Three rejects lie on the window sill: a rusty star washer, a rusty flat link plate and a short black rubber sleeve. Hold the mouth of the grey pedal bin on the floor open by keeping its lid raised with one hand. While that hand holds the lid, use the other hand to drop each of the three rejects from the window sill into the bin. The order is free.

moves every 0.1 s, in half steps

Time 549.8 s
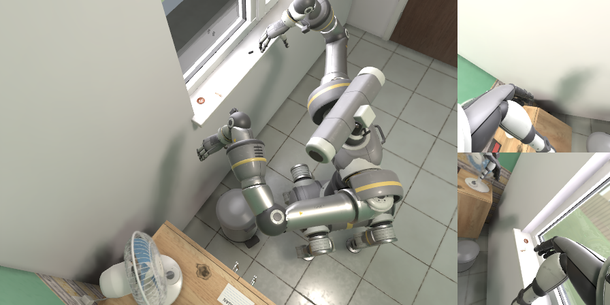C564 R531741480500600500401500486081t513490603i518589604m503590605r489590602l476588586e599758506 L472762380500600500599500515081t513510603i518411604m503410605r489410602l476412586e518733308

hold
Rm500499500
Ri498500500m500484499r500491501l500498501
Ri496500500m500463488r500464495l502480506
Ri496500500m501453468r502447473l505455497
Ri497500500m502466463r502458456l506449473
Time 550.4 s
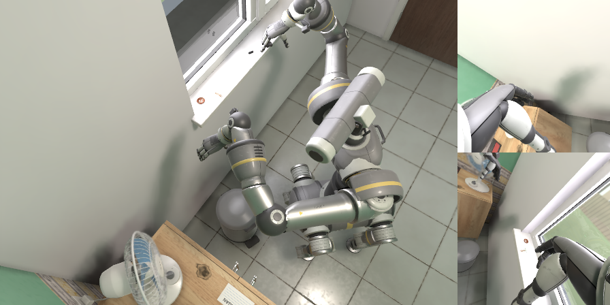C564 R531741480500600500401500486064t513490603i514589604m504544583r490542586l480552589e599758506 L472762380500600500599500515081t513510603i518411604m503410605r489410602l476412586e518733308

Rr502481463l503469461
Rl502491469
Rm500499495l500500489
Rm500500496r500501496l501500496
R487512501500494500500t500503501i500497501r500501497e494508501 L503516497504496498500t500499500i500501500r500502500l500502501
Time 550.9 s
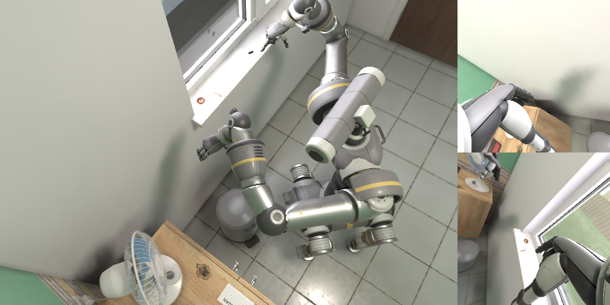C564 R531742480500600500401500485061t513489603i513589604m505537563r491534557l482532552e599758506 L472762380500600500599500515081t513510603i518411604m503410605r489410602l476412586e518733308

R469528505500486500500t500507501i500493501e487518501 L507540490509490496500t500494502i500503501m500502500r500505500l500504502
R446546507498476501500t500509499i500491498 L510570484515482495500t500499500i500501500r500501500l500501500
R429562508498468501500t500510494i500490493 L512590479521476493500t500497501i500503501m500505500r500503500l500501501
R423570509501466502500t500511489i500491489e481514502 L516600477523472492500t500495500i500506500m500505500r500505500l500503502
R419570506501466502500t500510488i500491489e464512503 L516602477524472494500t500494500i500506500m500505500l500505503
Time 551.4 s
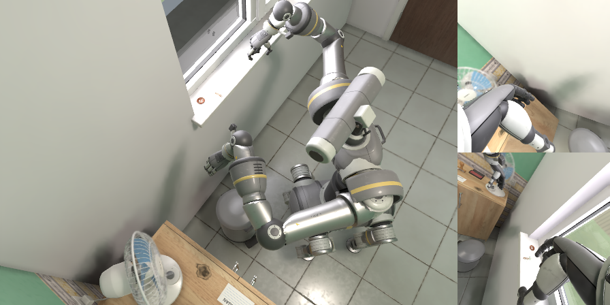C564 R515756482500600499408499461036t513506597i513572596m505537563r492534556l482532551e595762506 L476783376504598517594490533074t513504605i518418605m503416605r490417602l477416588e518746301

R417570505503466501500t500506495i500497498l500500499e460502505 L517604479524472494500i500505500m500505500r500505500l500507503e511570462
R418572504503466501500t500504499i500497500m500500499r500500499 L519604478523472492500t500496500i500505500m500505500r500505500l500503502e517570464
R419568506501466502500t500500499i500500498m500500499r500500499 L519602478523472492500t500494500i500506500m500507500r500505500l500503501e522570466
R420568508501466502500t500502497i500498496m501500500r500500501 L520604480525474491500t500494500i500505500r500505500l500504501e525574469
R417570507501466502500i500498498m500500501r500500501e435484501 L518606481525474491500t500495500i500505500m500507500r500505500l500505501e528574470
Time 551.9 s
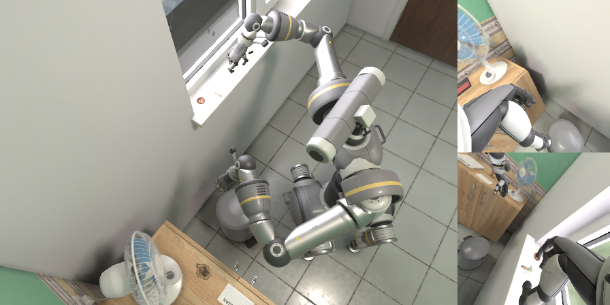C564 R493775484499600500425500434029t513511591i513568591m506537562r492534556l482532550e583759507 L480811371504592540581474552058t513496604i518426605m503425605r490424602l477426592e523766291

R417570505501466502500t500502499i500499500m500499500r500501500 L518606481522472490500t500495500i500505500r500505500l500504500e532574473
R417566507500466504500i500499500m499500500r500500499 L520604482522472490500t500495500i500505500m500505500r500505500l500502499e536572477
R419568506502466504500r500500499 L520602482523472492500t500495500i500505500m500505500r500505500l499500499e540568477
R423568504502468504500r500499500 L521604479523472492500t500499500i500501500m500502500r500505500e543566478
R427566502503472503500r500500501e412468476 L521606479522474490500t500495500i500503500m500501500r500503500l499501499e546564481
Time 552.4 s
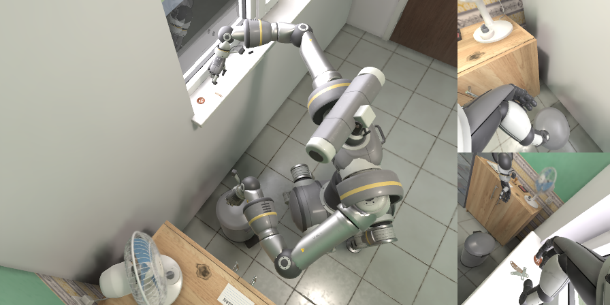C564 R471794485498600500449499414027t513512591i513567591m505537562r492533555l482532550e561752505 L486839366499581558563455564046t513490604i517432605m504431605r490432602l477430592e533785285

R443554504503478503500m501500500e424472473 L521604479522474490500t500499500i500501500m500502500l500500499e548562485
R458536504503484503500 L522602481523472492500t500498500m500501500l500501500e549558487
R477524502501490502500 L521600479523472492500t500494500i500504500m500503500e548554489
R489510500501496502500 L520594480521474493500t500499500i500501500m500501500e546548495
L515576484516478493500t500501500e537538499
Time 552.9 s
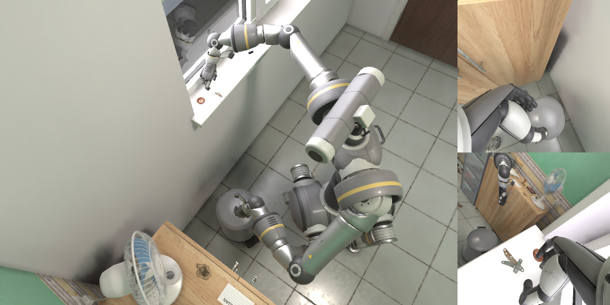C564 R463801486496600502458500409027t513512591i513567591m506537562r492534556l482532550e548747500 L491865362489569572543438566039t513486604i517435605m504434605r490433602l477431592e546800281

L513554490511486495500i500498500e527526501
L506532495507492497500e515516500
L501514497e506506499
hold
hold
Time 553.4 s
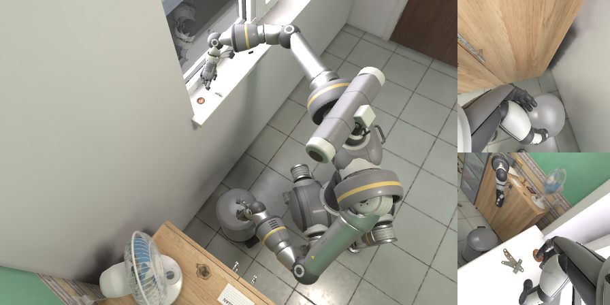C564 R463801486496600502458500409027t513512591i513567591m506537562r492534556l482532550e548747500 L492871361486566574538434565042t513488604i517433605m504434605r490433602l477431592e549803281

R501504497
R503524483 L500500500
R509544472500498500500
R509546481e496500500
R504538494e495500498
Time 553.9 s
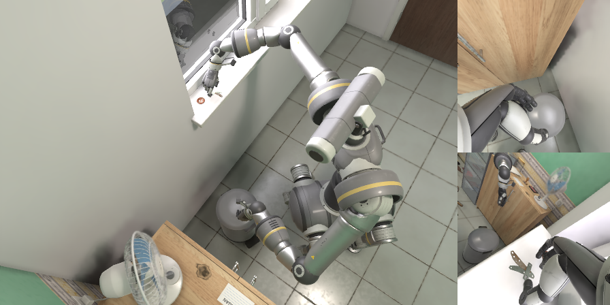C564 R464809482496600502459500409027t513512591i513567591m506537562r492534556l482532550e548748500 L492871361486566574538434565042t513488604i517433605m504434605r490433602l477431592e549803281

R499526498
R500522500
R500514500
R501512502
R501512502
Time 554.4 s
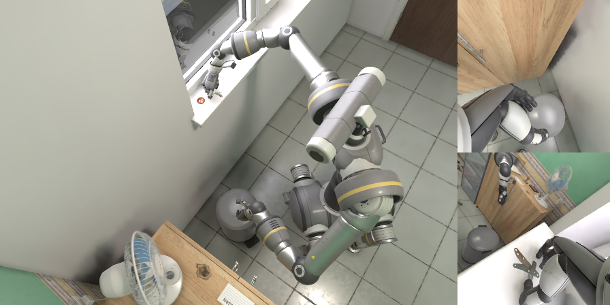C564 R464812482495600502459500409027t513512591i513567591m506537562r492534556l482532550e547749500 L492871360486566574538434565042t513488604i517433605m504434605r490433602l477431592e549803281

Rt500502500i500499501
Rt501505500i501495501
hold
hold
Ri500495501
hold
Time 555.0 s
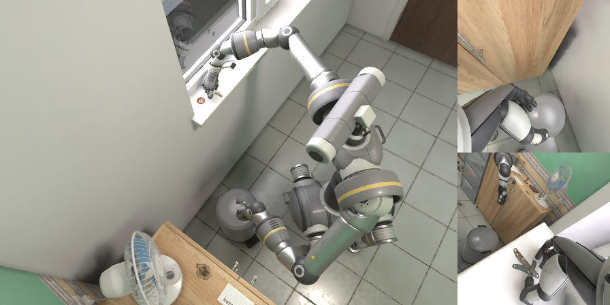C564 R464812482495600501459499409021t514516590i514563591m506537562r492534556l482532550e547749500 L492871361486566574538434565042t513488604i517433605m504434605r490433602l477431592e549804281

Rt500501500i500496501
Rt500502500i500496501
Rt500503500i500496501
Rt501504501i501496501
Rt500500501i500500501
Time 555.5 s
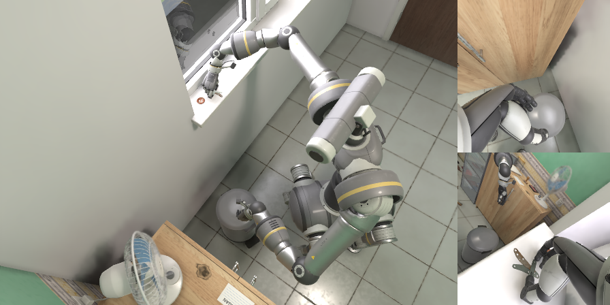C564 R464812482495600501459499409017t514518590i514559591m506537562r492534556l482532550e547749500 L492871361486566574538434565042t513488604i517433605m504434605r490433602l477431592e549804281

Rt500502500i500497500m500500499r500500498l500501499
Rt500504499i500495499m500500497l500500498
Rr500500497l501500498
Rt501504499m500500497l501500498
Rm500500497r500500498l501500498
hold
Rm500500497r500500498l500500498
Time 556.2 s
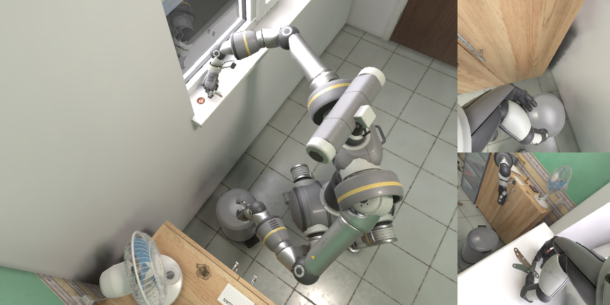C564 R464812482495600501459499409016t514519590i514559590m506537557r492534552l483533546e547749500 L492871361486566574538434565042t513488604i517433605m504434605r490433602l477431592e549804281

hold
R502504504m500500498r500500498l500500498
R502494504m500500498r500500498l500501498
R492490510
R480490518
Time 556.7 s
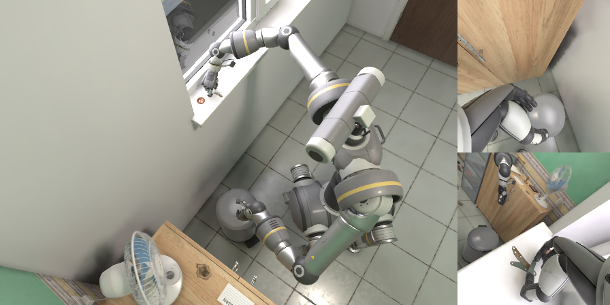C564 R463811483496600502459500409015t514520590i514558591m506537554r492533549l482534543e547748500 L492871361486566574538434565042t513488604i517433605m504434605r490433602l477431592e549804281

R474498520t499503500i501495499m500501500r500501499l500501500
R476506520
R484510514t500505499r500501500
R494510505i501494498
Rt500504498i500496498m500500501l500500501
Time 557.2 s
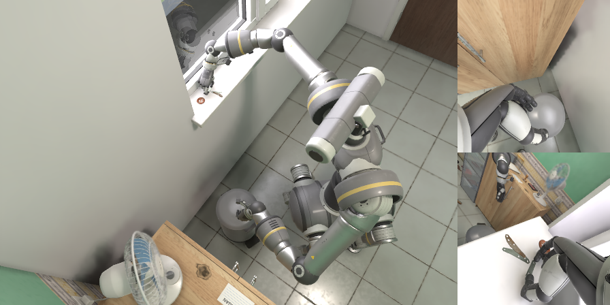C564 R459812487496600502459500409015t514520591i514557591m506538554r492535549l482535544e541748496 L492871361486566574538434565042t513488604i517433605m504434605r490433602l477431592e549803281

R500504500t499498500i499502500m500499504r499500503
Rt499494501i499508500m500500505r500499503l500499504
Rt498493500i499509500m500500505r500499506l500499503
Rt498492500i499510500m500500505
Rt498494500i499507501l500500501
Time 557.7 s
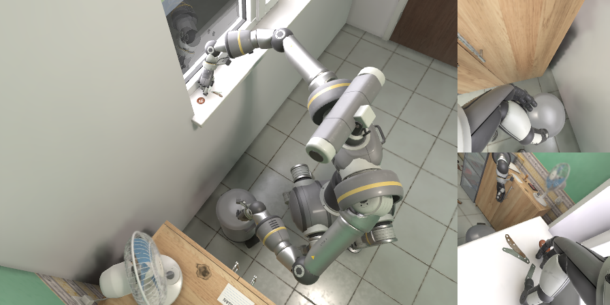C564 R458812487496600502459500409026t512513590i513566591m506537561r492533555l482534547e541748496 L492871361486566574538434565042t513488604i517433605m504434605r490433602l477431592e549803281

Rt500495500i499505501l500500501
Rt501497500l500500501
R501496502t502500499i500500501l501499502
R501486502t501505499i500495499m500500499r500500499l501499501
R502474499t501507499i501493499m500500497r500500497l500500498
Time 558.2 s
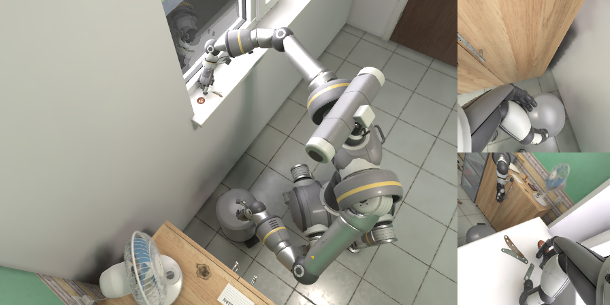C564 R459810487496600502459500409026t513513590i513566591m506537562r492534555l482533549e541748497 L492871361486566574538434565042t513488604i517433605m504434605r490433602l477431592e549804281

R506468493t500499500i500499500m499500500r500500499l500500499
R506476495t500498501m500500501r500500501l500500502
R504490498l500500501
Rt500499500m500500501l500500502
hold
hold
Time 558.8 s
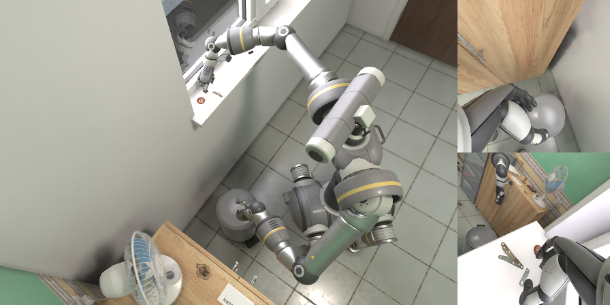C564 R459806486496600502459500409027t513512590i513566591m505537562r492534555l482533550e543746498 L492871361486566574538434565042t513488604i517433605m504434605r490433602l477431592e549804281

hold
R516502491499508498500t500502500i500498500
R532502479498518496500t501505500i501494500
R544504471498522495500t501509500
R545508469498524496500t501509500i500495500
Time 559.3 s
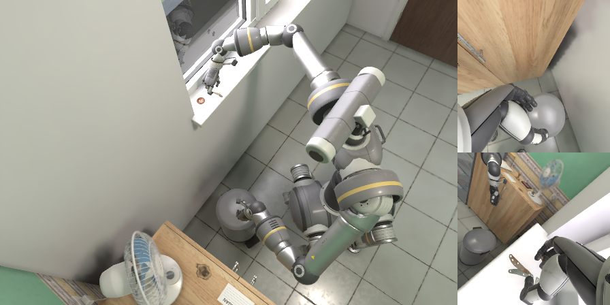C564 R467807481499600501448500415018t514518590i514561591m505537562r492534555l482533550e551748501 L492871361486566574538434565042t513488604i517433605m504434605r490433602l477431592e549803281

R537514475497520497500i501495500
R527514481497514497500t499496500i500498500
R513516490t500498499i501495498m500500498r500500499l500500498
R505516496500502500500t500498500i500498500m500499500r500500501l501500500
R500516500t501503500r500500501
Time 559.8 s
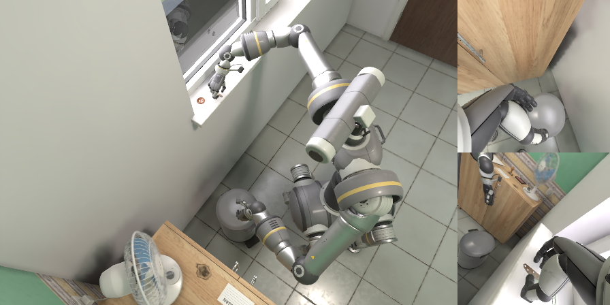C564 R471810478500600500440500420014t514520590i515556591m505536562r492533555l482533550e559752504 L492871361486566574538434565042t513488604i517433605m504434605r490433602l477431592e549804281

R501516502t500501500i500499500m500500501l500500501
R500512500t501504499i501495499m500501499r500501498l500500499
R500508500t500502500i500501500m500501500r500500499l499500500
Rt500502500i500499500
Rt500504499i500498499m500500498r500500498l500500498
Ri500496499
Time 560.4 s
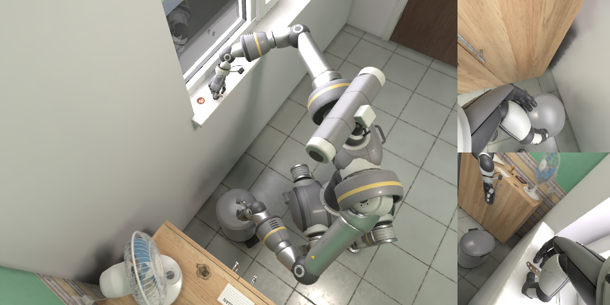C564 R471812478500600500440500420009t514524589i515553590m505537561r492534554l482533550e558752504 L492871361486566574538434565042t513488604i517433605m504434605r490433602l477431592e549803281

Rt501507498i501493498m500500497r500500497l501501498
Ri501494499m500500497l501501498
Rt501505499i501495499r500500498
R500500500t501505499i501495499m500500497r500500498l500500498
R500492500t501506498i501494498r500500498l500500498
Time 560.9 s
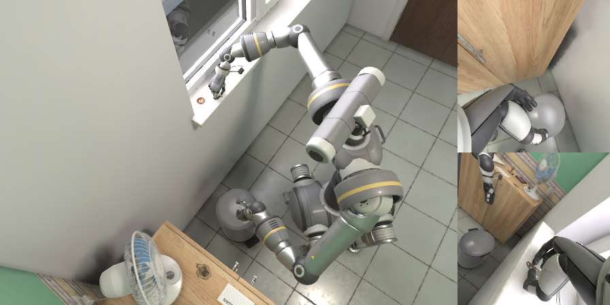C564 R471812478500600500440500420002t515528589i516549590m505537557r492534551l482534546e558752504 L492871361486566574538434565042t513488604i517433605m504434605r490433602l477431592e549804281

R500482500t501507498i501493498m500500498r500500498
R500468500t500508497i501493497m500500498r500501498l500501498
R500462500i501492497m500500498
R500472500
Rt501509495m500501499r499501499l500501499
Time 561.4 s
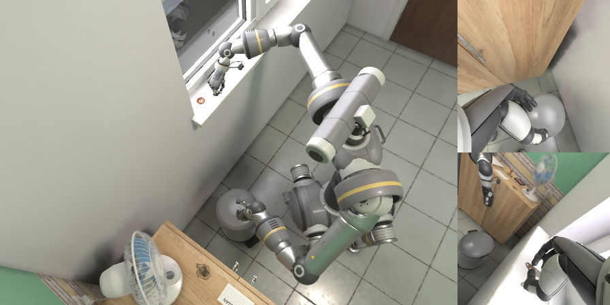C564 R471805478500600500440500420002t514528590i516548591m505537554r492535548l482535544e560751504 L492871361486566574538434565042t513488604i517433605m504434605r490433602l477431592e549803281

hold
hold
hold
R511490491494498507500 L506524495506492499500
R524484480489496514500 L514552492513486499500
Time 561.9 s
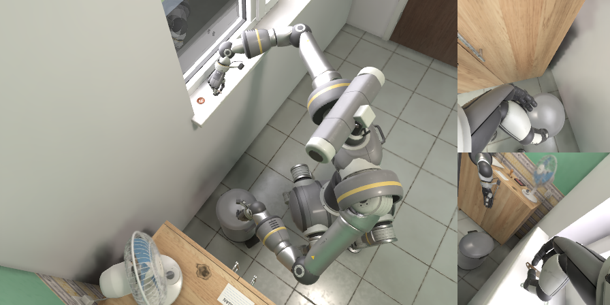C564 R472805477498600498441498419003t514528590i515549592m505538553r491535547l482535543e561752505 L492873360485565575537433565042t513488604i517433605m504434605r490433602l477431592e550805281

R541488464480494520500 L522576486518480496500e537534505
R551502448475492522500 L522590481524476494500
R558526439474490520500 L524600480525472491500e557552520
R560548433475488518500 L526602480523472492500e559556528
R556564435475490513500e548536498 L529602481521472493500e557554538
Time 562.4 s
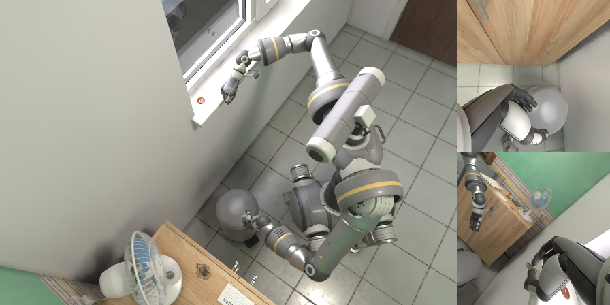C564 R485808463481596478450471418003t515528590i515549592m505538553r491535547l482535543e578764507 L498896356471550582519419556042t513488604i517433605m504434605r490433602l477431592e563816286

R552572439476492511500e533532496 L528602479521472493500e547546540
R548580446480492509500e524532494 L532598479521470493500e535538543
R541586451484492507500 L534594478519468494500e522530545
R535590456489494505500t501509496i502491495r500501499e511556486 L535584480515470493500e520528548
R530596460493496503500e512576479 L536574482512474492500e512522545
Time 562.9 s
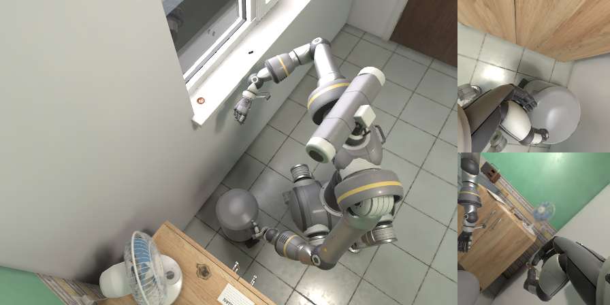C564 R496830448476589461459454422002t515528590i516548592m505538553r491536547l482535543e584775505 L506921350452538579499410543042t513488604i517433605m504434605r490433602l477431592e572826297

R522598457496496502500e504576474 L529556487510478493500e498514534
R515598456e494570472 L519538489506484495500
R509598452502498499500e489566470 L508520494
R507596448501498497500e484568465
R507594447501496497500e486570458
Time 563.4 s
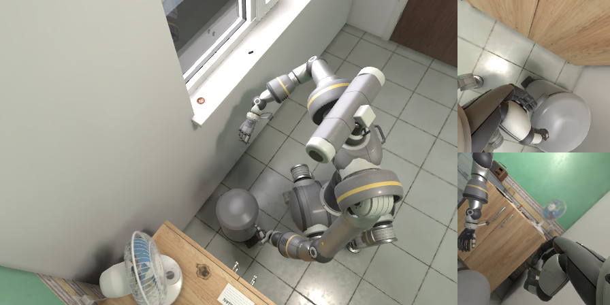C564 R500856435476588459461453421002t514528590i517548592m505538553r491536547l482535543e583794497 L510930348444536575491408538042t513488604i517433605m504434605r490433602l477431592e570828302

R507592447500498496500e488570453
R506588451e491564451
R507582457500500496500
R505562467
R503542477499500498500
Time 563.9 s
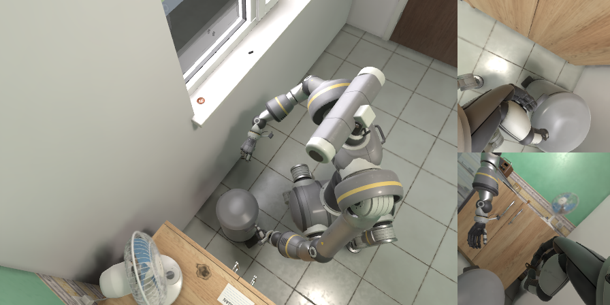C564 R502878423480589458460454421002t514528590i517548592m505538553r491536547l482535543e580811484 L510930348444536575491408538042t513488604i517433605m504434605r490433602l477431592e570828303

R502522490
R501508497
hold
hold
R502506499t502509496i500492494e507512492 L504508498e504508500
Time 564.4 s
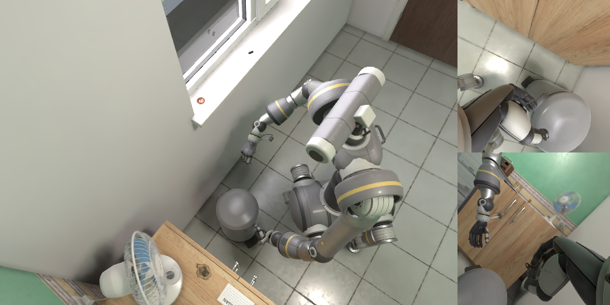C564 R502881421480589458460454421002t514528590i517548592m505538553r491536547l482535543e580813482 L510930348444536575491408538042t513488604i517433605m504434605r490433602l477431592e570828303

R504522500499500498500e521538478 L509522500501500497500e510524498
R507542501500500496500e527560463 L512542501e515546493
R505554502e526570460 L507554501501500497500e508556494
R501558502t502510494i501494497e520570458 L504562500e498556496
R500550500500500500500e513560466 L500550500e504556494
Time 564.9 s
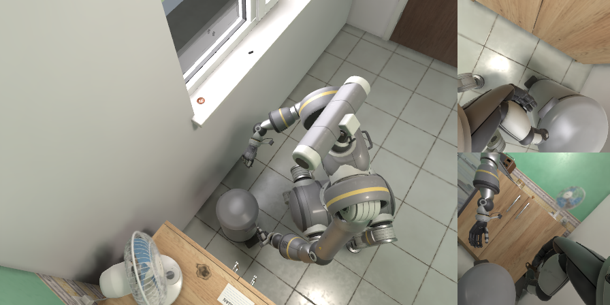C564 R503894422482589458459455421003t516527592i516546589m505538553r491536547l482535543e585828473 L513943348445537575489408537042t513488604i517433605m504434605r490433602l477431592e571839302

R500540500e509550476 L498540501e515554489
R497536499e508546479 L497538497e515552489
R496534500499500503500e507548477 L492536497499498503500e513550490
R493524499e508544479 L486524498e518548487
R490506498500502504500t500511494i501495499e507530481 L483506497500500504500e517532488
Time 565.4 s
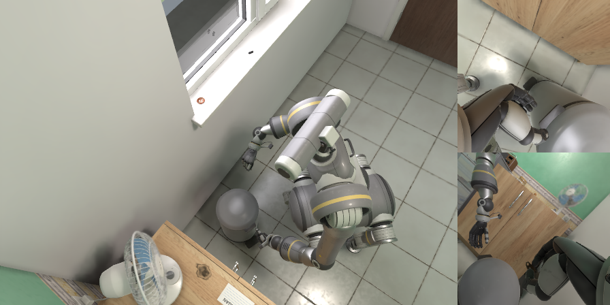C564 R503902422481589458459454421003t516527592i516547590m505538553r491536547l482535543e587841466 L511952348444537575490408538042t513488604i517433605m504434605r490433602l477431592e575853299

R493496499e504514489 L488496497e508510494
Re501502493 Le500498500
hold
Rt500509495i501492495
L501504502
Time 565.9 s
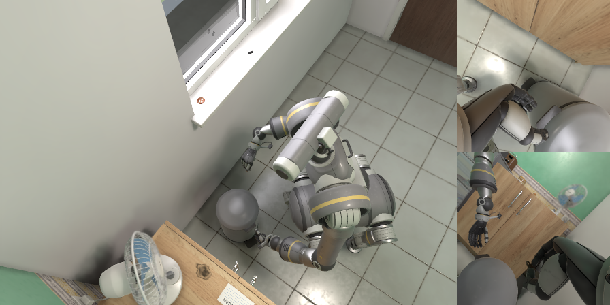C564 R502901421480588458459453421002t516529591i515549592m505538553r491536547l482535543e588843465 L510951348444536575491408538042t513488604i517433605m504434605r490433602l477431592e576854298

L498520514
L491540528503500501500
L484550538504500500500
L475536533
L472516530
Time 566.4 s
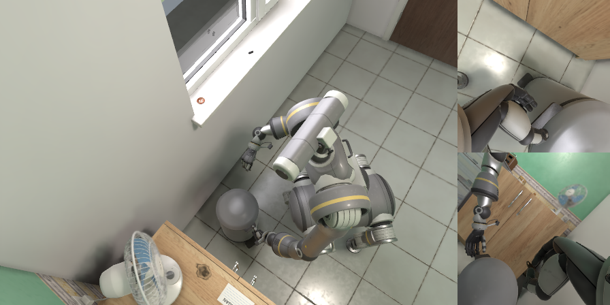C564 R502901421480589458459453421002t516529591i515549592m505538553r491536547l482535543e588843465 L506959355444534575492407536042t513488604i517433605m504434605r490433602l477431592e561855308

L481500531
L488490523
R500500500 L498478514
L498466505499498498500
L497454499
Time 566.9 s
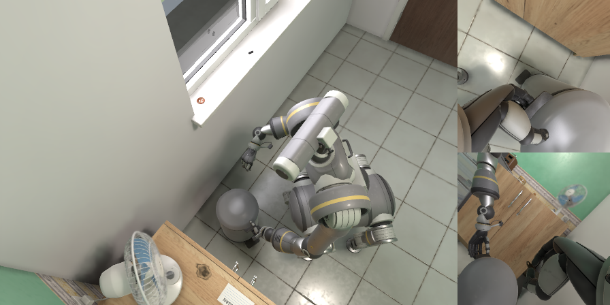C564 R502901421480588458459453421002t516529591i515549592m505538553r491536547l482535543e588843465 L503954360444535575490407536042t513488604i517432605m504433605r490433602l477431592e567856311

L495442502499498498500e560502477
L491426509498498496500i500502500e554498478
L488414517497496497500e551498486
L483406525497496497500e551502510
L477404532497494497500i501503500e541504528
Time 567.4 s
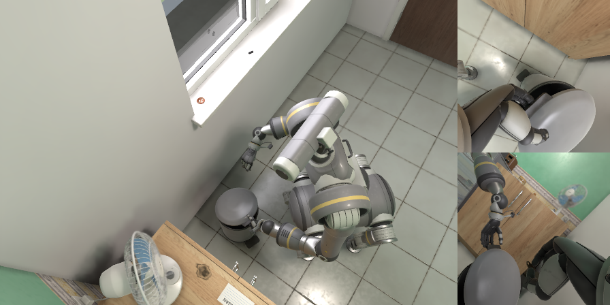C564 R502901421480588458459453421002t516529591i515549592m505538553r491536547l482535543e588843465 L500933363443539572486409538043t513488604i517432605m504433605r490433602l477431592e582857308

Rt499508495i502491494 L471406542497494499500
L467410548496496500500t500499500i500501500r500501500l500501500
L466418555496496500500t500495500i499500500r500505500l500504500
L461426559495496502500l500505500e478506547
L458436567495496502500t500495500r500505500l500505500e465506553
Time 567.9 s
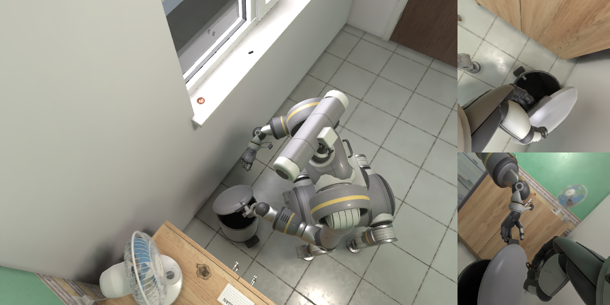C564 R502901421480588458459453421003t514528591i516548591m505538553r491536547l482535543e588843465 L491910376439542567484411542038t513484605i517433605m503434605r490437602l477436592e582858318

L453444572493498503500t500496500r500505500l500505500e457502561
L454454573493500503500t500496500i501500500r500505500l500505500e453498565
L453460572494500505500t500496500r500504500l500505500e443496554
L455472571494500505500t500496500r500504500l500505500e430492534
L455480566493502503500t500496500r500503501l500505500e419488521
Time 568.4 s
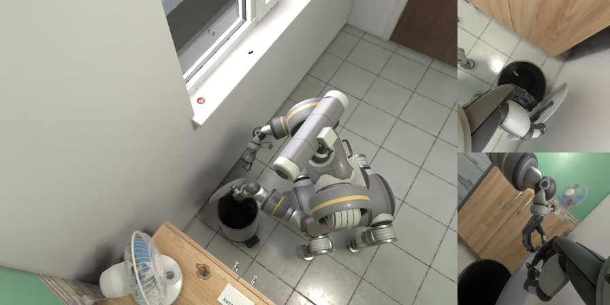C564 R502901421480589458459453421003t514528591i516548591m505538553r491536547l482535543e588843465 L479900395438545564487413548033t513478605i518433605m504433605r490446602l477443592e569858332

L462486557490502498500t500496500l500505500e419482521
L469490547486500493500t500496500r500498500l500505500e426478525
L476494535486500493500t500496500l500505500e440480523
L484498523490500493500t500498499i500502500m500501500r500493500l500490500e457484517
L493500510496500495500t500494498i499505500m500502500e477490508
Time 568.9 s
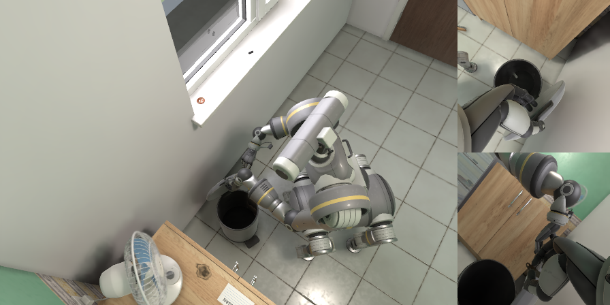C564 R502901421480589458459453421003t514528591i516548591m505538553r491536547l482535543e588843465 L472898404440554559483419557027t513474604i518434605m504434605r490441602l477443592e551853338

L497498503t500489496i499508499m500505499r500497500
Lr500501500l500498500
Li500505499l500501500
R500502500500498500500 Lm500503500
R505512487505494502500 Li500503500r500502499
R513528470512492503500 Lr500503499
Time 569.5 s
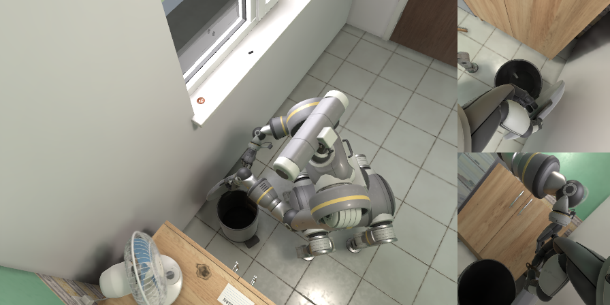C564 R502903421480589459461454420003t514528591i516548591m505538553r491536547l482535543e588843465 L472898404441555559483420557019t513469603i517439605m503437605r490440602l477439592e550852338

R521546453519488503500
R524560441525482502500 Lr500501500
R516568434528482503500
R504572432527486506500
R495574434523488507500
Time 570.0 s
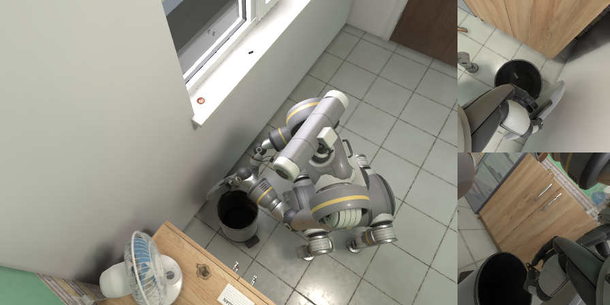C564 R506919406482595477474472407003t514528591i516548591m505538553r491536547l482535543e583848458 L472898404441555559483420557019t513469603i517439605m503437605r490440602l477439592e550852338

R486576436522488510500
R477576438520490511500
R469574441520494511500
R464566448517496508500
R464556455513498505500
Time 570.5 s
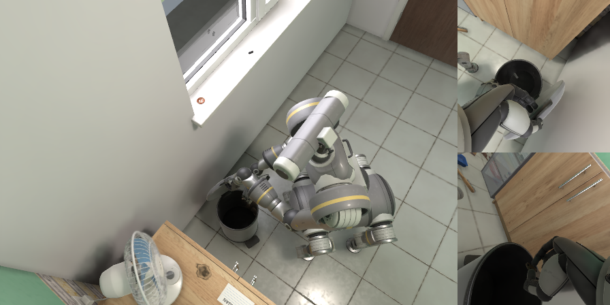C564 R499939390475596492483488402003t514528591i516548591m505538553r491536547l482535543e571856442 L472898404441555559483420557019t513469603i517438605m503437605r490440602l477439592e550852338

R472542467510500502500
R481528478t501508496i501494497e465504481
R489514490502502499500t500504499i500497499e475500498
Rt500499500i500501500
hold
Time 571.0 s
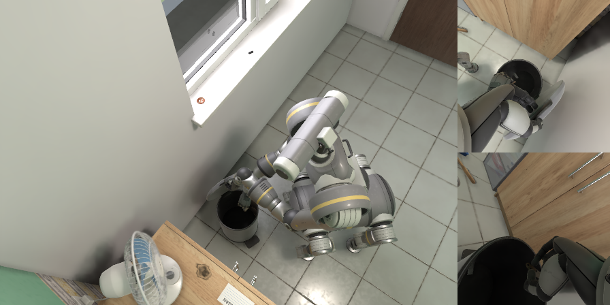C564 R494945385474597497483492402003t514528591i515548591m505538553r491536547l482535543e563857437 L472898404441555559483420557019t513469603i517439605m503437605r490440602l477439592e550852338

Rt500498500i500501500
Rt500497500i499504500m500499503r500499502l500499502
Rt500495500i499507500m500499506r500499503
Rt500497500m500499506r500498506l501498505
Rm500500505r500500504l500499502
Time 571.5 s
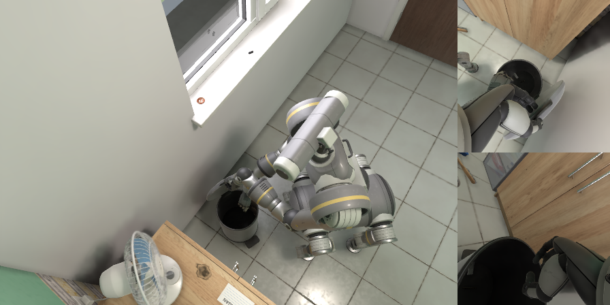C564 R495945385474597497483492402010t514523591i515555591m505537558r491535550l482534545e563857437 L472898404441555559483420557019t513469603i517439605m503437605r490440602l477439592e550852338

Rm500500504r500500502l501498503
Rr500500502l501499502
hold
Rr500500502l500500501
Rl500500501
Rr500500501
R500498500t500499500i500501501
R510482513497506497500t500497500i500503500
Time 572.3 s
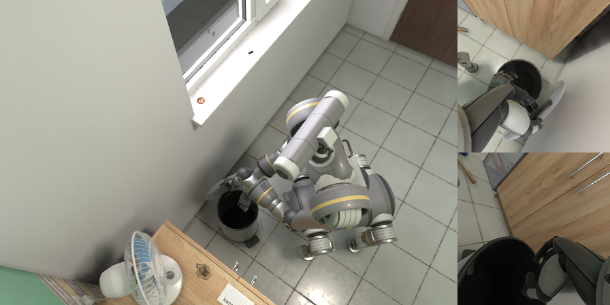C564 R495945385474597497483492402011t514523591i514556591m505536562r492534555l482532550e563857437 L472898404441555559483420557019t513469603i517439605m503437605r490440602l477439592e550852338

R522460534494516492500
R535438554490526487500
R543420566485532487500
R546412573485534487500
R545410576485536487500e597458549
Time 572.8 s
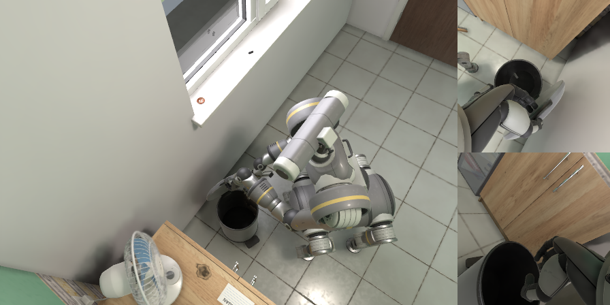C564 R504928399483598492459486410015t514520591i514559591m505537562r492534555l482532550e582851450 L472898404441555559483420557019t513469603i517439605m503437605r490440602l477439592e550852338

R544412579485536487500e593454541 Lt501494499m500503499
R544412579486534489500e588448539
R542412580487532491500e581442538
R539412581490532492500e576438532 Lt501492498i500504499m500504499l500501500
R537412582491532491500e571436525
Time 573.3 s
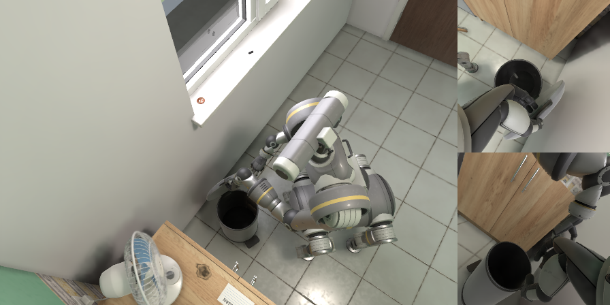C564 R516904420489598485432482429015t514520591i514559591m505537562r492534555l482532550e605837460 L472898404440554559483420557019t513470603i517439605m503437605r490440602l477439592e550852338

R535412583494532492500
R533414584494532492500
R529414584496530491500
R527412584499530492500e552432507
R524410583499530492500e548436500 Le500500500
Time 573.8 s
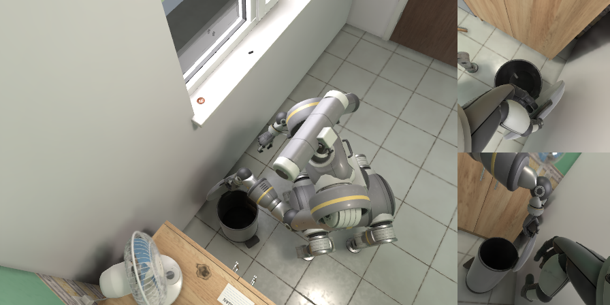C564 R525880442492598483414485452015t514520591i514559591m505537562r492534555l482532550e621818465 L472898404440554559483420557019t513470604i517439605m503437605r490440602l477440592e550853338

R522410582499530492500
R520410583501532493500
R515412583501532493500
R513408582501532493500
R510408581501534493500
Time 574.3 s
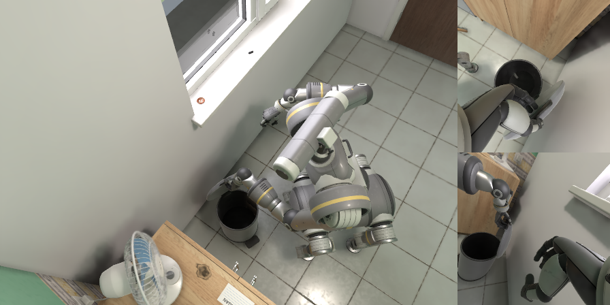C564 R530856465495599485403492479015t514520591i514559591m505537562r492534555l482532550e630802466 L472898404440555559483420557018t513470604i517440605m503438604r490441602l477440592e550852338

R508406580503536492500
R501406581503536492500
R499406581504536494500
R495406581504540494500
R491406581505542496500
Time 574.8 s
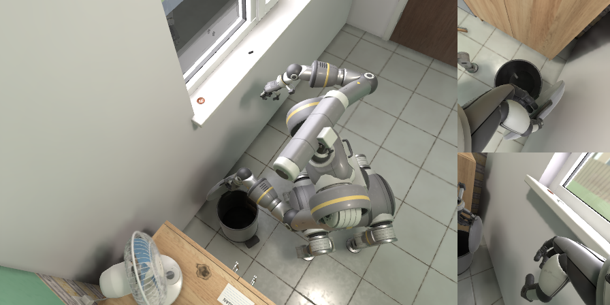C564 R531830486497599490401498513015t514520591i514559591m505537562r492534555l482532550e631790470 L472898404440555559483420557018t513470604i517440605m503438604r490441602l477440592e550852338

R483408580505544496500e473490537 Lt502491497m500503500l500501500
R480410582505546496500e463492545
R471416587505548496500e450490555
R467424592506550495500e438484563
R457444599509552496500e426492564
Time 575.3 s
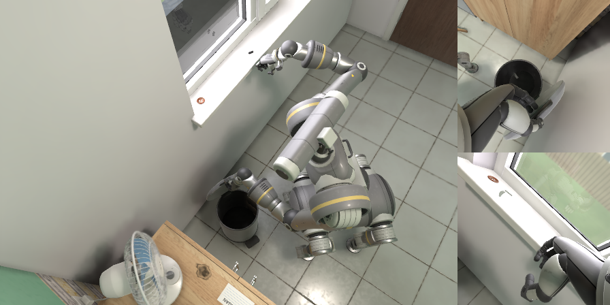C564 R525807509498600495416501554015t514520591i514559591m505537562r492534555l482532550e620785484 L472898404441555559483420557018t513469604i517440605m504438605r490441602l477441592e550852338

R453462605508554494500e417490564
R453480605506550495500
R458496600506546495500e424484545
R469504582505538496500e433502532
R479506560503528497500e448506521
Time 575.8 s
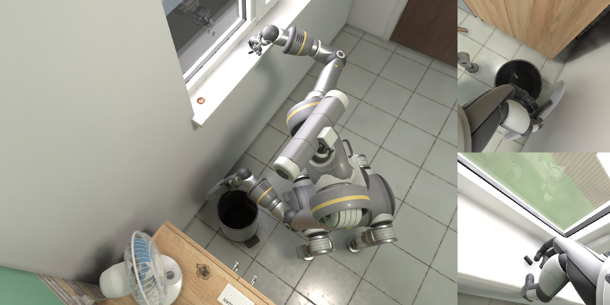C564 R514801536501600501446500584015t514520591i514559591m505537562r492534555l482532550e599783497 L472898404440555559483420557018t513469604i517440605m504437605r490441602l477441592e550852338

R489506534501514497500
R497502512
hold
hold
hold
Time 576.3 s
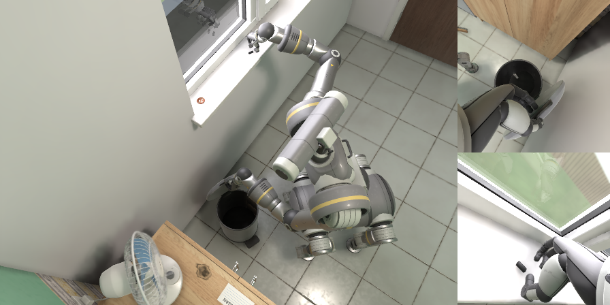C564 R513802540502600501452500588015t514520591i514559591m505537562r492534555l482532550e596783499 L472898404441555559483420557018t514469604i517440605m504437605r490441602l477441592e550853338

R486524508500502500500
R473542514
R476544511
R491536504
R500526500
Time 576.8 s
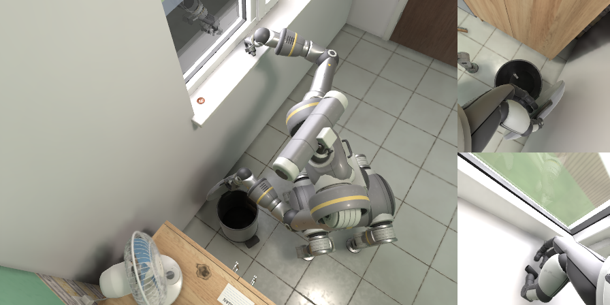C564 R509811542502600501453500588015t514520591i514559591m505537562r492534555l482532550e594784499 L472898404441555559483420557018t514469604i517440605m504437605r490441602l477441592e550853338

R502518499
R500512500 Lt500491497i500502500
R500508500
Ri499500501
R500508500
Rt500502500
Rt501505500i500496501
hold
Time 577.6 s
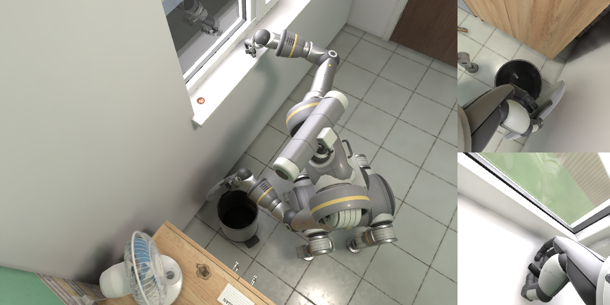C564 R509812542502600501453500588013t514522590i514558591m505537562r492534555l482532550e594785499 L472898404441555559483420557018t513469604i517439605m503437605r490441602l477441592e550853338

hold
Ri500496501
hold
Rt500502500i500496501
Ri500496501
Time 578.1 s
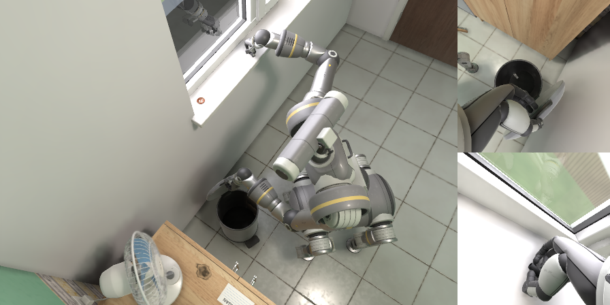C564 R509812542502600501453500588006t515525590i515552590m505536562r492534555l482532550e594785499 L472898404441555559483420557018t513469604i517439605m503437605r490441602l477441592e550853338

Rt500503500
Rt500503501i500497501
Ri500497501
Rt500498500i500498501
Rt500500499i500499500
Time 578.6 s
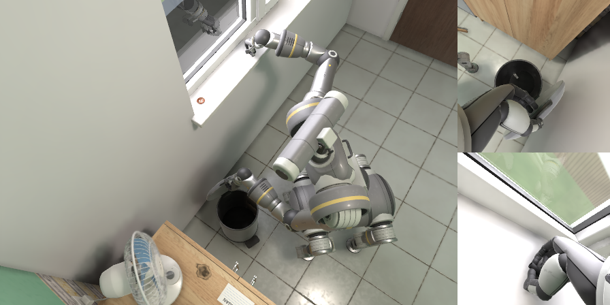C564 R509812542502600501453500588002t514528590i515549591m505536562r492534555l482532550e594785499 L472898404441555559483420557018t513469604i517439605m503437605r490441602l477441592e550853338

Rt501503498i501497498m500500498r500500498l500501499
Rt501506498i501496498m500500497l501500498
Rr500500498l501500498 Lt501490497
R500504500i500496499m500500497r500500498l501500498
R500496500r500500498l501500498
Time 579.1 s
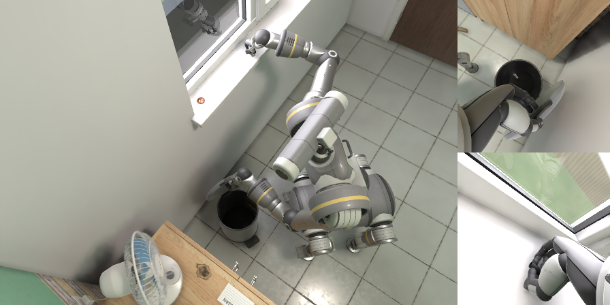C564 R509812542502600501453500588001t515529589i516548590m505537559r492534552l483533547e594785499 L472898404441555559483420557018t513469604i517439605m503437605r490441602l477441592e550853338

R500486500t501505498m500500497r500500498l500500498
R500474500i501495499r500500498l500500498
R499472498
R498482501t500506498i501494498m500500498r500500498l500501498
R498494501
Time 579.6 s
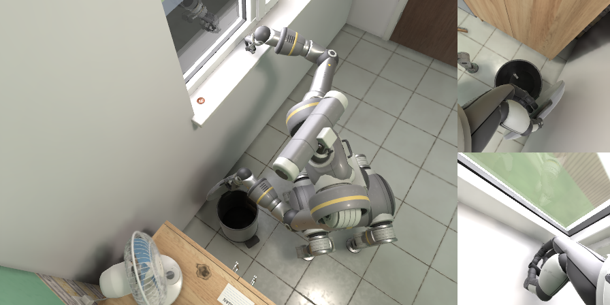C564 R509807542502600501452500588000t515529589i516547591m505537556r492534549l482533545e593784499 L472898404441555559483420557018t513469604i517439605m503437605r490440602l477441592e550853338

hold
Rt501506498i501494497m500501498r500501499l500501499
hold
hold
R523484487499498492500e512490497
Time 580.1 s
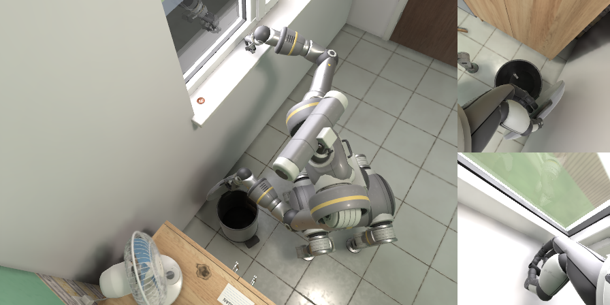C564 R509807542502600501452500588001t514529590i515547591m505538553r492535548l482534543e593784499 L472898404441555559483420557018t513469604i517439605m503437605r490440602l477441592e550853338

R548468474496496486500r500501499l500501500e525484493
R577464461492494482500
R595474453488492479500
R603494447487488477500
R602516443486486478500
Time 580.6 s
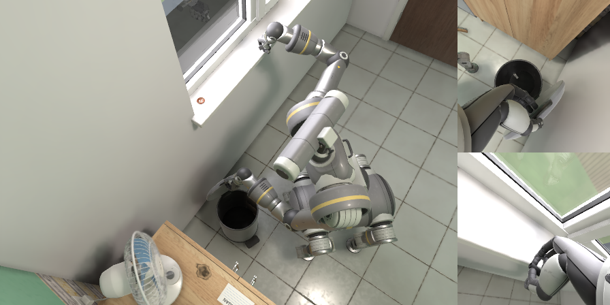C564 R530801531519598494448515584001t514529590i515547591m505538553r492536547l482535543e606783494 L472898404441555559483420557018t513469604i517439605m503437605r490441602l477441592e550852338

R591542439486486478500
R573564434486486480500e565510453
R549582429487484482500
R527594429488482483500
R505600430490482487500
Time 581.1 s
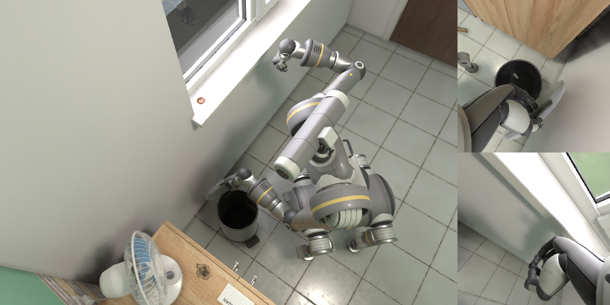C564 R548818513537592487441534573001t514529590i515547591m505538553r492536547l482535543e620787483 L472898404441555559483420557018t513469604i517439605m503437605r490440602l477441592e550852338

R491602432491482491500
R482602431494482492500
R475600430495484494500
R470598428494482496500
R470598428493480499500
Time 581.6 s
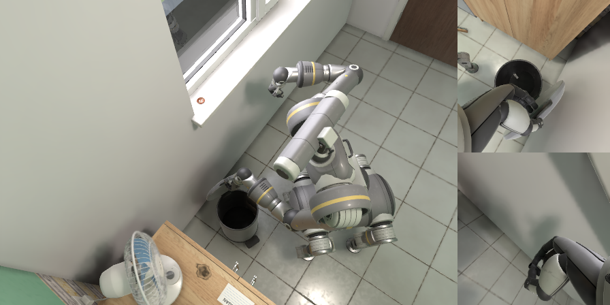C564 R543845494546588489433543560001t514529590i515547591m505538553r492536547l482535543e618793483 L472898404441555559483420557018t513469604i517439605m503437605r490440602l477441592e550852338

R471596425495480502500
R472592423495480502500
R472590418495478504500
R473590416494478505500e460538514
R478586413492478506500
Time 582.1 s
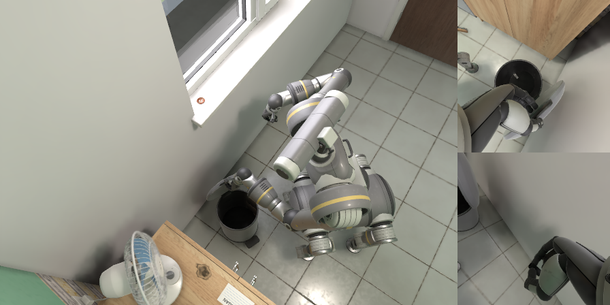C564 R535870473545589494421543544001t514529590i515547591m505538553r492536547l482535543e609803487 L472898404441555559483420557018t513469604i517439605m503437605r490440602l477441592e550852338

R480584412493476508500
R480582408493474510500
R481582405493474510500
R481580405493474510500
R481578403493472510500
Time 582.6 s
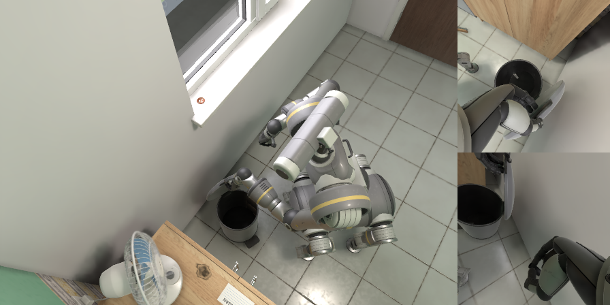C564 R530893449539592498410538521001t514529590i515547591m505538553r492536547l482535543e599820483 L472898404441555559483420557018t513469604i517439605m503437605r490441602l477441592e550852338

R476576403492472512500
R472574405492474512500
R466574406494474511500
R461574408495474513500
R457572410496474515500
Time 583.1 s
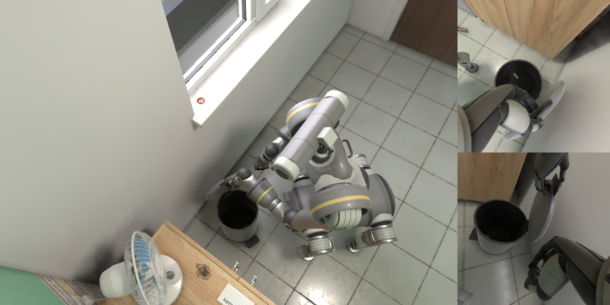C564 R521913423528596502404529496001t514529590i515547591m505538553r492536547l482535543e591839468 L472898404441555559483420557018t513469604i517439605m503437605r490441602l477441592e550852338

R454572413496474515500t502506498i502493496
R448572414496476515500
R444572415497476512500
R441570419497478512500
R440568422496478515500
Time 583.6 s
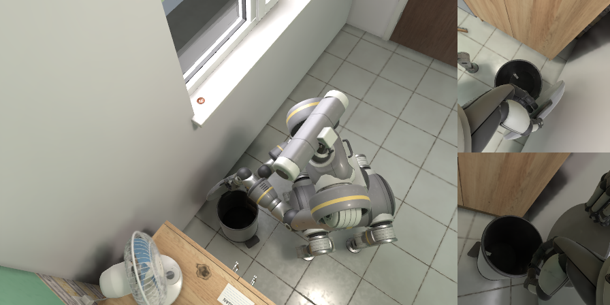C564 R506932401515599505405516473001t515529590i517547591m505538553r492536547l482535543e577852451 L472898404441555559483420557018t513469604i517439605m503437605r490441602l477441592e550852338

R446562430498480514500
R451554441497484512500
R463540457497488508500
R476526471498492505500t501505499i500495497
R489512485t501502499i500498499
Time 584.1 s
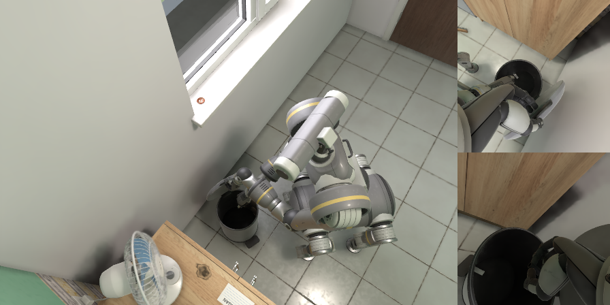C564 R494945386505600504409506460001t515529590i517547591m505538553r492536547l482535543e564857437 L472898404441555559483420557018t513469604i517439605m503437605r490440602l477441592e550852338

Rt500500499i500501500
R501500502500500500500t500499499
Rt500499500i500501500
Rt500499500
Rt500497500i500503500
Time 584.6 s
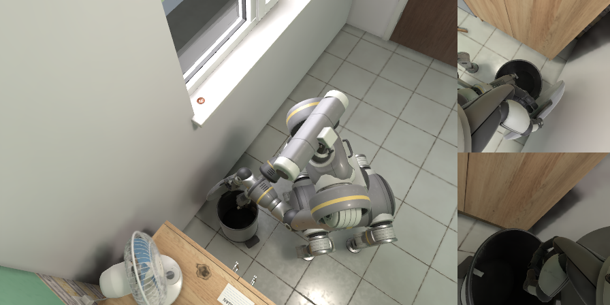C564 R494945386505600504409506459004t515527590i517549591m505538553r492536547l482535543e563857436 L472898404441555559483420557018t513469604i517439605m503437605r490441602l477441592e550852338

Rt500493502i500507500m500499503r500500501l500499502
Rt499495500i498506500m500499506r500497503
Rt500499500m500499506r500498505l501498504
Ri498501500m500500505r500499503l500500503
Rm500500504r500500502l500500503
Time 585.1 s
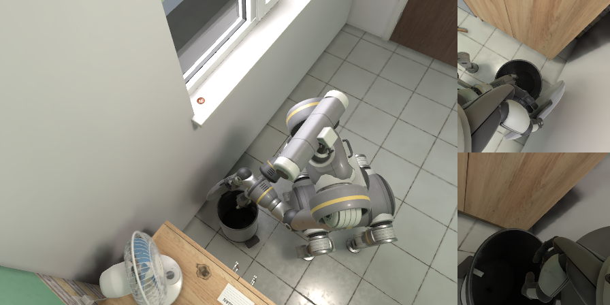C564 R494945386505600504409506459011t515523591i515555591m505536559r492534551l482534547e563857436 L472898404441555559483420557018t513469604i517439605m503437605r490441602l477441592e550852338

Rr500500502l500500502
hold
Rr500500502l500500501
R503498501t499498500i499502500r500500502l500500501
R517482512502502499500t499495500i499506500l501499501
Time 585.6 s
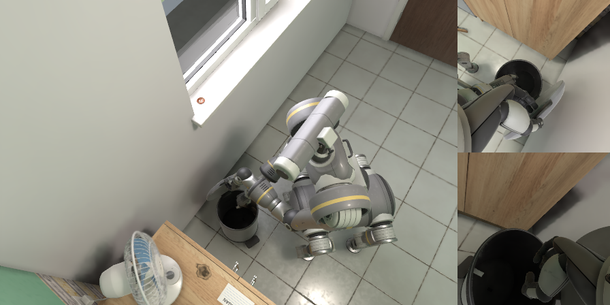C564 R494945386505600504409506459012t514522591i514557591m505536562r492534555l482534549e563857436 L472898404441555559483420557018t513469604i517439605m503437605r490441602l477441592e550852338

R532464527502506499500t499491500i499509500
R548446542502508499500t498490500i499510500
R555432550503508497500t498491500i499508500e564476568
R553424555503508497500t499495500
R547420556502506495500
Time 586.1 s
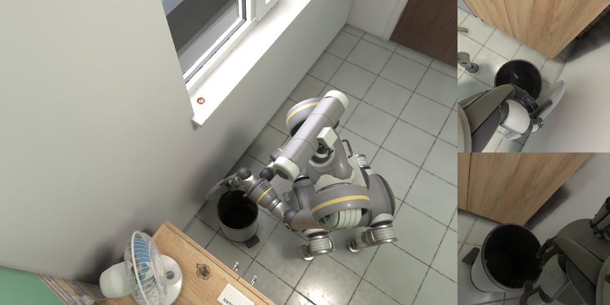C564 R507928398507600506406509466030t512510591i513569592m505536562r492534555l483533550e578852451 L472898404441555559483420557018t513469604i517439605m503437605r490441602l477441592e550852338

R537416558502504495500
R527412560499504494500
R516410561499502492500
R507408558499498492500
R494408555498496495500e474440584
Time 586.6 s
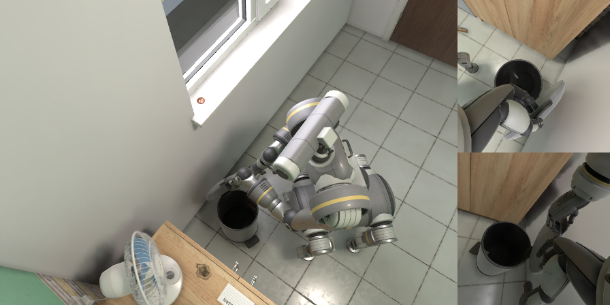C564 R513904414513599505407514467030t512510591i513569591m505536562r492534555l483533550e584839471 L472898404441555559483420557018t513469604i517439605m503437605r490440602l477441592e550852338

R484408553498494495500e463434583
R477406550497492493500
R470404546498490495500
R463404541498490496500
R459406536499490498500
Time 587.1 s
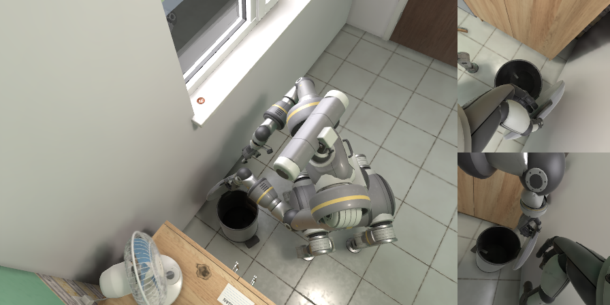C564 R505878427517598504410517459030t512510591i513569591m505536562r492534555l483533550e572820491 L472898404441555559483420557018t513469604i517439605m503437605r490441602l477441592e550852338

R457404531498488501500
R457404526499486503500
R457402522499486503500
R455402518500488504500
R457400517499490507500
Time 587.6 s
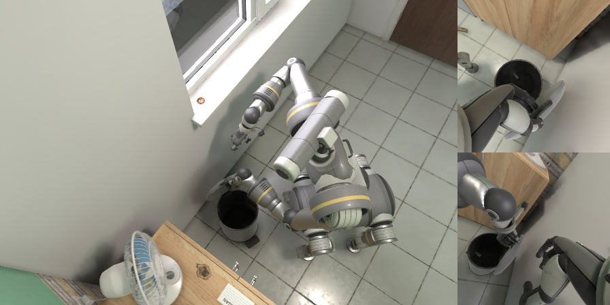C564 R494851433513599505415514449030t512510591i513569591m505536562r492534555l483533550e559797502 L472898404441555559483420557018t513469604i517439605m503437605r490441602l477441592e550852338

R459400516500490509500e491478504
R463400519500492509500
R462398522500494509500
R464400527499496507500
R465402534501498506500
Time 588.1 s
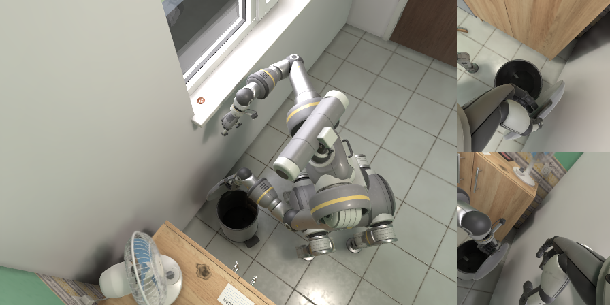C564 R484824439505600505418507444030t512510591i513569591m505536562r492534555l483533550e557793503 L472898404441555559483420557018t513469604i517439605m503437605r490441602l477441592e550852338

R461408544500500504500
R458414552497502503500
R448426561496506502500
R441442568496506502500
R430466573496506502500
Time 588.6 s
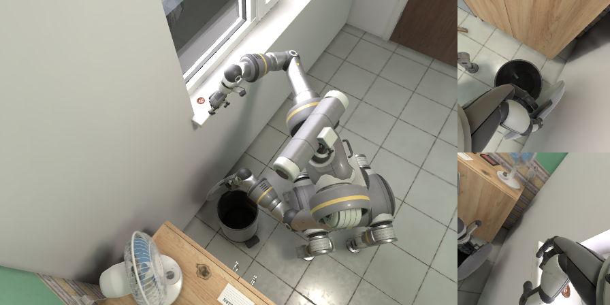C564 R470804455502600502416503446030t512510591i513569591m505536562r492534555l483533550e552787503 L472898404441555559483420557018t513469604i517439605m503437605r490440602l477441592e550852338

R424486576496508502500
R424504569496508502500
R429514561496506502500
R444518545496504502500
R461514531
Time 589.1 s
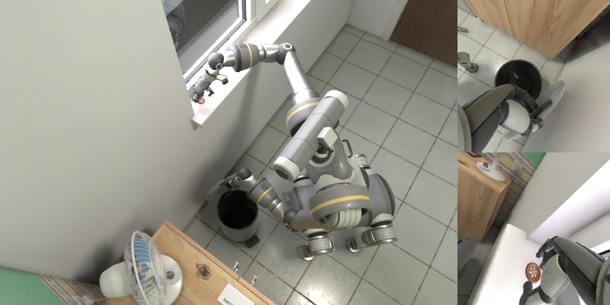C564 R453806470502600498413501451030t512510591i513569591m505536562r492534555l483533550e546775503 L472898404441555559483420557018t513469604i517439605m503437605r490441602l477441592e550852338

R479510516501502502500
hold
hold
hold
hold
R492510497
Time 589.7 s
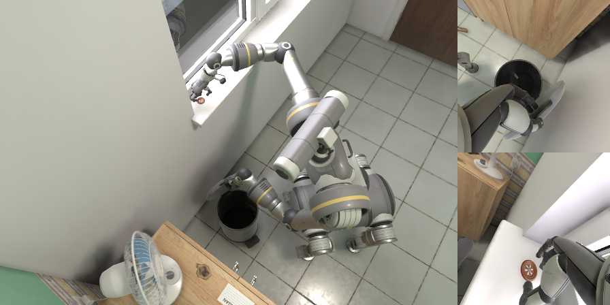C564 R451807472501600499413500451030t512510591i513569591m505536562r492534555l483533550e545773503 L472898404441555559483420557018t513469604i517439605m503437605r490441602l477441592e550852338

R486518493
R489522494
R497518499
R500516500
R500514500
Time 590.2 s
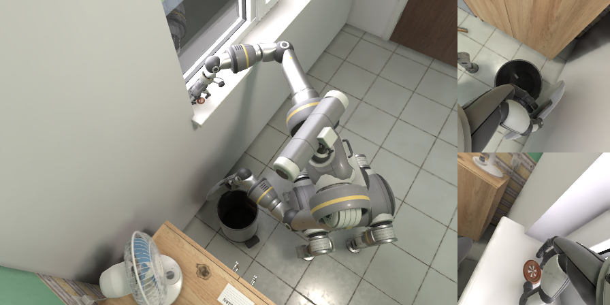C564 R449811471501600499413500451030t512510591i513569591m505536562r492534555l483533550e544771502 L472898404441555559483420557018t513469604i517439605m503437605r490440602l477441592e550852338

R500512500
R500510500
Rt501500500
Rt501502500i500498500
Rt501505500i500495500
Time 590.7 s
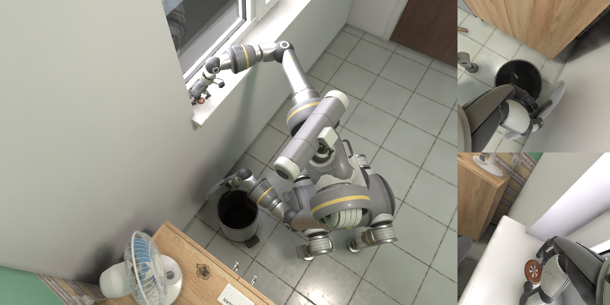C564 R449812471501600499413500451029t512511591i513568591m505536562r492534555l483533550e544771502 L473898404440555559483420557018t513469604i517439605m503437605r490440602l477441592e550852338

hold
Rt501505500i500495500
Rt501505500i500495501
hold
Ri500496501
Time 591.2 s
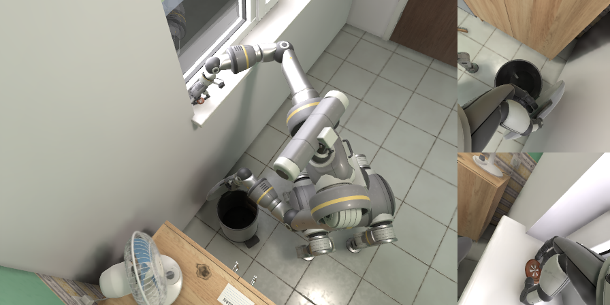C564 R449812470500600499413500451021t513515591i514562591m505536562r492534555l483533550e544771502 L472898404441555559483420557018t513469604i517439605m503437605r490440602l477441592e550852338

Rt500498500i500499500
Rt500501499i500497499m500500499r500500499l500500499
R501510502499500498500t500502499i500496499m500500498r500500498l500500498
R501508502t500503500m500500497r500500497
Rt501504500i501495500m500500497l500500498
R501506502t501505499i501493499m500500497r500500498l500500498
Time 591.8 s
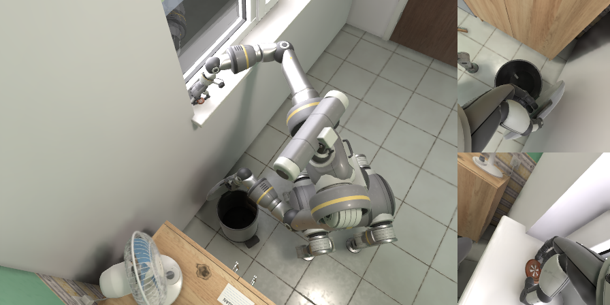C564 R449812470501600499413500451021t513516590i514562591m505536559r492533552l482533547e544771502 L472898404441555559483420557018t513469604i517439605m503437605r490440602l477441592e550852338

R503498501m500500497r500500498
R504490498t500506499i501492498r500500498l500501498
R502484499m500500497r500500498
R502484499t500504499i501494499r500501498l500501498
Rt500502499i501496499m500501498
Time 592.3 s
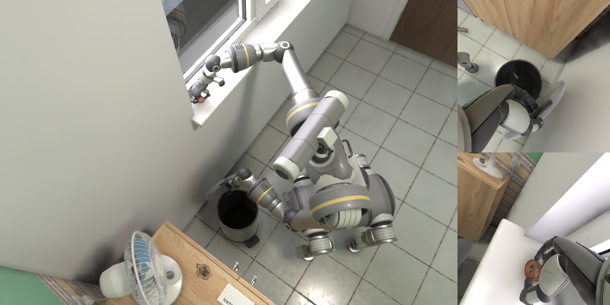C564 R450809470501600499413500451020t513516591i514561591m505537554r492534549l482534544e544772502 L472898404441555559483420557018t513469604i517439605m503437605r490440602l477441592e550852338

Ri500496499m500501500r499501500
Rm500500501r499501500
Rl500500501
hold
hold
R518486487502494499500
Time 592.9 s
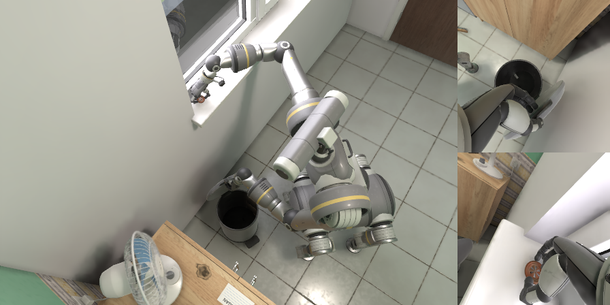C564 R450809470501600499413500451020t514516591i514561592m505537555r491535549l482534545e544772502 L472898404441555559483420557018t513469604i517439605m503437605r490440602l477441592e550852338

R540472473502490499500
R563466460504486498500
R580472453505484496500t499502499m500500501r500500501
R587490450504486494500t499503499i501495499e532556503
R588514452504488494500i501495498m500501499r500501499l500500499
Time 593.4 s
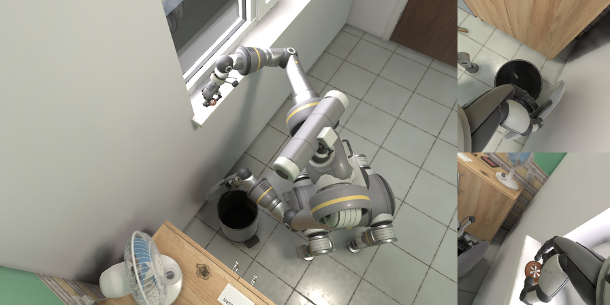C564 R467803460503600502419504441020t513516591i514561592m505537556r491535550l482534545e551784503 L472898404441555559483420557018t513469604i517439605m503437605r490440602l477441592e550852338

R584540453503490492500t500505499i501494498
R576554455502494490500t500505498i501493497m500500498r500501498l500501498
R567570459502494490500t500506498m500500498
R560580462502494490500r500500499
R548588465501494493500t500505498i501494498
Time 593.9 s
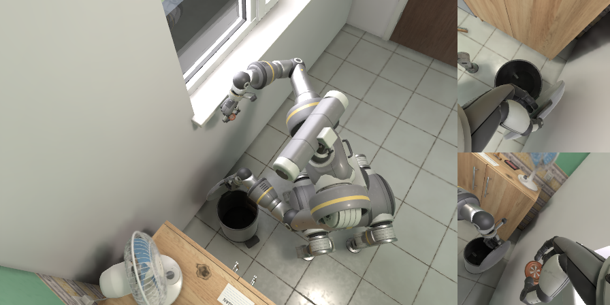C564 R487818448510599505424511436021t513516591i514561591m505538553r491536548l481535543e560800501 L472898404441555559483420557018t513469604i517439605m503437605r490440602l477441592e550852338

R538594467502494495500t500503499i501496499
R532598473501494497500t500502499m500500501r500500501l501499501
R527600477499492498500i500497499m500500502
R529602481498490501500r500499502l501499502
R532602483499490503500m500500502
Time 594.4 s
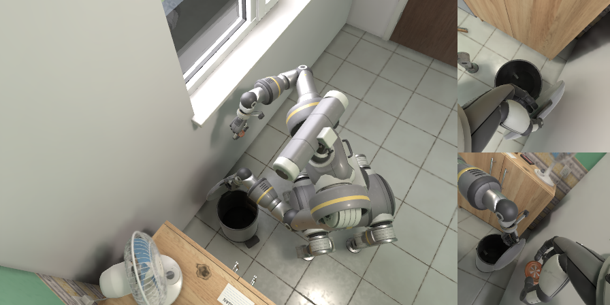C564 R496844441512599506429513431021t513516591i514561592m505538554r492536549l482534544e570809498 L472898404441555559483420557018t513469604i517439605m503437605r490440602l477441592e550852338

R536598484497492503500
R539596480497494503500
R542596477497494503500
R540596473498494505500
R536596468500494504500
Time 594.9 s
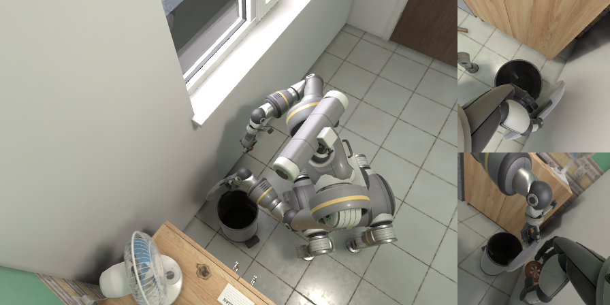C564 R506871435508600505433509426021t513516591i514561592m505538556r492535550l482534545e583817491 L472898404441555559483420557018t513469604i517439605m503437605r490440602l477441592e550852338

R533594465500494504500
R526594460498494505500i501496499
R520596458498494505500t499502499
R512594453501494506500
R506592449501492506500t499503499i500495499e503558444
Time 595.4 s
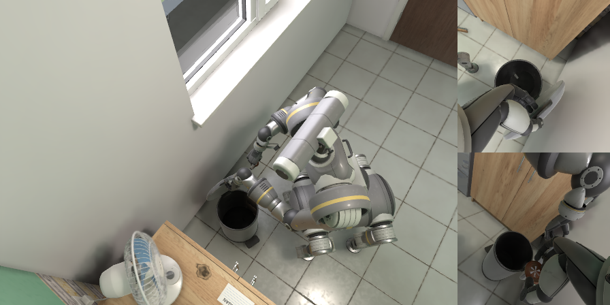C564 R513896424503600505437506423021t513516591i514561592m505538556r492535550l482534545e588830481 L472898404441555559483420557018t513469604i517439605m503437605r490440602l477441592e550852338

R497590444501490508500i500495498m500500499r500501499l500501499
R490590443501490508500t501504498i501494498m500500498r500501498
R480586441500490509500t500505498i501493497l500501499
R473582440500490511500t500506498m500500498l500500499
R466580439501488513500r500500499l500500499
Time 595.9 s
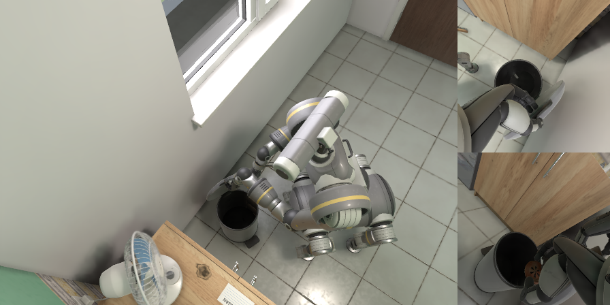C564 R509920409495600506444502417021t513516591i514561592m505538554r492536548l482535544e582844465 L472898404441555559483420557018t513469604i517439605m503437605r490440602l477441592e550852338

R463578438500488511500
R457574438500488511500
R455570439501488513500
R457562445500490511500
R463554451500492509500
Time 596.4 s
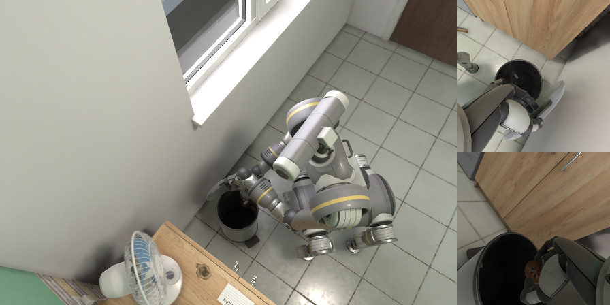C564 R497939392484598505454497411021t513516591i514561592m505538553r492536547l482535543e566854450 L472898404441555559483420557018t513469604i517439605m503437605r490440602l477441592e550852338

R471540465499494507500
R481526478500496504500t500504498i501494498
R491512491t500502500i500498500
Rt500499500i500501500
hold
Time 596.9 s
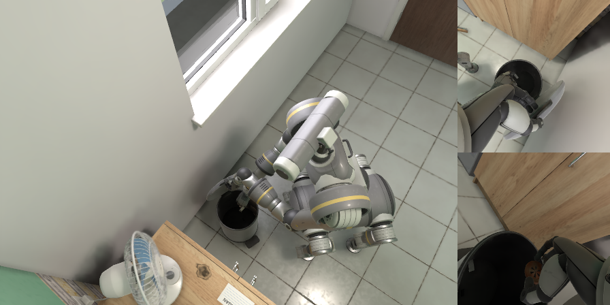C564 R492946387480598505457496410021t513516591i514561592m505538553r492536547l482535543e557855444 L472898404441555559483420557018t513469604i517439605m503437605r490440602l477441592e550852338

Rt500498500i500502500
Rt500496500i500504500m500499503r500500501l500500501
Ri499504500m500499506r500498505l501498505
Rm500499507l500499503
Rm500500505r500499502
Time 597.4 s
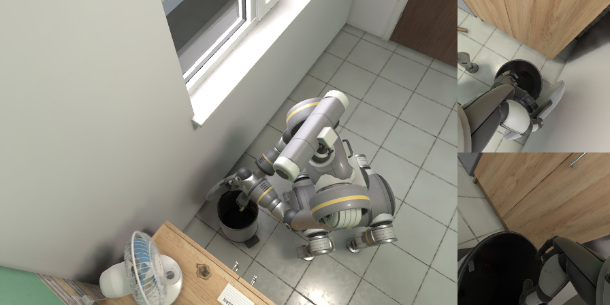C564 R492945387480598505457496410027t513512591i513566592m505536558r492534551l482533546e557855444 L472898404441555559483420557018t513469604i517439605m503437605r490440602l477441592e550852338

Ri500501500m500500504r500500502l500500501
Rr500499502
hold
Rr500500502l500500501
R503498501500498500500l500500501
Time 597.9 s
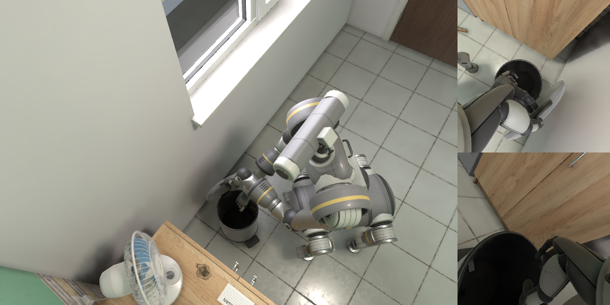C564 R492945387480598505457496410027t513512591i513566592m505536562r492533554l482533548e557855444 L472898404441555559483420557018t513469604i517439605m503437605r490440602l477441592e550852338

R513486509498494496500l500500501e510494522
R529470520499488492500r500500501l501500502
R544452530500484489500
R556442536499482487500
R558438542498482486500
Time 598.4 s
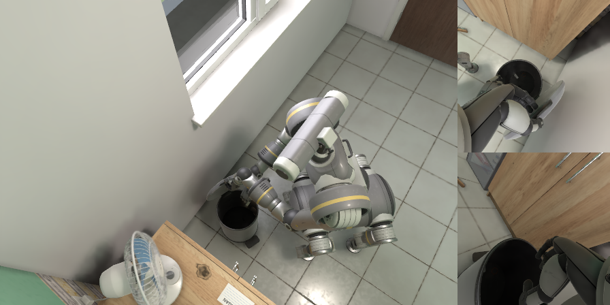C564 R502936393486599502467497406027t513512591i513567592m505536562r492533555l482533550e562851457 L472898404441555559483420557018t513469604i517439605m503437605r490440602l477441592e550852338

R556436541498484486500 L501502497
R553434540499486487500 L511508482510500507500
R552432538500488489500 L525514462516500510500
R548432533499488492500 L538520443517500508500e575526448
R542438529498488495500 L548528430514500502500t501492497i500502500m500502500
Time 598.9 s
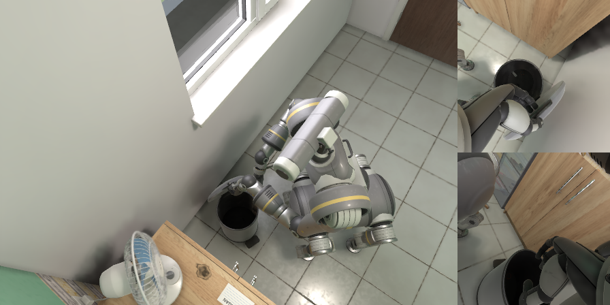C564 R516918403497600500479499402027t513512591i513567592m505536562r492533555l482533550e566838477 L477900397438547563486415550017t513468603i517439605m503438605r490441602l477441592e559856331

R530452524498492495500 L553534423513498499500t500498499i500501500m500501500
R521466517498494496500 L552538422512500497500t500503501i500499500m500499500r500499500
R510482508 L549544428510502498500t500505502m500498500l500499500e551500429
L547552433508502499500t500505501i500498500m500497500r500498500l500498500e552498446
R500502500 L544562436508502499500t499512501i500495500m500494500r500495500l500495500e555498466
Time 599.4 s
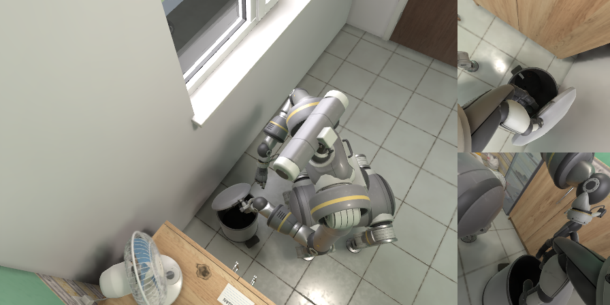C564 R521910407499600499484498401027t513512591i513567592m505536562r492533555l482533550e567830484 L490910378439542567485411542020t513470604i518438605m503437605r490440602l477440592e576858314

L541570440508504499500t499514500l500495500e556498488
L536578444506504499500m500497500e547498501
L533584452504504500500t500506500i500500501m500501500r500500501e524498496
L528586459503504501500i500501500r500501500
L522586466503506503500i500502500m500503500
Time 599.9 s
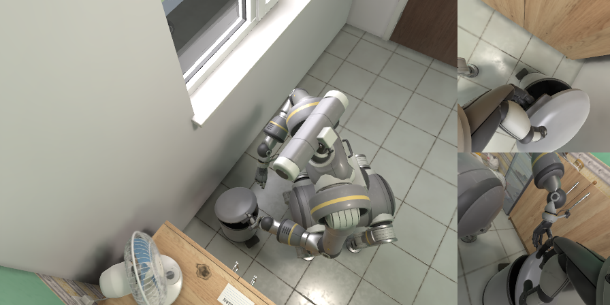C564 R521910407499600499484498401027t513512591i513567592m505536562r492533555l482533550e567831484 L499931364442539572486409538038t512484604i518434606m503433605r490436602l477435592e584857311

L517580475
L513574481501504502500m500503500
L508564490502502504500
L506554493502502504500i500502500
L505542496
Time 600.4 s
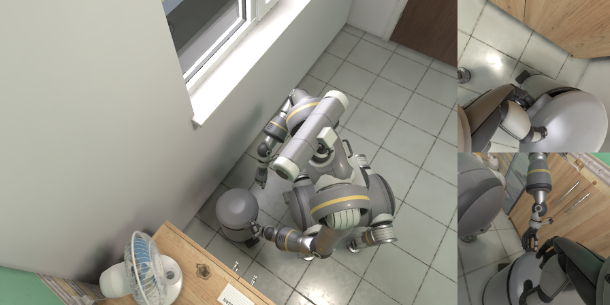C564 R521910407499600499484498401027t513512591i513567592m505536562r492533555l482533550e567831484 L503950359443535574490407536036t512484604i518435605m503436605r490437602l477435592e575857311

L503532497
L502522499e466496498
L500514500500502500500e472496495
L499510498e479498498
L500508500e484498503
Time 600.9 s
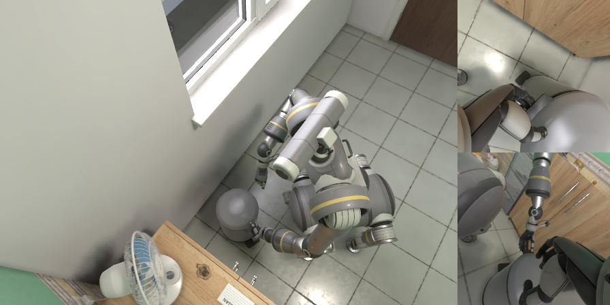C564 R521910407499600499484498401027t513512591i513567592m505536562r492533555l482533550e567831484 L503956359444535575491407536036t512484604i518435605m503436605r490437602l477435592e567857311

L500508500501500502500
L501508502
L503510501
L502510499
L504512494
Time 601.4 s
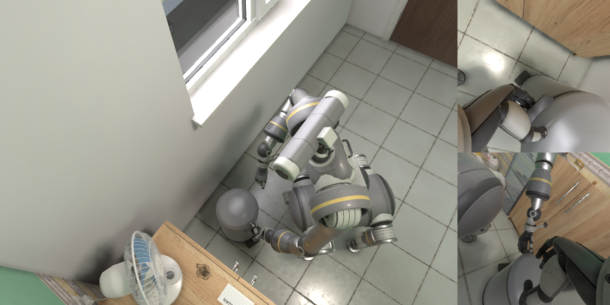C564 R521910407499600499484498401027t513512591i513567592m505536562r492533555l482533550e567831484 L503958359443534575492407536035t512484604i518436605m503437605r490437602l477435592e562856312

L508512483i500501500
L510506465500502500500
L514498448500506500500
L515484432500508500500
L519468421499510498500
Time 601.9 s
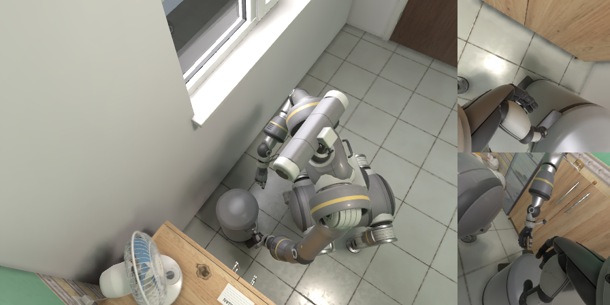C564 R521910407499600498484498401027t513512591i513567592m505536562r492533555l482533550e567831484 L506958348446534577493407536035t512484604i518437605m503437605r490437602l477435592e557852302

L519450426499510498500
L516438438500508500500
L512440457501506502500
L506452473
L501474488
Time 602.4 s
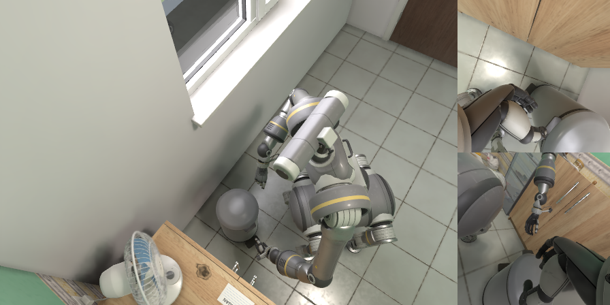C564 R521910407499600499484498401027t513512591i513567592m505536562r492533555l482533550e567831484 L510944334451535580495407537035t512484604i518437605m503437605r490437602l477435592e570845281

hold
hold
hold
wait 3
L500498500
hold
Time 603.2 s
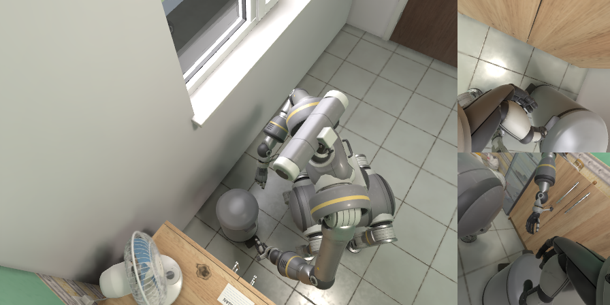C564 R521910407499600498484498401027t513512591i513567592m505536562r492533555l482533550e567831484 L510943333451534580495407537035t512484604i518437605m503437605r490437602l477435592e571845280

hold
hold
hold
hold
hold
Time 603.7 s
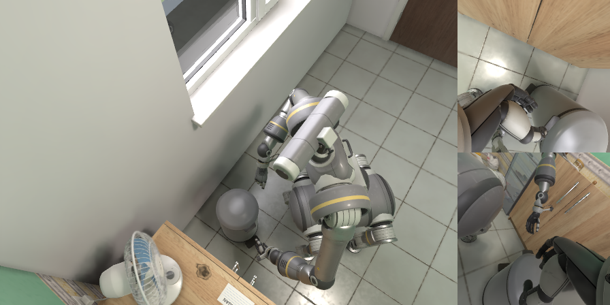C564 R521910407499600499484498401027t513512591i513567592m505536562r492533555l482533550e567831484 L510943333451534580495407537035t512484604i518437605m503437605r490437602l477435592e571845280

hold
hold
hold
hold
hold
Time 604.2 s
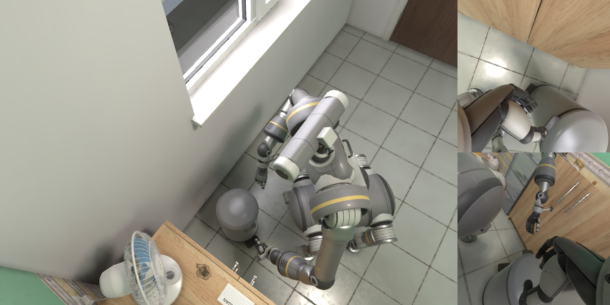C564 R521910407499600499484498401027t513512591i513567592m505536562r492533555l482533550e567831484 L510943333451534580495407537035t512484604i518437605m503437605r490437602l477435592e571845280

done
